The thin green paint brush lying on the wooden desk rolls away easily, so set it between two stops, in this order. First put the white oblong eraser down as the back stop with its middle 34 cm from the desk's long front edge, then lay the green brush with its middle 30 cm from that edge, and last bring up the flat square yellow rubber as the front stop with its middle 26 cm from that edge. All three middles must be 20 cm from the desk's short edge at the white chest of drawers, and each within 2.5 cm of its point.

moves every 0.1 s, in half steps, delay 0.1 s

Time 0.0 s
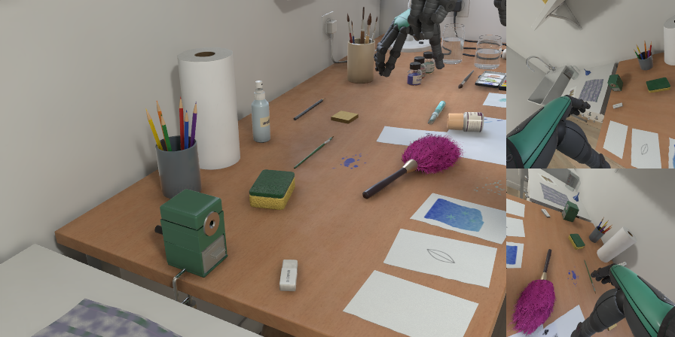C526 R572582519500600500402500479096t515488623i521606624m504606625r487607622l472604602e659586532 L554537412499600499598501522096t515512623i521394624m504394625r487393622l472396602e614513344

hold
Re493510496
Re480524489
R501498501e471534484
Re467536480
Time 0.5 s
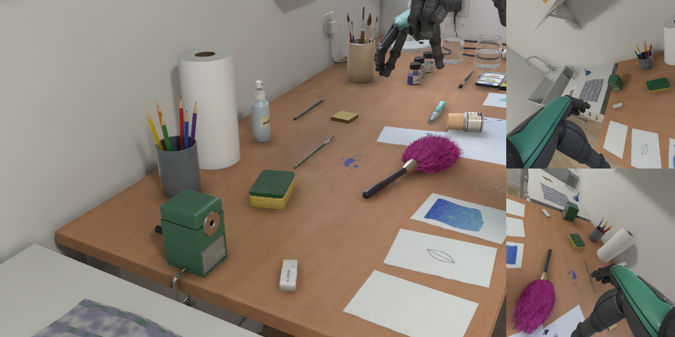C526 R572582519500600500402500479096t515488623i521606624m504606625r487607622l472604602e655590530 L554537412500600499598501522096t515512623i521394624m504394625r487393622l472396602e614513344

Re465534478
Re465532478
Rt500501501i500499501m500498500r500498500l500499501e465530478
R488508486500502500500t500507501i500493501m500493500r500493500l500495503e486512492
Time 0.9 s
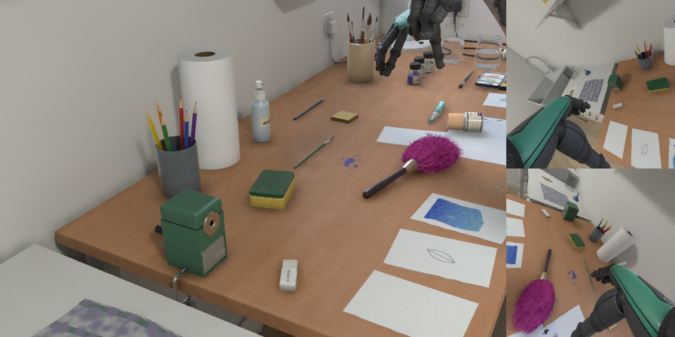C526 R572582519500600500402500478096t515488623i521605624m504606625r487606622l472604602e648597525 L554537412500600499598501522096t515512623i521394624m504394625r487393622l472396602e614513344

R472522465t500511501i500488501m500488500r500488500l500492504e506494506
R459534445500504500500t500515501i500486501m500488500r500488500l501492504e505488510
R447540431500506500500t500513500i500488500m500488500r500488500l501492504e490490507
R440542421500506500500t500512500i500489500m500488500r500488500l500492503
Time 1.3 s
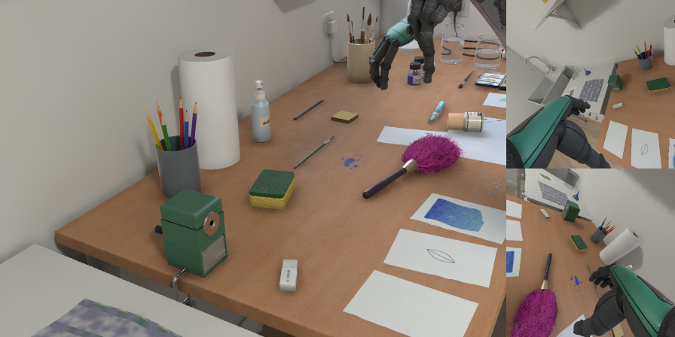C526 R565587510501600500402500481075t515502625i521591626m504593625r488593622l472596607e648596526 L554537412499600499598501522096t515512623i521394624m504394625r487393622l472396602e614513344

R438538414499508501500t500513500i500490500m500488500r500488500l500491502
R438534411499508501500t500513500i500489500m500488500r500488500l500488501
R438530411499508501500t500511500i500489500m500488500r500489500l500488500e444472507
R440528410499508501500t500505499i500496499m500498499r500494500e432468502
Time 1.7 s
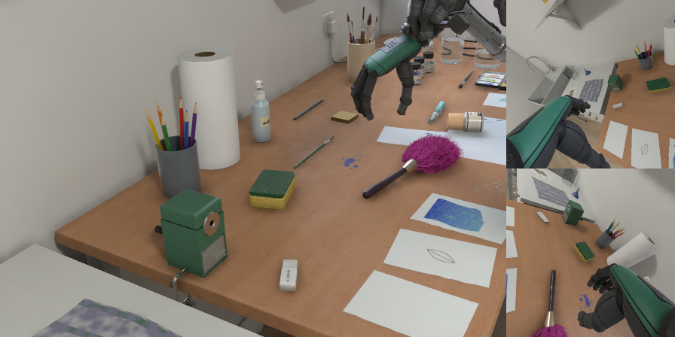C526 R551595492501600500401501486045t515518624i521577626m504578625r488578622l473582610e641591529 L554537412499600499598501522096t515512623i521394624m504394625r487393622l472396602e614513344

R440524410499510501500t500498500i500498500m500499500r500499500l500501500e425464498
R441522411499512501500t500501500i500498500m500497500r500498500l500497500e416478481
R441518411499512501500t501510498i500493499e411510454
R438514408497510503500t500500501i500499500m500499500r500499500l500500499
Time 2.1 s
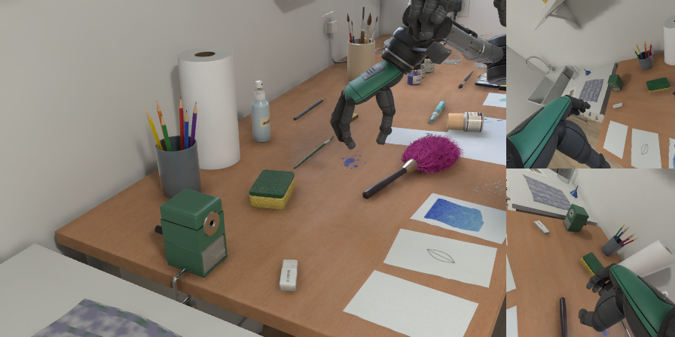C526 R538600473501600500400501494037t515520624i521572625m504573625r488573622l472576609e624584528 L554537412499600499598501522096t515512623i521394624m504394625r487393622l472396602e614513344

R438510405499510504500t500503500i500498500m500499500r500499500l500499500
R441506403500510503500t499497501i500502501
R442504401499510501500i500501500
R441504403499510501500
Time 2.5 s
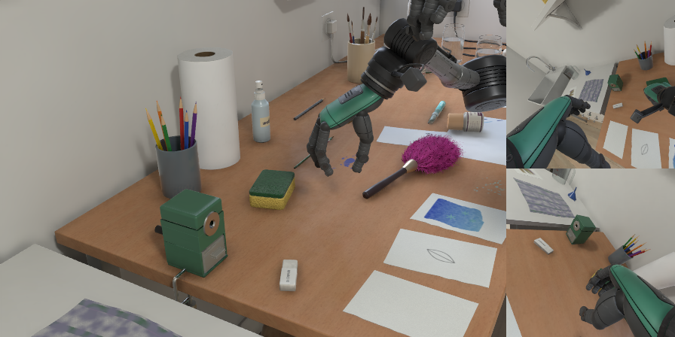C526 R525602452501600500400501501033t515523624i521570626m504571625r488572622l472575609e606590511 L554537412499600499598501522096t515512623i521394624m504394625r487393622l472396602e614513344

R442506404501510501500
R442506404500508503500
R441504403499508501500
R442510404499508501500
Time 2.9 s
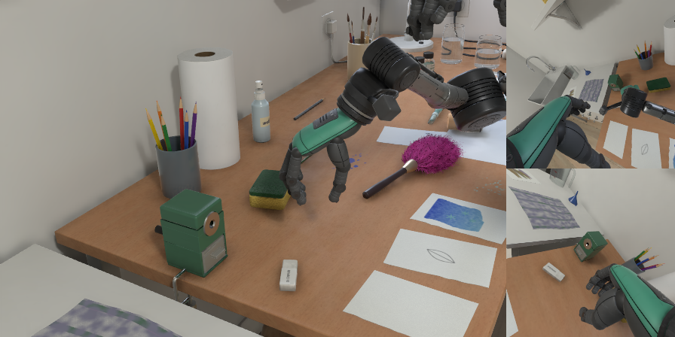C526 R512603431501600500400501508034t515522625i521571625m504571625r488571622l472574609e592591490 L554537412500600499598501522096t515512623i521394624m504394625r487393622l472396602e614513344

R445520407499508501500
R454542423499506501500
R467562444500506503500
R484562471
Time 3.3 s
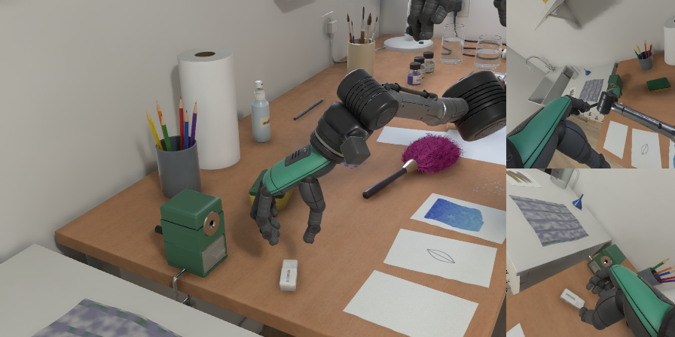C526 R501611412501600501401501513034t515522625i521571625m504571625r488571622l472574609e586586467 L554537412500600499598501522096t515512623i521394624m504394625r487393622l472396602e614513344

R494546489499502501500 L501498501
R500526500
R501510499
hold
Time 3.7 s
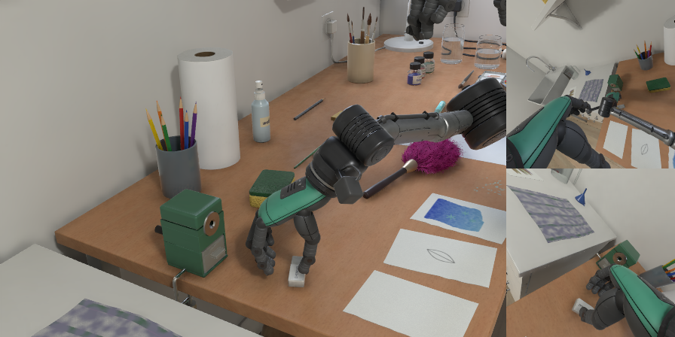C526 R500618411500600500401500514034t515522625i521571625m504571625r488571622l472574609e587588465 L554537412500600499598501522096t515512623i521394624m504394625r487393622l472396602e614513344

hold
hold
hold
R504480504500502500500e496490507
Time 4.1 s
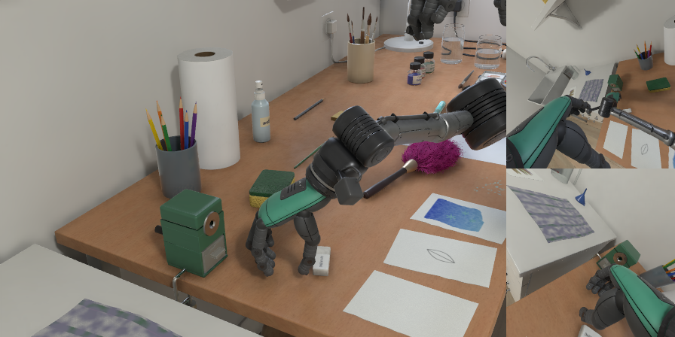C526 R500618411500600500401500514034t515522625i521571625m504571625r488571622l472574609e587588465 L554537412500600499598501522096t515512623i521394624m504394625r487393622l472396602e614513344

R512464508e495490514
R532464522500504500500
R552482535500506500500
R552504538
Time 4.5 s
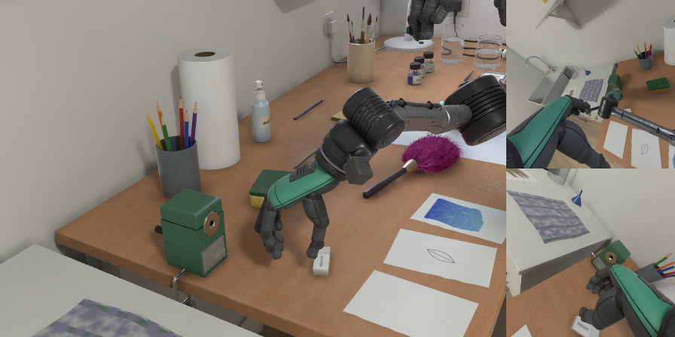C526 R505612414500600500401500517034t515522625i521571625m504571625r488571622l472574609e587588469 L554537412500600499598501522096t515512623i521394624m504394625r487393622l472396602e614513344

R542524531501504499500
R525530518
R509526505
R503516500
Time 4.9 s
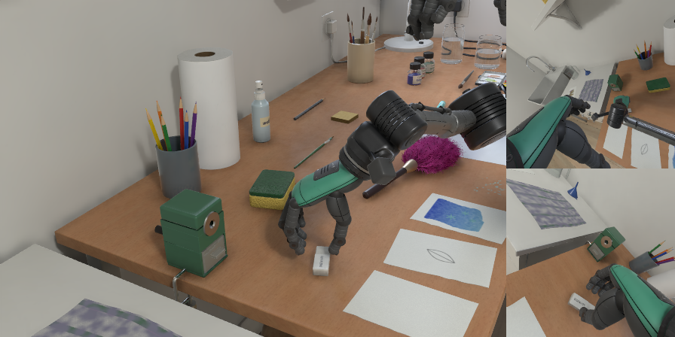C526 R512617419500600500402500519034t515522625i521571625m504571625r488571622l472574609e591594477 L554537412500600499598501522096t515512623i521394624m504394625r487393622l472396602e614513344

hold
hold
hold
R503500500
R506504500500498500500
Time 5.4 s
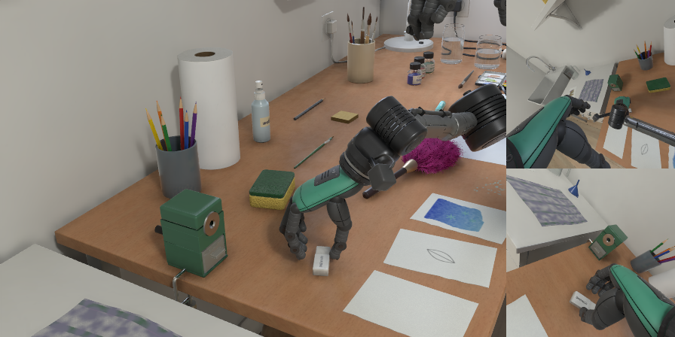C526 R512618419500600500402500519034t515522625i521571625m504571625r488571622l472574609e592595477 L554537412500600499598501522096t515512623i521394624m504394625r487393622l472396602e614513344

R506508503
R504508501
R501508501
R500510500
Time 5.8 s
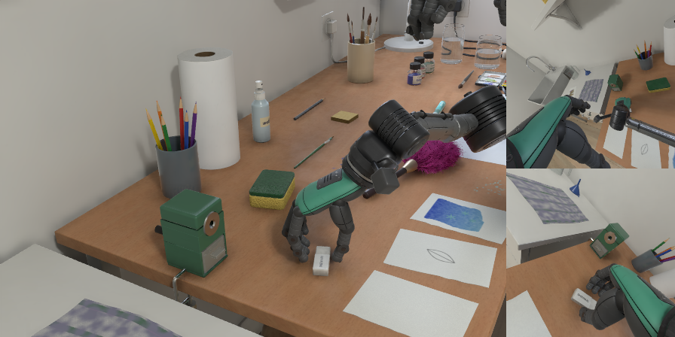C526 R513620420500600500402500518034t515522625i521571625m504571625r488571622l472574609e593596478 L554537412500600499598501522096t515512623i521394624m504394625r487393622l472396602e614513344

R500512500
R501510499
R500500500
hold
hold
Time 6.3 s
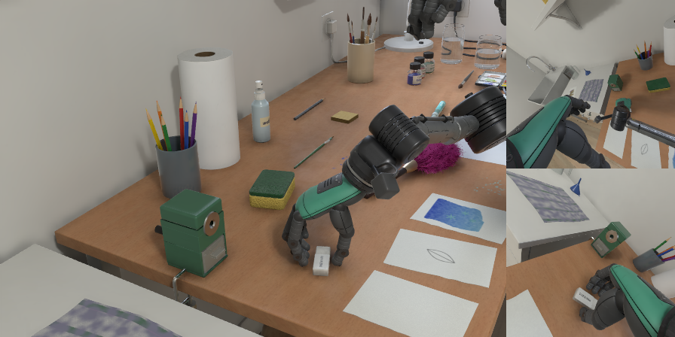C526 R513621420500600500402500518034t515523624i521571625m504571625r488571622l472574609e593596478 L554537412499600499598501522096t515512623i521394624m504394625r487393622l472396602e614513344

hold
Rt501500500
hold
Rt501502500m500499500r500499500l500499500
R501498501t500505500i500496500m500495500r500495500l500495500
Rr500495500
R500498500t500505500i500496500m500495500r500495500l500495500
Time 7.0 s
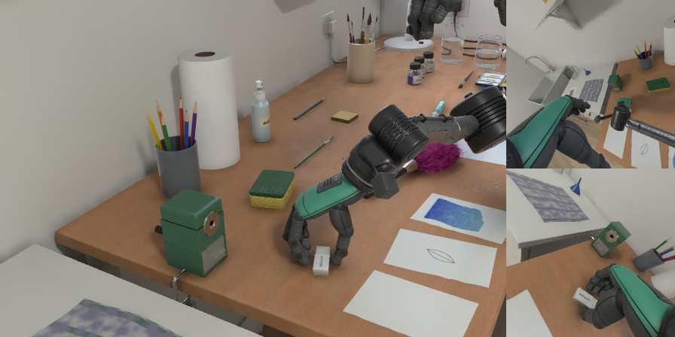C526 R513621420500600500402500518027t515526625i521568625m504567625r488567622l472570609e593596478 L554537412500600499598501522096t515512623i521394624m504394625r487393622l472396602e614513344

Rt500505500i500496500m500495500r500495500l500495500
Rt500505500i500496500m500495500r500495500l500495500
Rt500505500i500496500m500495500r500495500l500494500
Rt500499500i500495500m500501500r500495500l501494500
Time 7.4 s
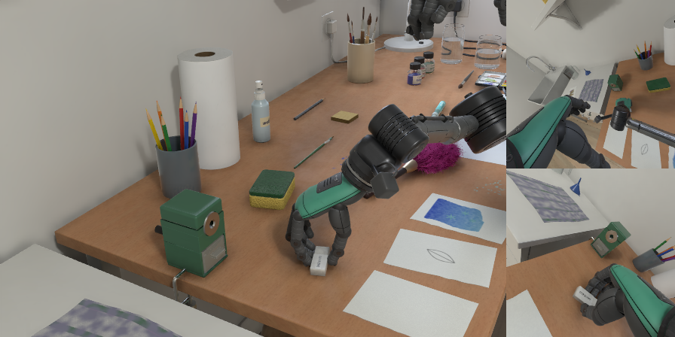C526 R513621420500600500402500518020t515529625i521565625m504563626r488562622l472565609e593596478 L554537412500600499598501522096t515512623i521394624m504394625r487393622l472396602e614513344

Rt500506498i500498499m500499499r500497500
Rt500512496i500497498m500498498
Rt501518495i500495498m500496499r500498499
R501496499t500515495i500493498r500497499
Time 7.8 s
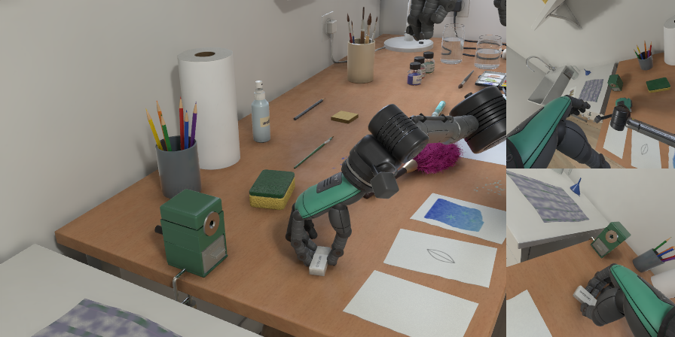C526 R513621420500600500402500518018t516531624i521564625m504563625r487560622l473560609e593596478 L554537412500600499598501522096t515512623i521394624m504394625r487393622l472396602e614513344

R500494500t500514496m500496499
R500486500
R500476500l500501500
R500468500t499513496
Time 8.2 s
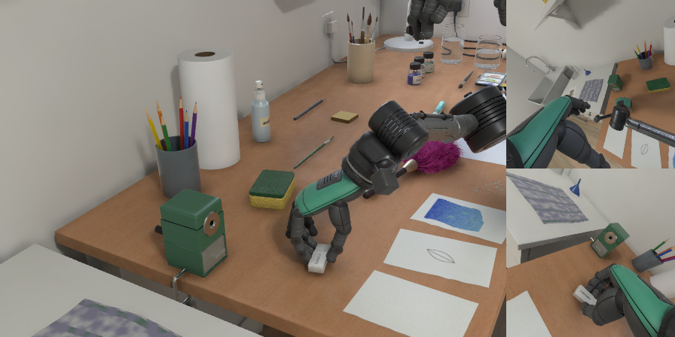C526 R513619420500600500402500519017t516531624i521565625m504563625r487560622l473560609e593596478 L554537412500600499598501522096t515512623i521394624m504394625r487393622l472396602e614513344

R500466500
R501476499
hold
R500498500
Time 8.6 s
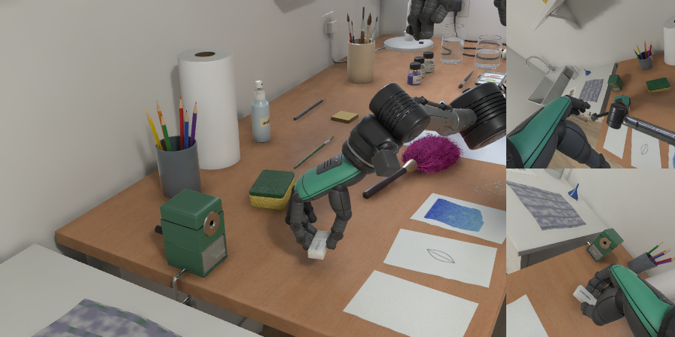C526 R513614420500600500402500518017t516531624i521565625m504563625r487560622l473561609e591594477 L554537412500600499598501522096t515512623i521394624m504394625r487393622l472396602e614513344

hold
hold
R497484509499502501500
R493466521499508501500
R483466547500516500500
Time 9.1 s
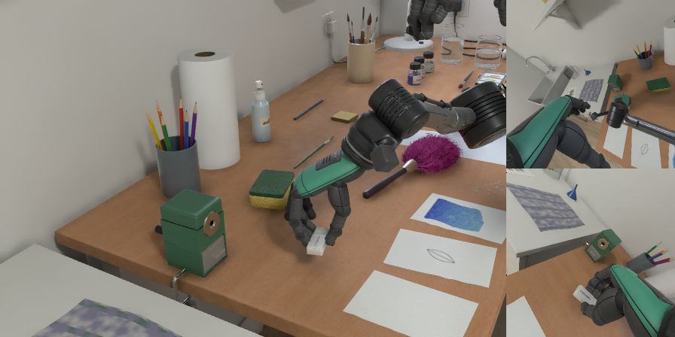C526 R513611421500600500402500520017t516531624i521565625m504563625r487560622l473561609e591594478 L554537412500600499598501522096t515512623i521394624m504394625r487393622l472396602e614513344

R472478576501524499500
R466496594500528500500
R467514596500528500500
R475536576500524500500t498513496r501496498e508500527
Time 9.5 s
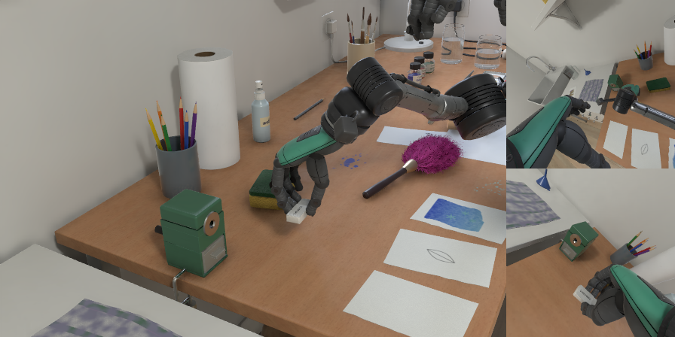C526 R506608437500600499407500537017t516531624i521565625m504563625r487560622l473561609e590591482 L554537412500600499598501522096t515512623i521394624m504394625r487393622l472396602e614513344

R484552549500518500500
R494550524
R499538507r500498499
R500522500
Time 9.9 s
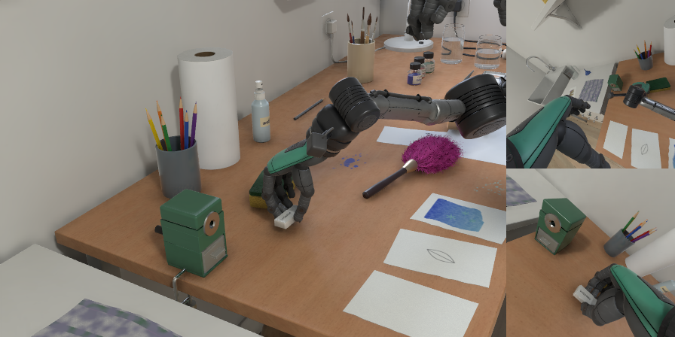C526 R503618447500600499412501547017t516531624i521564625m504562625r488560622l473561609e593593486 L554537412500600499598501522096t515512623i521394624m504394625r487393622l472396602e614513344

R501514499t498512496
Rt499505498i500497499m500498499r500499500
R501504499t501500500i500501500m500501500r501500500
Rt501499500r500501500l500501500
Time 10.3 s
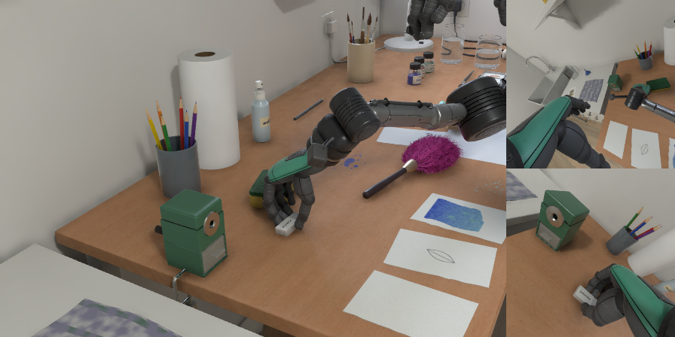C526 R503621446500600499412501547018t515530624i521564625m504562625r487561622l473561609e593594486 L554537412500600499598501522096t515512623i521394624m504394625r487393622l472396602e614513344

Rt500499500i500502500m500502500r500502500l500502500
Rt500498500i500503500m500503500r500503500l500503500
Rt500497500i500504500m500504500r500504500l500505500
Rt499495500i500506500m500506500r500508500l500509500
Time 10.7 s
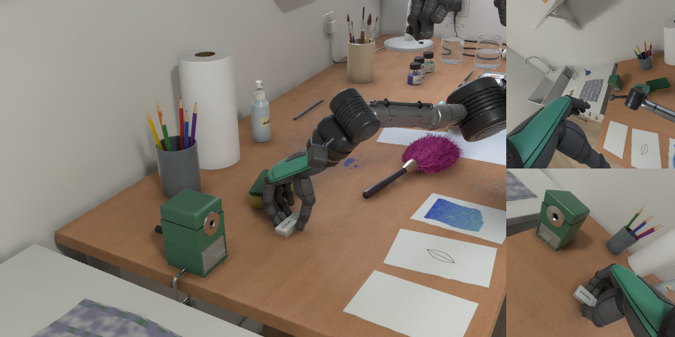C526 R503622446500600499412501547023t516528624i521567625m504565625r488563622l473563609e594594485 L554537412500600499598501522096t515512623i521394624m504394625r487393622l472396602e614513344

Ri500506500l500509500
Ri500504500
R500498500i500501500
hold
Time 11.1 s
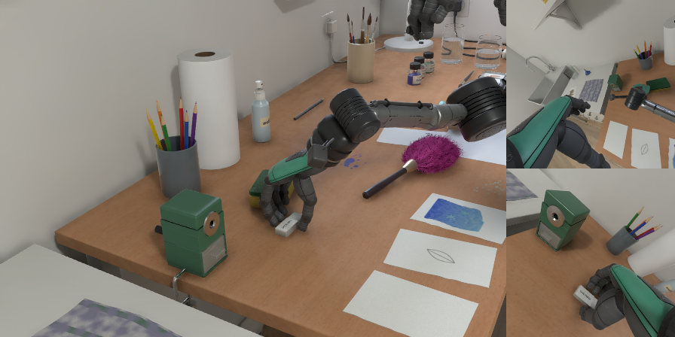C526 R503621446500600499412501547033t515524624i521573625m504570625r487570622l473573609e594594485 L554537412500600499598501522096t515512623i521394624m504394625r487393622l472396602e614513344

Ri500499500
R500492500i500497500
R500484500
R500472500
R500462500
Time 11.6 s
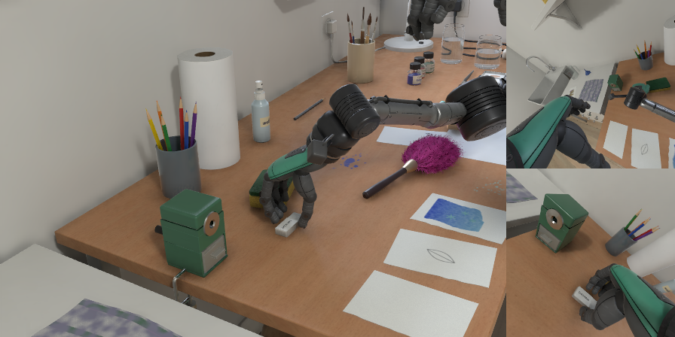C526 R503619446500600499412501547032t515523624i521570625m504571625r487571622l473573609e593593485 L554537412500600499598501522096t515512623i521394624m504394625r487393622l472396602e614513344

R500458500501502501500
R500458500
R500470500
hold
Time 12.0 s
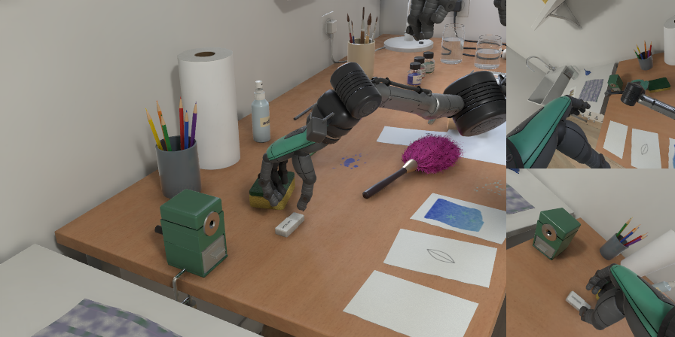C526 R503610446500600500412500547032t515523624i521570625m504571625r487571622l473573609e591590485 L554537412500600499598501522096t515512623i521394624m504394625r487393622l472396602e614513344

R500498500
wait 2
Rt500498500i500503501m500498499
Rt499489502i498513503m501487492r500492496l500497499
Rt499477502i496523502m501476475r501477482l503482493
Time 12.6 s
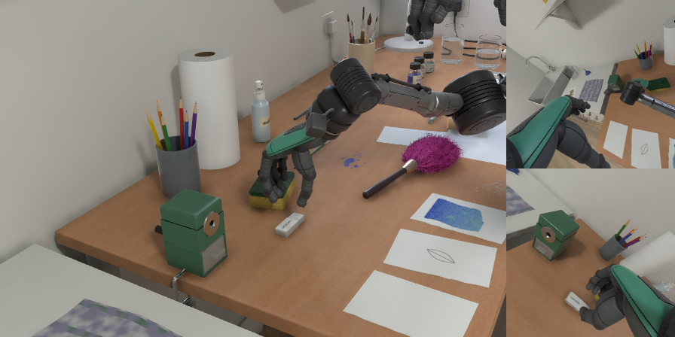C526 R503610446500600500412500547033t515522624i521572626m504569624r487570622l473573609e591590485 L554537412500600499598501522096t515512623i521394624m504394625r487393622l472396602e614513344

Rt500472499i495526498m502479462r502470461l506470478
Rt501476497i496521496m501487465r502481454l506472461
Rm501498478r501495469l503487462
Ri499506498m501499490r501500487l501496478
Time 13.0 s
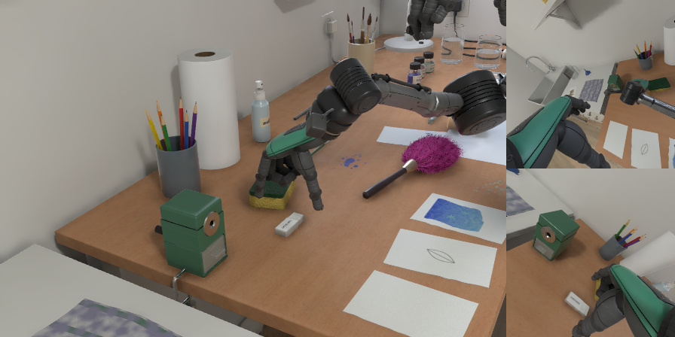C526 R503610446500600500412500547069t515490624i516604624m506544580r490540572l479539570e591590485 L554537412500600499598501522096t515512623i521394624m504394625r487393622l472396602e614513344

Rm500500494l500500493
Rt500505501i500499500r500500496l500500495
R502492507t500511501i500495501
R505484518t500514501i500490501
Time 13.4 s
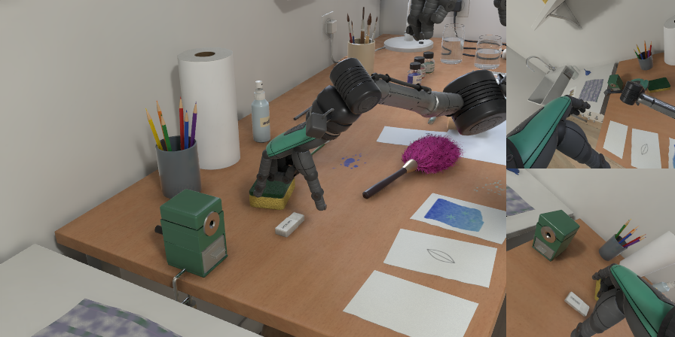C526 R503610447500600500412500547066t515491624i515601625m506544574r490540568l479539561e591590485 L554537412500600499598501522096t515512623i521394624m504394625r487393622l472396602e614513344

R508484541t500512497i500491500
R513492565500502500500t500511491i500493498
R518496580t500513483i499492490e524500559
R518496586500502500500i500489483e529496563
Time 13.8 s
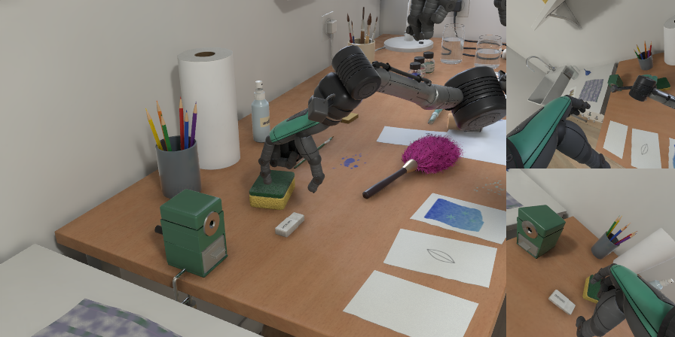C526 R505608457500600500412500548043t516509619i515589625m506544574r490540566l479539560e593591491 L554537412500600499598501522096t515512623i521394624m504394625r487393622l472396602e614513344

R518496586501504499500t501510491i501490484e530496559
R516498584t501510497i502491491
R516498584500504500500t501510499i501490498
R518498586t501510500i501489500
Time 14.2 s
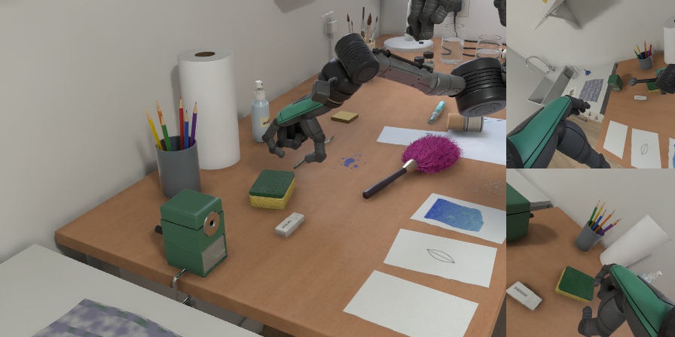C526 R509608478500600500414500551020t517524607i517573608m506544574r490540566l479539560e602590507 L554537412500600499598501522096t515512623i521394624m504394625r487393622l472396602e614513344

R518498586500502500500i501490500
R518496586501504499500i500495500
R516500584i500499500
R516504584500504500500t499496499i500497499r500500499
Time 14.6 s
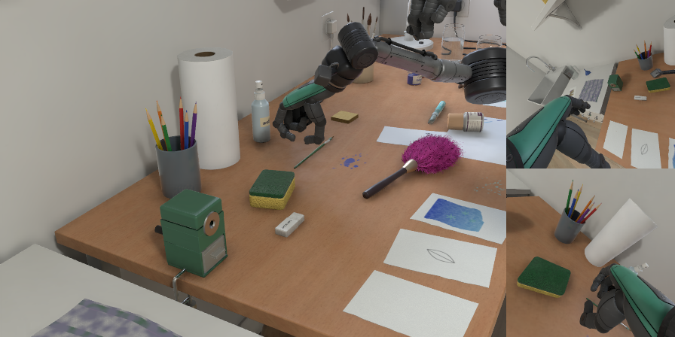C526 R513608495500600500415500552009t518531607i517564608m506544574r490540566l479539560e608588514 L554537412500600499598501522096t515512623i521394624m504394625r487393622l472396602e614513344

R515518580t499497500i500498500r500500499
R515534572500502500500t500499499i500499499
R511548552t501504499i501497499m500500499r500500499l500500499e532494525
R508552529501502501500t500503500i500499500m500500501r500500501l501500500
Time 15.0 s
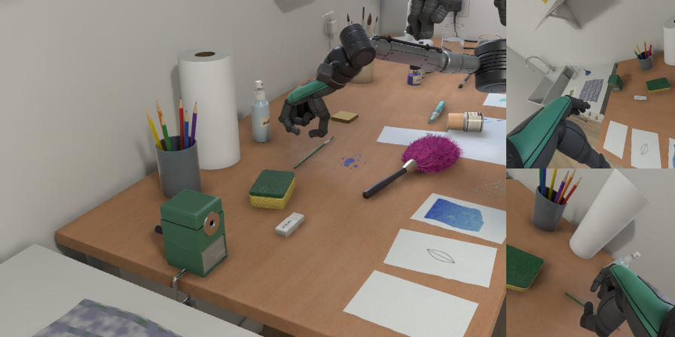C526 R516613511500600499416501554010t517528606i518563607m506544574r490540566l479539559e616586522 L554537412500600499598501522096t515512623i521394624m504394625r487393622l472396602e614513344

R503546511t500501500i500498500m500500501r500500501
R501534501i500501501l500500501
R503520500t500501500i500501500
Rt500501500
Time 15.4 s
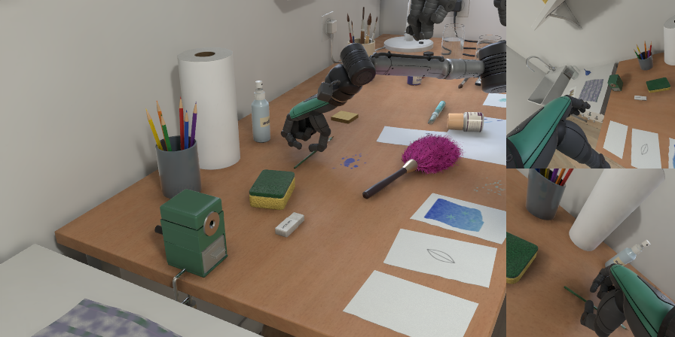C526 R516623514500600500416500554007t517530606i518562608m506543574r490540566l479539560e620587524 L554537412500600499598501522096t515512623i521394624m504394625r487393622l472396602e614513344

hold
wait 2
R498500496
R498502493500502497500
R498504490
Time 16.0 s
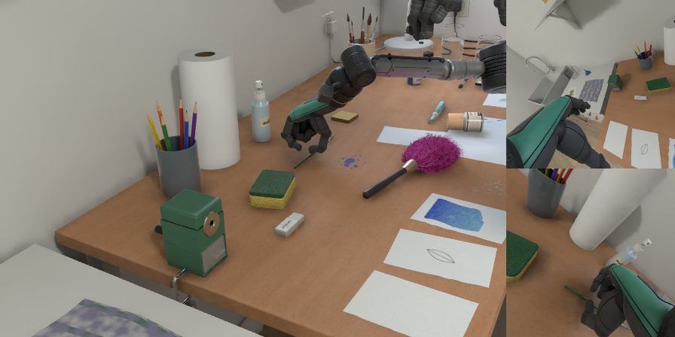C526 R516623513500600500416500554007t517532606i518563608m506544574r490540566l478539560e620587524 L554537412500600499598501522096t515512623i521394624m504394625r487393622l472396602e614513344

R498504493
R501508499
R501510501
R500512500
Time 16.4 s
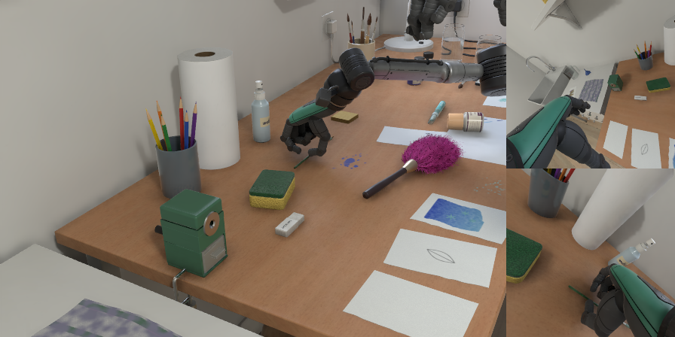C526 R516624512501600500417501555007t517532606i518563608m506544575r490540566l478539560e619588523 L554537412500600499598501522096t515512623i521394624m504394625r487393622l472396602e614513344

R501512499
R501510499
R500510500
R500510500
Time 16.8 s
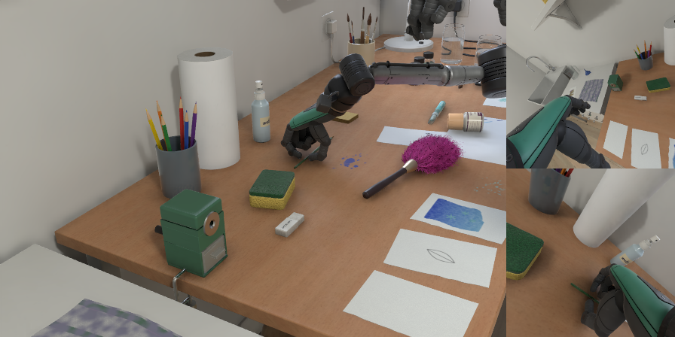C526 R516627512501600500417501555007t517532606i518563608m506544575r490540566l478539560e619589522 L554537412500600499598501522096t515512623i521394624m504394625r487393622l472396602e614513344

R501510501
R501498499
Ri499500501
hold
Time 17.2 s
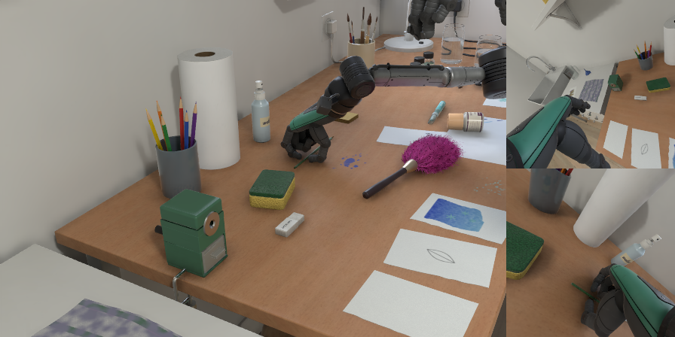C526 R516627512501600500417501555007t517532606i518563607m506544575r490540566l478539560e619589522 L554537412499600499598501522096t515512623i521394624m504394625r487393622l472396602e614513344

hold
Ri500500501
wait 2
R501502501
Rt500505500i500495500
hold
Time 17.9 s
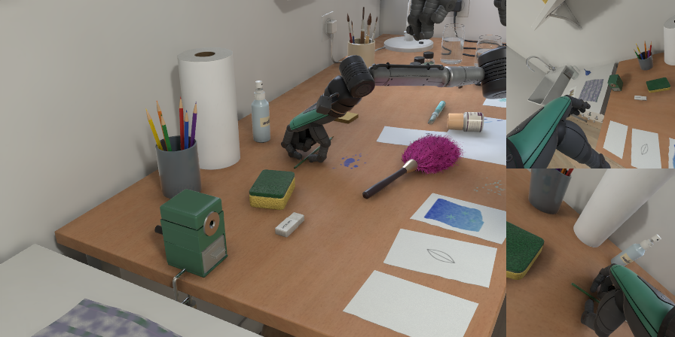C526 R516627512501600500417501555006t517532606i518562608m506544574r490540566l478539560e619589522 L554537412500600499598501522096t515512623i521394624m504394625r487393622l472396602e614513344

Ri500495500
Ri501495500
Ri501495500
Rt500501500i501495500
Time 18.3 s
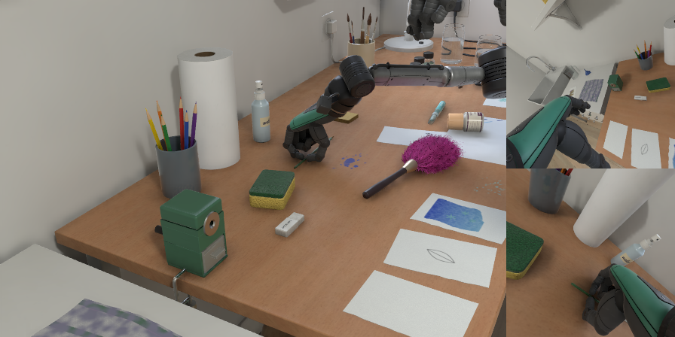C526 R516627512501600500417501555000t517537606i519555608m506544574r490540566l478539560e619589522 L554537412500600499598501522096t515512623i521394624m504394625r487393622l472396602e614513344

Rt500502500i500496500
Rt500503500
R500498500t500500499i500499500
R500492500t501502498i501497498m500500498r500500498l500500499
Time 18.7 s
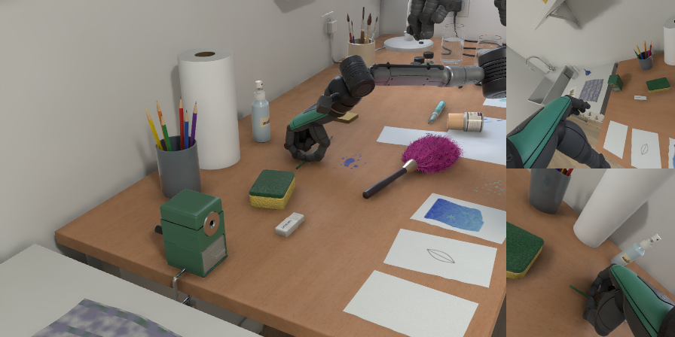C526 R516627512501600500417501555000t517537607i519553608m506544574r490540566l478539560e619589522 L554537412500600499598501522096t515512623i521394624m504394625r487393622l472396602e614513344

R500482500t501505497i501495496m500500497r500500497l501500497
R500472500i501495496m500500497r500500497
R499468499t501506497i501494497m500500497r500500497l501501497
R499466499m500500497r500500497
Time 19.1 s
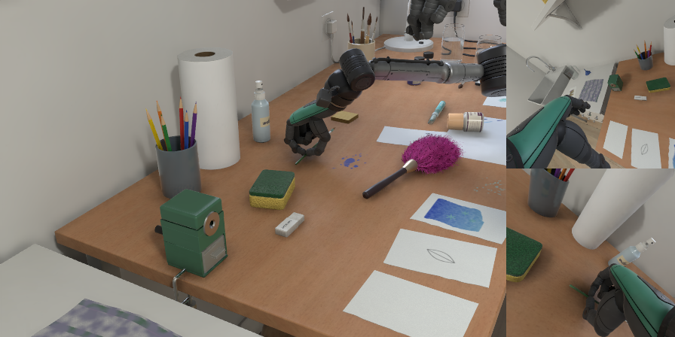C526 R516623512501600500417501555000t518537606i519552607m506544571r490540563l479539557e619588523 L554537412500600499598501522096t515512623i521394624m504394625r487393622l472396602e614513344

R500474500m500500497r500500497l501500498
Rm500500497r500500497l500500498
R500496500
Rm500500497r500501497l500500498
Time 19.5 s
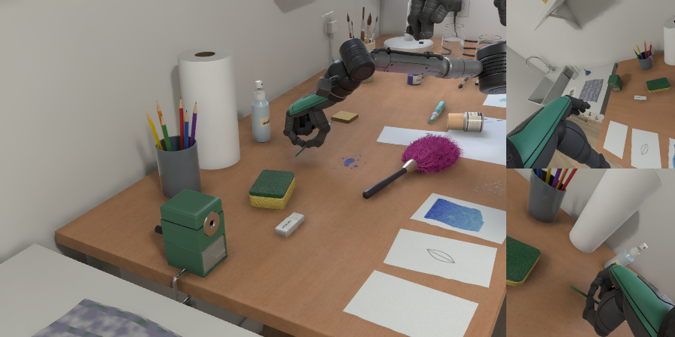C526 R516619512501600500417501555000t518537606i519552608m506544568r490540560l479540554e618587523 L554537412500600499598501522096t515512623i521394624m504394625r487393622l472396602e614513344

hold
R500490497t500506497m500500497l500501498
R500470492
R495460470m500501498r499501499
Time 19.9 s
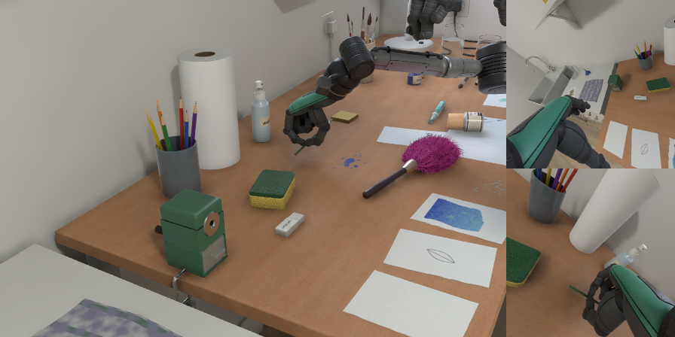C526 R516618512501600500417501555000t518537606i519552608m506544564r490541557l479540552e618587523 L554537412500600499598501522096t515512623i521394624m504394625r487393622l472396602e614513344

R493464441
R489478415r500501499l500501499
R488492403
R487498397
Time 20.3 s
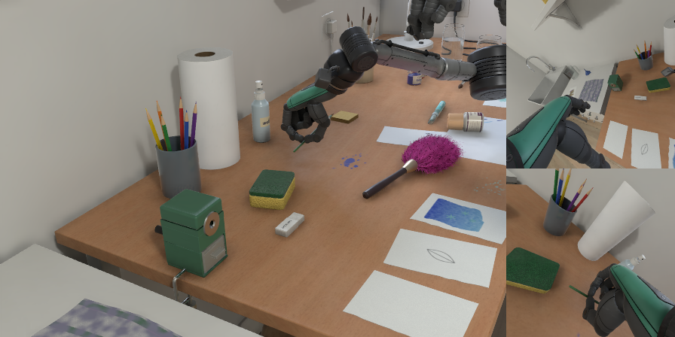C526 R514611498501600500417501555000t518537606i519552608m506545563r490542556l478541551e612588518 L554537412500600499598501522096t515512623i521394624m504394625r487393622l472396602e614513344

R487500397499500501500i501494496r499501499
R487500397
R487502397e460508443
R486502396500498500500
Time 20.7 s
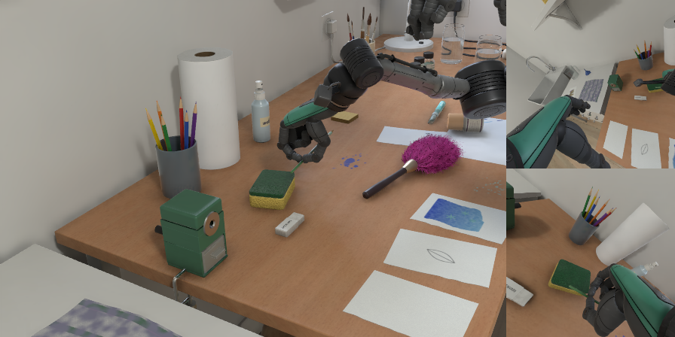C526 R511611472500600500417500555000t518537606i520552608m506545563r489543556l478542551e601592503 L554537412500600499598501522096t515512623i521394624m504394625r487393622l472396602e614513344

R486502399
R486500399
R487500397499500501500
R487510400
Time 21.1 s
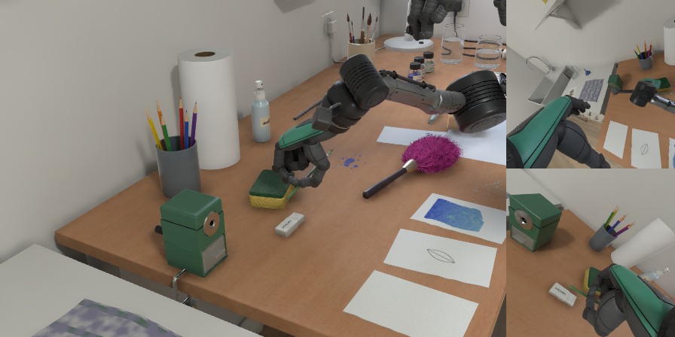C526 R508611452500600500416500554000t518537606i520552608m506545563r489543556l478542551e594593492 L554537412500600499598501522096t515512623i521394624m504394625r487393622l472396602e614513344

R489526404
R492542424
R496556455e502508472
R499554480
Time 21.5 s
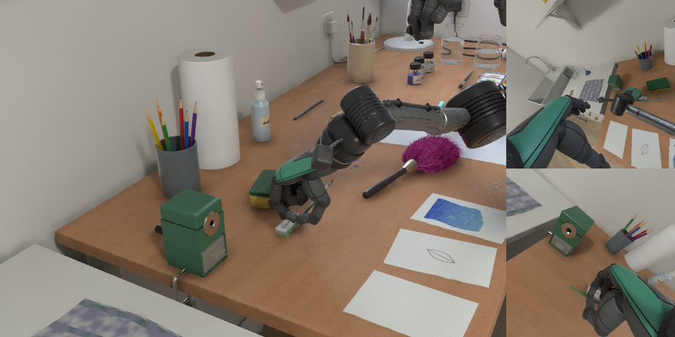C526 R506617434500600500416500554000t518537606i520552608m506545563r489543556l478542551e590593476 L554537412500600499598501522096t515512623i521394624m504394625r487393622l472396602e614513344

R500540494
R501526499
R501514501
R501508501t500503499i500497498
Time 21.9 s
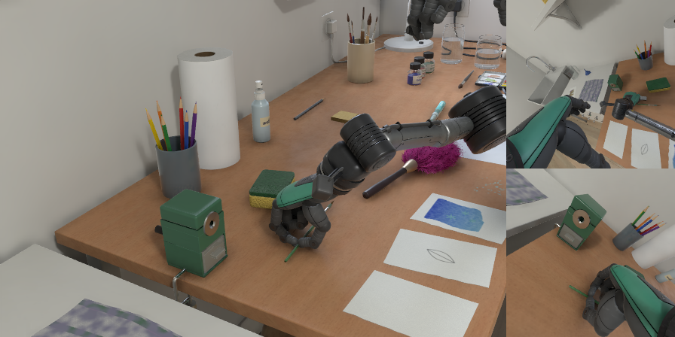C526 R506626432500600500416500554000t518537606i520552608m506545563r489543556l478542551e592595475 L554537412500600499598501522096t515512623i521394624m504394625r487393622l472396602e614513344

R500504500t499500500i500499500
R500504500t500499500i500501500
Rt500498500i500502500
Rt500497500i500503500
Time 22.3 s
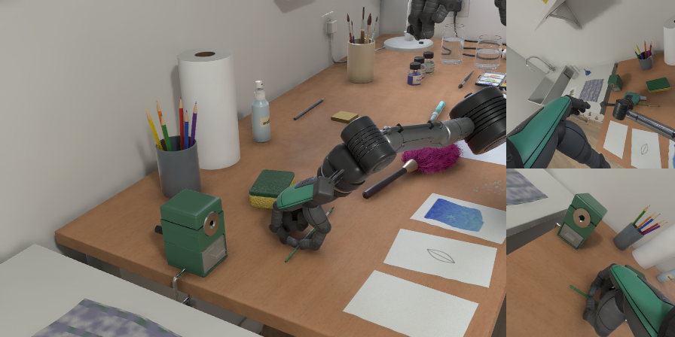C526 R506626432499600500416500554000t517536606i519552607m506545563r489543556l478542551e592595475 L554537412499600499598501522096t515512623i521394624m504394625r487393622l472396602e614513344

Rt501496501i500504501
Rt501493501i499511501m500499504r500499504l500499503
Rt500493502i498512501m500498507
Rt500494501i498510501m500498507r500498506l501498506
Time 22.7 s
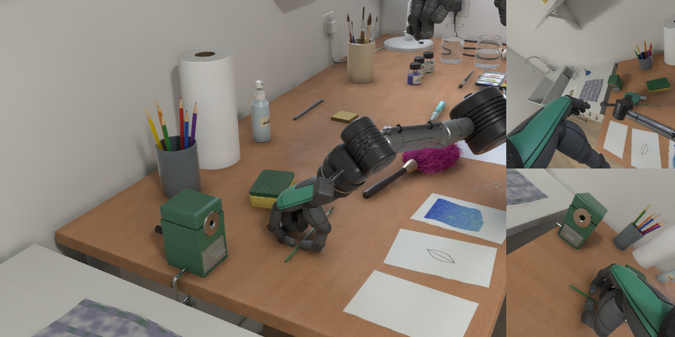C526 R506626432499600500416500554005t518531606i519559607m506544565r490542558l478541552e592595475 L554537412500600499598501522096t515512623i521394624m504394625r487393622l472396602e614513344

R501502501t499498501m500500508r500499507l501498506
R501494501t500501500i500499500m500501505
R501482501t500505499i500495499m500501501r500500502l501500501
R500462500t500507497i501492497m500500497r500500497l501500497
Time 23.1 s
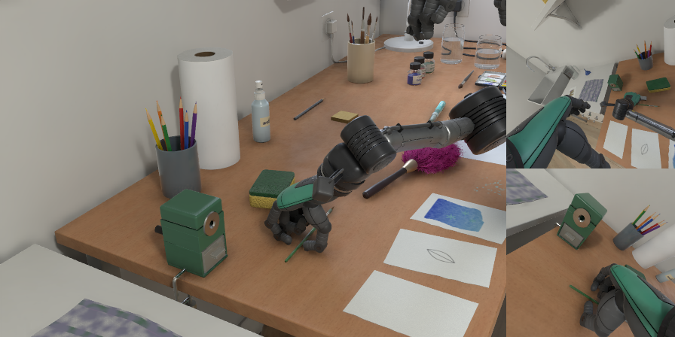C526 R506625433500600500416500554009t518529607i518564607m506543574r490540565l478539559e592595475 L554537412500600499598501522096t515512623i521394624m504394625r487393622l472396602e614513344

R499444499i501494498
R497440500t500498501i500502502m500500502r500500502l500500502
R500444500t500498501i500501501r500500503l500500503
R500462500t500498502i499503502l500500502
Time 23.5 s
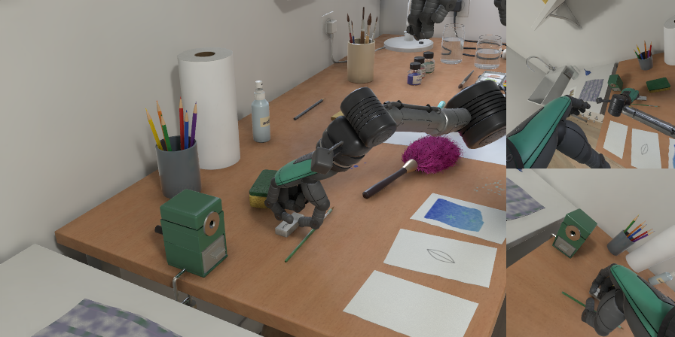C526 R506614433500600500416500554003t518534605i518560607m506543573r490540564l479539558e590592475 L554537412499600499598501522096t515512623i521394624m504394625r487393622l472396602e614513344

Rr500500501l500500501
hold
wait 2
Rt500498503i500501502m500500503
Rt500490511i499514513m499501515
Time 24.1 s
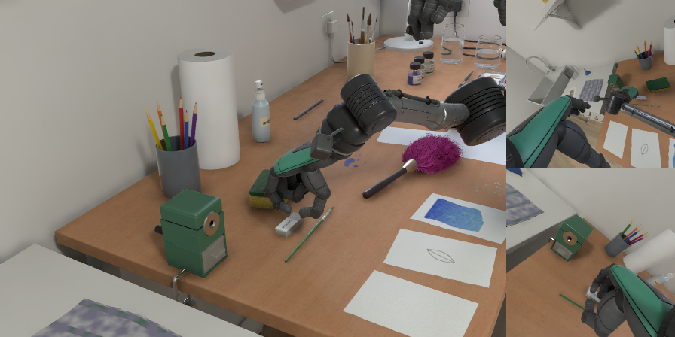C526 R506611433500600500416500554005t518533607i518562608m506543574r490540566l478539560e589591474 L554537412500600499598501522096t515512623i521394624m504394625r487393622l472396602e614513344

Rt501475517i500530517m498519538
Rt499464513i505535512m499550546
Rt500470506i504526503m501553532
Rt499482500i505513499m502537511
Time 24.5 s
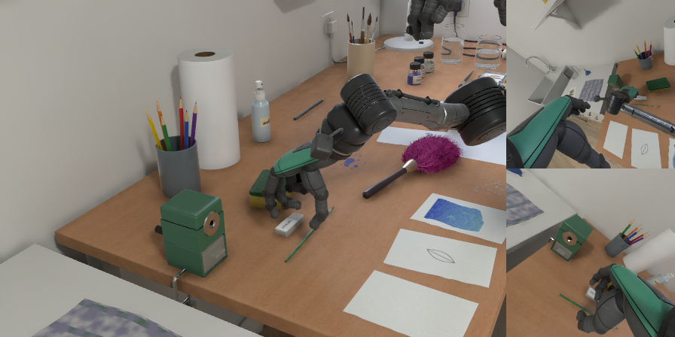C526 R506611433500600500416500554070t518502625i520597626m505575622r490540566l478539560e589591474 L554537412500600499598501522096t515512623i521394624m504394625r487393622l472396602e614513344

Rt498491498i503505499m501518500
Ri502502499m500511499
hold
R501498501t499506501i500498501m500497500
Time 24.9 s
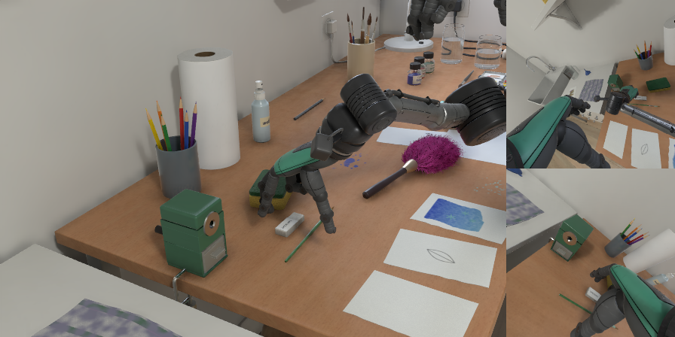C526 R506611433500600500416500554096t516489623i523605625m506603625r490540566l478539560e589591474 L554537412500600499598501522096t515512623i521394624m504394625r487393622l472396602e614513344

R505488513t499512501i501494500m500489500
R508478529t500516501i501490500m500487500
R517478558t500513500i500490499m500488500
R525488587t500506500i500490499m500494500e522508573
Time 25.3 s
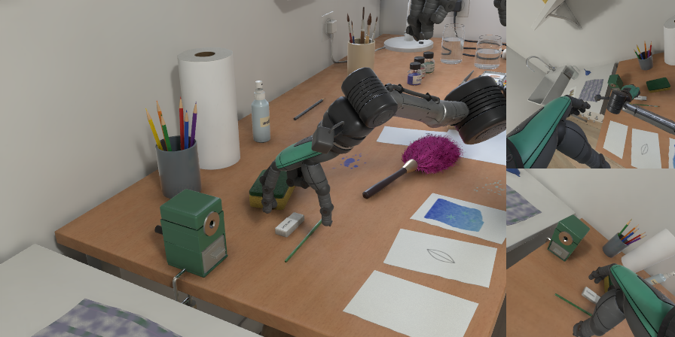C526 R507608437500600500416500554076t515502624i524594626m506594625r490540566l478539560e590591480 L554537412500600499598501522096t515512623i521394624m504394625r487393622l472396602e614513344

R531496601501502499500t500504500i500496500m500495500e531508584
R531496604t500504500m500499500e538506582
R531498604499502499500t500508500i500499500m500497500r500500499l501500499e542504581
R531496604t500501500i500497500m500497500r501500500l501500500
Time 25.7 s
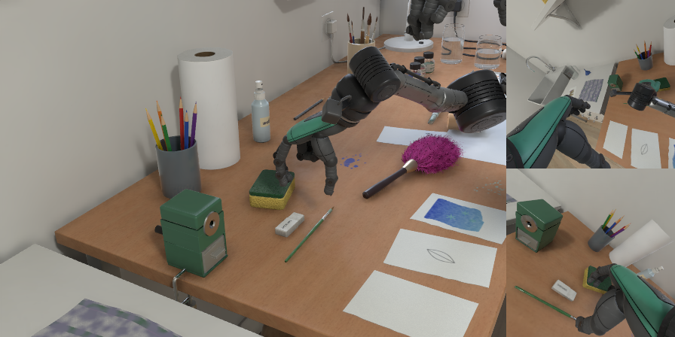C526 R513608456500600500417500555065t515508624i524588625m506588625r490540566l478539560e596592494 L554537412500600499598501522096t515512623i521394624m504394625r487393622l472396602e614513344

R531498604501502499500t500498500
R530496602i500499500r500500501
R530496602500502500500
R531498604500504500500
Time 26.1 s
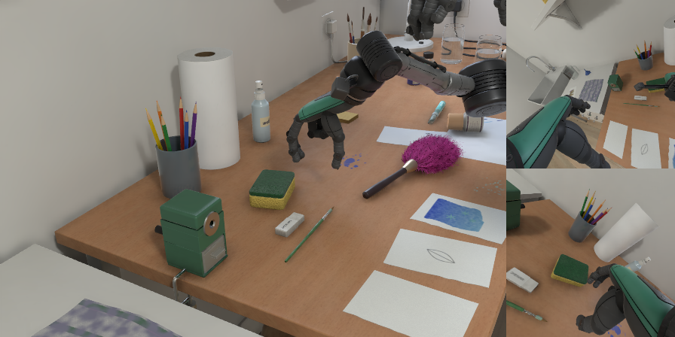C526 R519608479500600500417500556061t515509624i524585625m506585625r491540566l479539560e606592510 L554537412500600499598501522096t515512623i521394624m504394625r487393622l472396602e614513344

R531498604
R530498602501502499500
R531496601501502499500
R531496601
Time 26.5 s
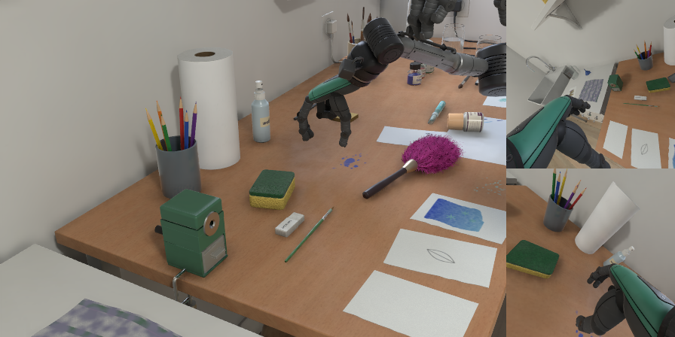C526 R526608502500600500418500558062t515508624i524585625m506585625r490540566l479539560e620587524 L554537412500600499598501522096t515512623i521394624m504394625r487393622l472396602e614513344

R530496602501502501500
R530496602501504501500
R530496602
R528498604501502499500
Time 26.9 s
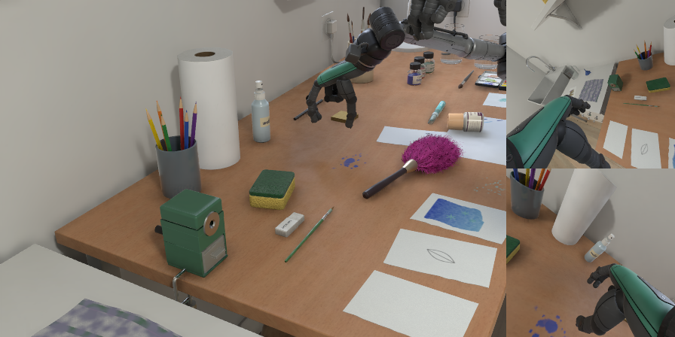C526 R532607524500600500419500559062t515508624i524585625m506585625r490540566l479539560e632583531 L554537412500600499598501522096t515512623i521394624m504394625r487393622l472396602e614513344

R530498605501504499500
R530498605
R531500604
R531506604503502500500
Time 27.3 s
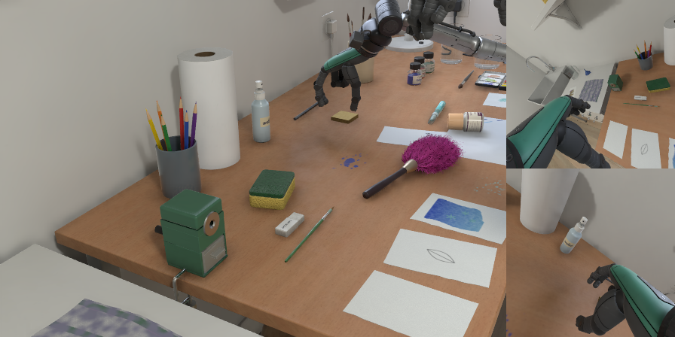C526 R539607547500600499421501561062t515508624i524585625m506585625r490540566l479539560e639586531 L554537412500600499598501522096t515512623i521394624m504394625r487393622l472396602e614513344

R525522590e518502501
R522542570
R515546542
R506540517501502501500
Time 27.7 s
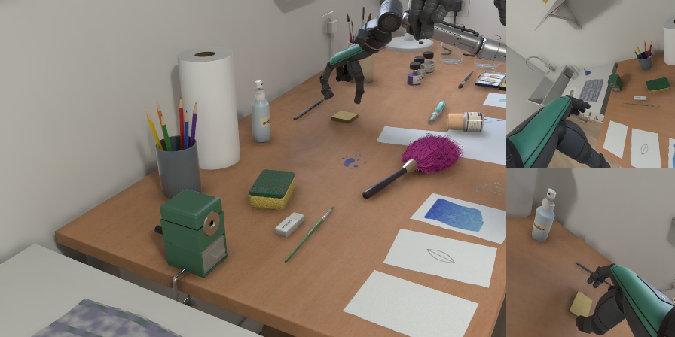C526 R545613566501600499421501561062t515508624i524585625m506585625r490540566l479539560e643587531 L554537412499600499598501522096t515512623i521394624m504394625r487393622l472396602e614513344

R500522503
hold
hold
hold
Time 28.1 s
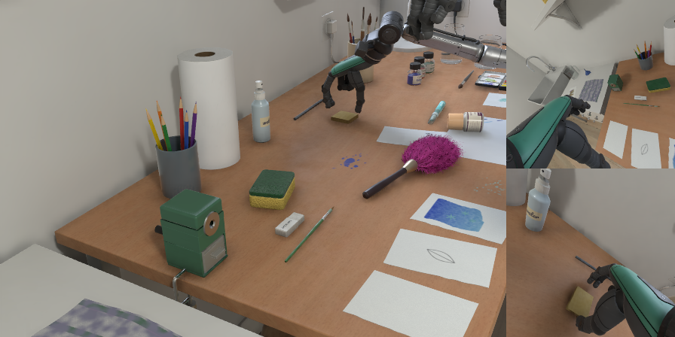C526 R545618569500600500421500562062t515508624i524585625m506585625r490540566l479539560e644589530 L554537412500600499598501522096t515512623i521394624m504394625r487393622l472396602e614513344

hold
R501502499
R500504497500496500500
R500508497500492500500
R501510499
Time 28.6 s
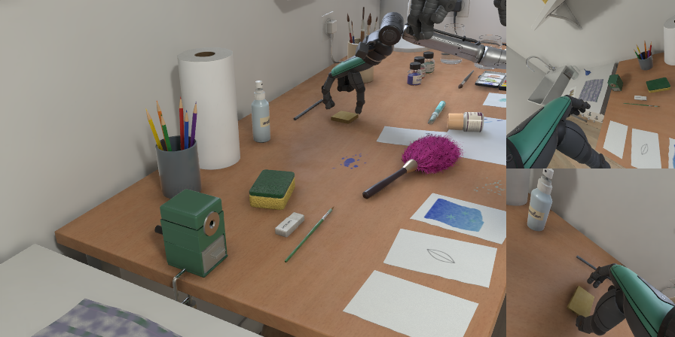C526 R545620568500600500420500559062t515508624i524585625m506585625r490540566l479539560e644590530 L554537412500600499598501522096t515512623i521394624m504394625r487393622l472396602e614513344

R501512499
R501510499
R500510500
R500510500
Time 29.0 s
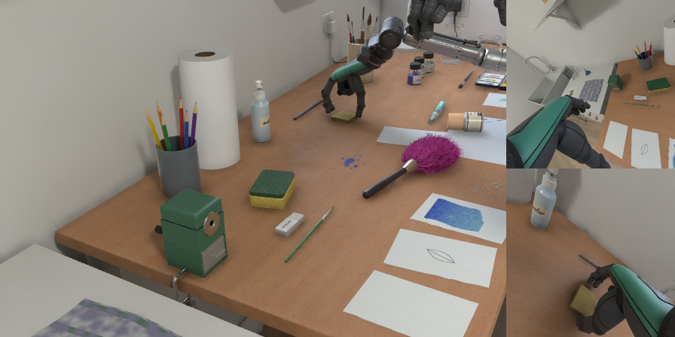C526 R545622568500600500419500559062t515508624i524585625m506585625r490540566l479539560e645591530 L554537412500600499598501522096t515512623i521394624m504394625r487393622l472396602e614513344

R500512500
R501512499
R503510500
R501510501
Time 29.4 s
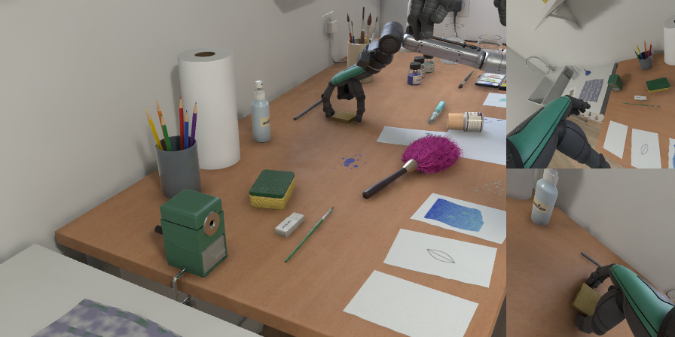C526 R545624568500600500419500559062t515508624i524585625m506585625r490540566l479539560e645591529 L554537412500600499598501522096t515512623i521394624m504394625r487393622l472396602e614513344

R500500500
hold
hold
hold
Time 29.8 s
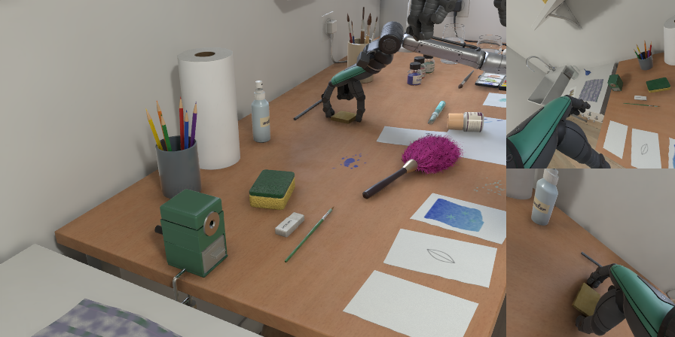C526 R545624568500600500419500559063t515508624i524585625m506585625r490540566l479539560e645591529 L554537412500600499598501522096t515512623i521394624m504394625r487393622l472396602e614513344

hold
hold
R500498500t500506500i500495500m500495500
hold
Ri500495500m500495500
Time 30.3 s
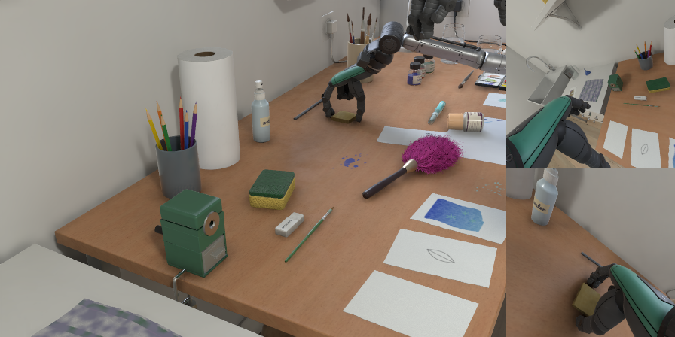C526 R545624568500600500419500559060t515509624i524584625m506584625r490540566l479539560e645591529 L554537412500600499598501522096t515512623i521394624m504394625r487393622l472396602e614513344

Rt500504500i500495500m500495500
Rt500504500i500495500m500495500
Rt500504500i500495500m500495500
Rt499500500i500499500m501500500
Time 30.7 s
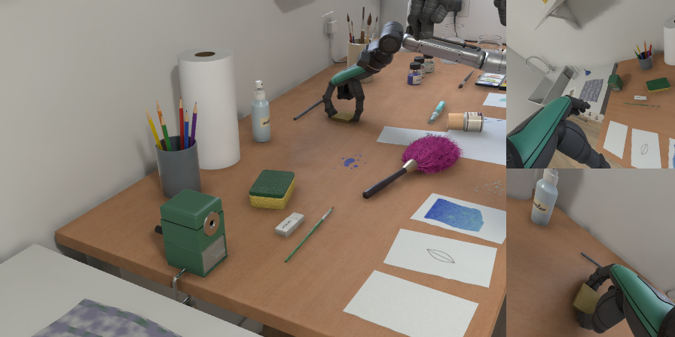C526 R545624568500600500419500559048t515514624i524577625m506577625r490540566l479539560e645591529 L554537412500600499598501522096t515512623i521394624m504394625r487393622l472396602e614513344

Rt500506500i500498500m500499500r500500499l500500499
Rt501512499i499496500m500496499r500500497l500500497
Rt501515498i499494499m500494498
R500496500i499493499m500493498r500500497l501500497
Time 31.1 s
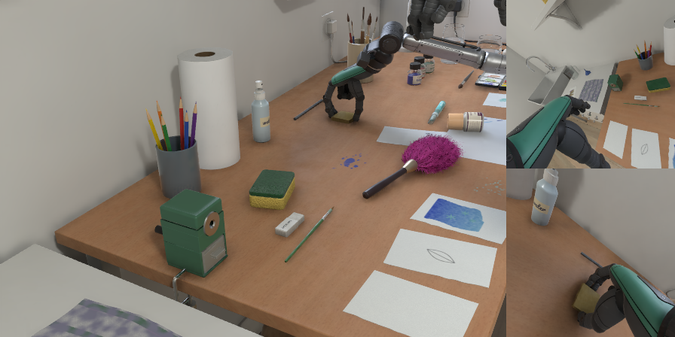C526 R545624568500600500419500559046t515516625i524577626m506577625r490540565l479539559e645591529 L554537412500600499598501522096t515512623i521394624m504394625r487393622l472396602e614513344

R500492500t501514497i500491498m500491498r500500497l501501497
R499484499t501514498r500500497
R499476499i499492499m500492499r500500497l500500498
R500468500t501515498m500493499r500500497l500500498
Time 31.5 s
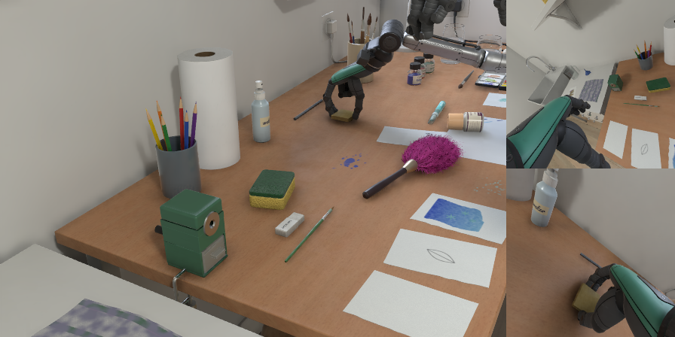C526 R545622568500600500419500559044t515517624i524575625m506575625r490540561l479540555e645591529 L554537412500600499598501522096t515512623i521394624m504394625r487393622l472396602e614513344

R500468500
R500478500
Rr500501498l500501499
hold
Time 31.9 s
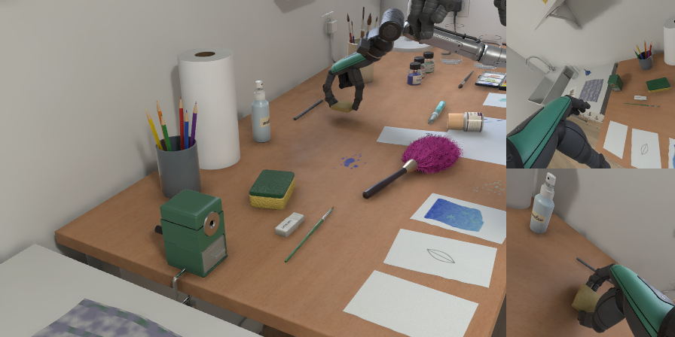C526 R545617568500600500419500559044t515517624i523576625m506575625r490540558l479540553e644589530 L554537412500600499598501522096t515512623i521394624m504394625r487393622l472396602e614513344

R501500499
Ri500493499r499501499l500501499
R501496499
R498474493500494500500
R495454479499488499500m499493498r500502499
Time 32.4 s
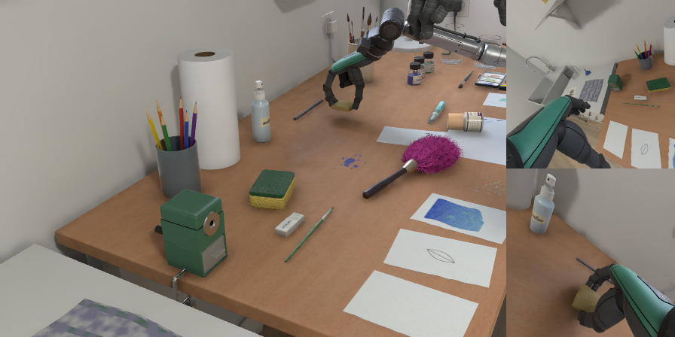C526 R545616568500600500419500559044t515517624i524575625m507575625r490542556l478541551e644589530 L554537412500600499598501522096t515512623i521394624m504394625r487393622l472396602e614513344

R489454445499480499500
R484466413500474500500
R482482394500470500500
R481496389499466499500
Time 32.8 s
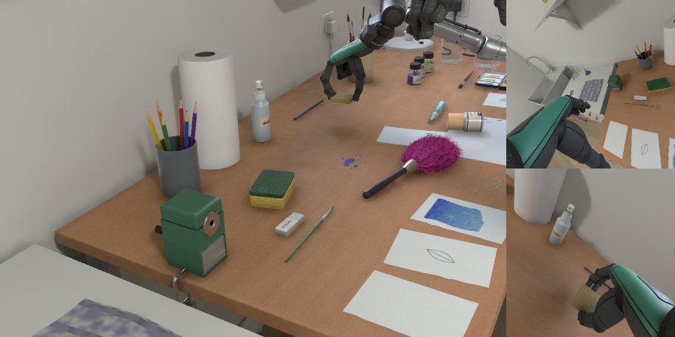C526 R543608557500600500412500547044t515517624i524575625m506575625r490543556l478542551e643588531 L554537412500600499598501522096t515512623i521394624m504394625r487393622l472396602e614513344

R481502389499464499500e496496502
R482502392499462499500
R483502393499462499500
R482500394497462500500
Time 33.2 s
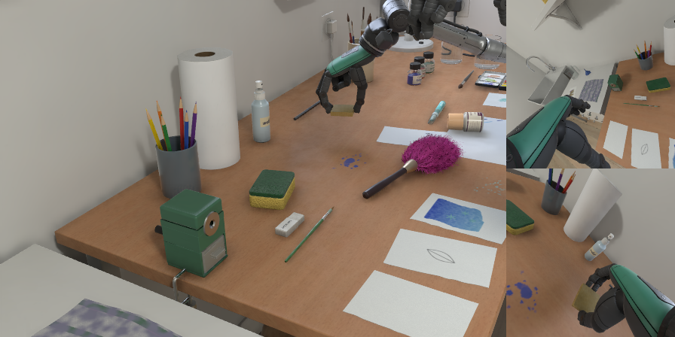C526 R539607533501600501403501522044t515517624i524575625m506575625r490543556l478542551e642587531 L554537412500600499598501522096t515512623i521394624m504394625r487393622l472396602e614513344

R482500397497460500500
R483502401497460500500
R483502401497462500500
R483500401497462500500
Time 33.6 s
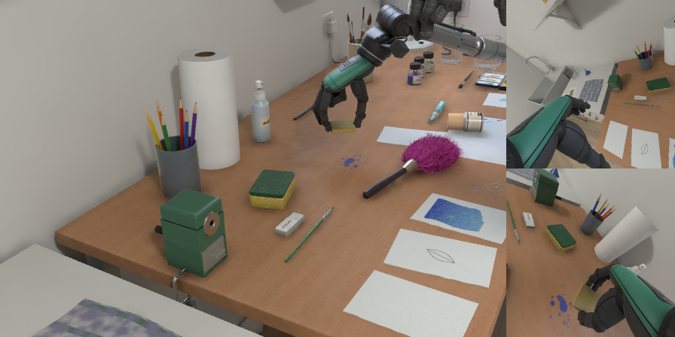C526 R535607511501600501400501493044t515517624i524575625m506575625r490543556l478542551e637585532 L554537412500600499598501522096t515512623i521394624m504394625r487393622l472396602e614513344

R482500403497462500500
R482500403497462500500
R482500403497462500500
R482502400497462500500
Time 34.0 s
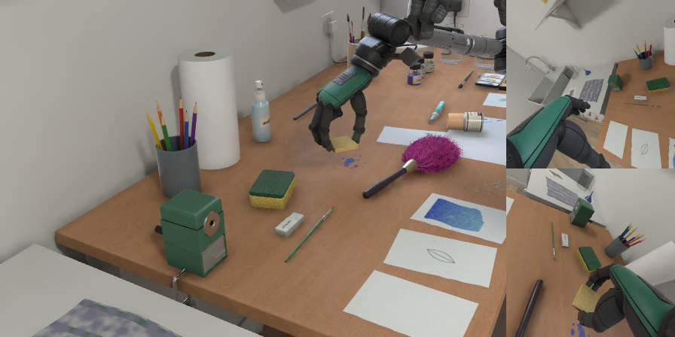C526 R531607489501600501407502465044t515517624i524575625m506575625r490543556l478542551e628580531 L554537412499600499598501522096t515512623i521394624m504394625r487393622l472396602e614513344

R480502396497462500500
R480500393499462501500
R479500392499464501500
R480502390497466500500
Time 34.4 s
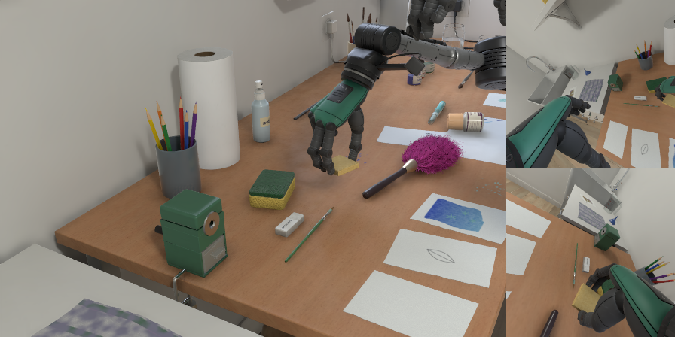C526 R527607467501600501421501439044t515517624i524575625m506575625r490543556l478542551e614585522 L554537412499600499598501522096t515512623i521394624m504394625r487393622l472396602e614513344

R480510390497468500500
R482520397499470501500
R487542421499476501500
R493560449499482501500
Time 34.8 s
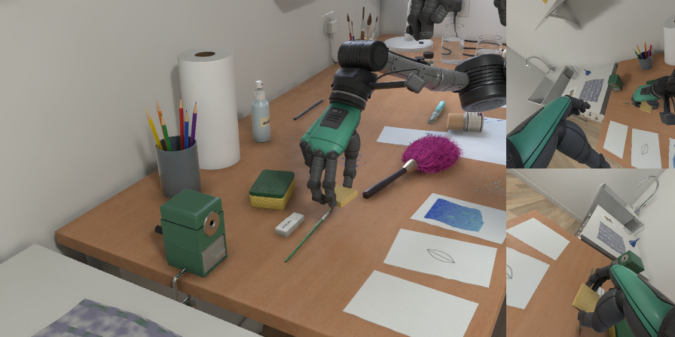C526 R523609443501600500439501421044t515517624i524575625m506575625r490543556l478542551e602590507 L554537412499600499598501522096t515512623i521394624m504394625r487393622l472396602e614513344

R498556476499490501500
R500540494
R501524501
R501514501t501511498i499495499m500495498
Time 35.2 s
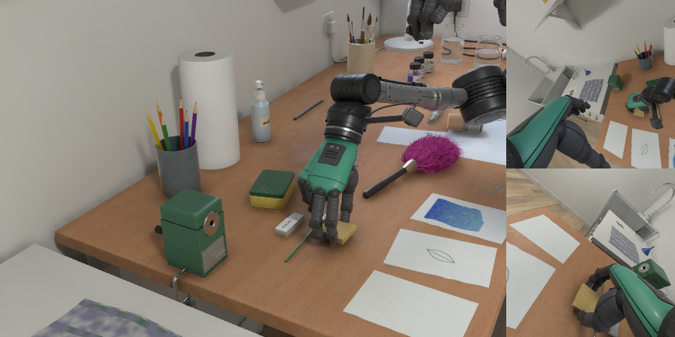C526 R521620436501600500446501416044t515517624i524575625m506575625r490543556l478542551e601594501 L554537412500600499598501522096t515512623i521394624m504394625r487393622l472396602e614513344

R500506500t500504500i500498500m500498500
R500502500t500499500i500501500m500501500
Rt500499500i500502500m500502500
Rt500499500i500502500m500502500
Rt500499500i500502500m500503500
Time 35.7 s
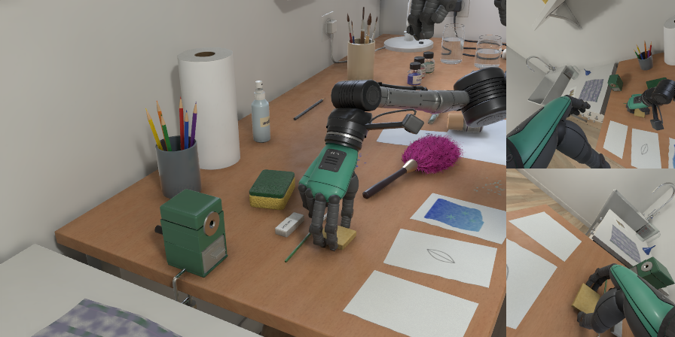C526 R521622436501600500446500416048t515514624i524577625m506577625r490543556l478542551e602594502 L554537412500600499598501522096t515512623i521394624m504394625r487393622l472396602e614513344

Rt500495500i500506500m500507501r500499501l500499501
Rt500493500i500508500m500509501r500499502l500499504
Rt500496500i500508500m500509501r500498506l500499503
Ri500502500m500508500r500499504l501499505
R500498500t500501500r500499507l501499504
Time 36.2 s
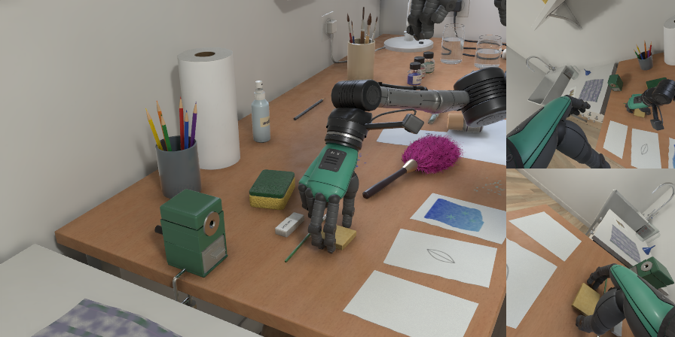C526 R521622436500600500446500416061t515508625i524585625m506583625r490542559l478540554e602594502 L554537412500600499598501522096t515512623i521394624m504394625r487393622l472396602e614513344

R500488500i500498500m501504500r500499505l501499504
R500476500r500499503
R500458500m500497500r500500501
R501444499t500495500i500504500m500501500r500500501l500500501
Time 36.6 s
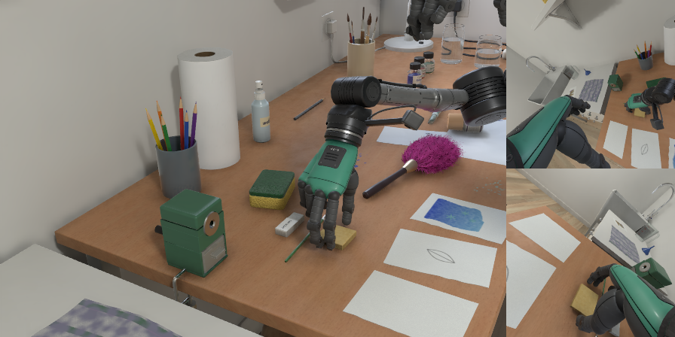C526 R521620436501600500446500416062t515509625i524585625m507589625r490540565l479539559e601594502 L554537412500600499598501522096t515512623i521394624m504394625r487393622l472396602e614513344

R506428497t500490500i500510500m500507500
R514420497t500486500i500514500m500512500
R528420496
R541432495
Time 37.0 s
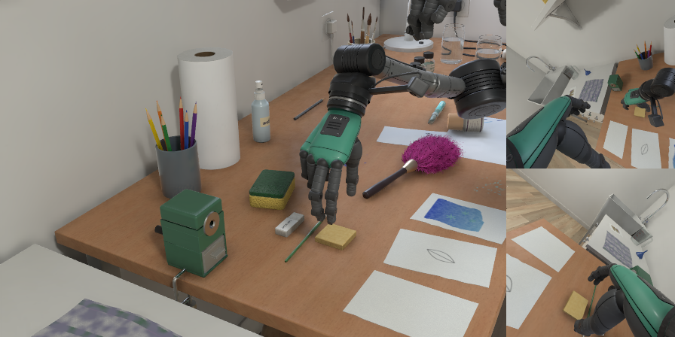C526 R523605436500600500446500416080t515499625i524594626m507595625r490540566l478539560e598589502 L554537412500600499598501522096t515512623i521394624m504394625r487393622l472396602e614513344

R545450493
R538466495500500500500
R523484497
hold
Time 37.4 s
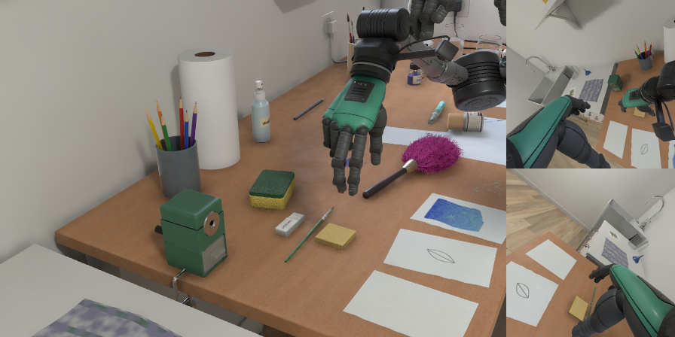C526 R532594435500600500446500416090t515494625i524599625m507599625r490540566l479539560e599587505 L554537412500600499598501522096t515512623i521394624m504394625r487393622l472396602e614513344

hold
hold
R500498500
hold
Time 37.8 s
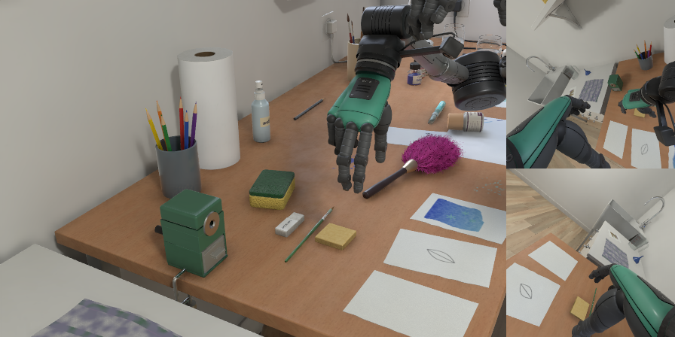C526 R533593435500600500446500416090t515494625i524599625m507599625r490540566l479539560e599587505 L554537412500600499598501522096t515512623i521394624m504394625r487393622l472396602e614513344

hold
hold
hold
hold
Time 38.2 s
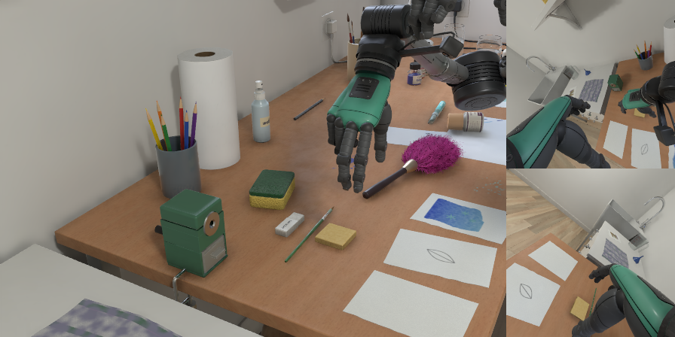C526 R533593435500600500446500416090t515494625i524599625m506599625r490540566l479539560e599587505 L554537412500600499598501522096t515512623i521394624m504394625r487393622l472396602e614513344

hold
hold
hold
hold
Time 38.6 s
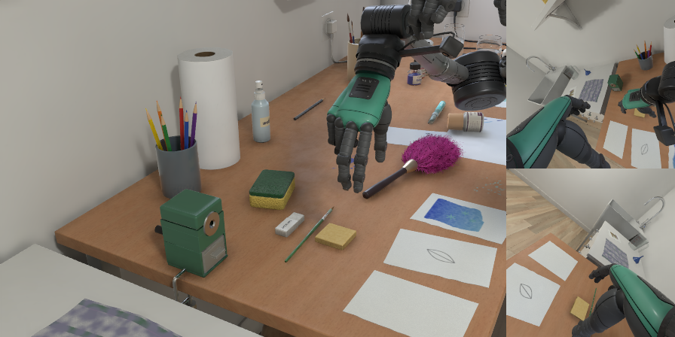C526 R533593435500600500446500416090t515494625i524599625m507599625r490540566l479539560e599587505 L554537412500600499598501522096t515512623i521394624m504394625r487393622l472396602e614513344

done
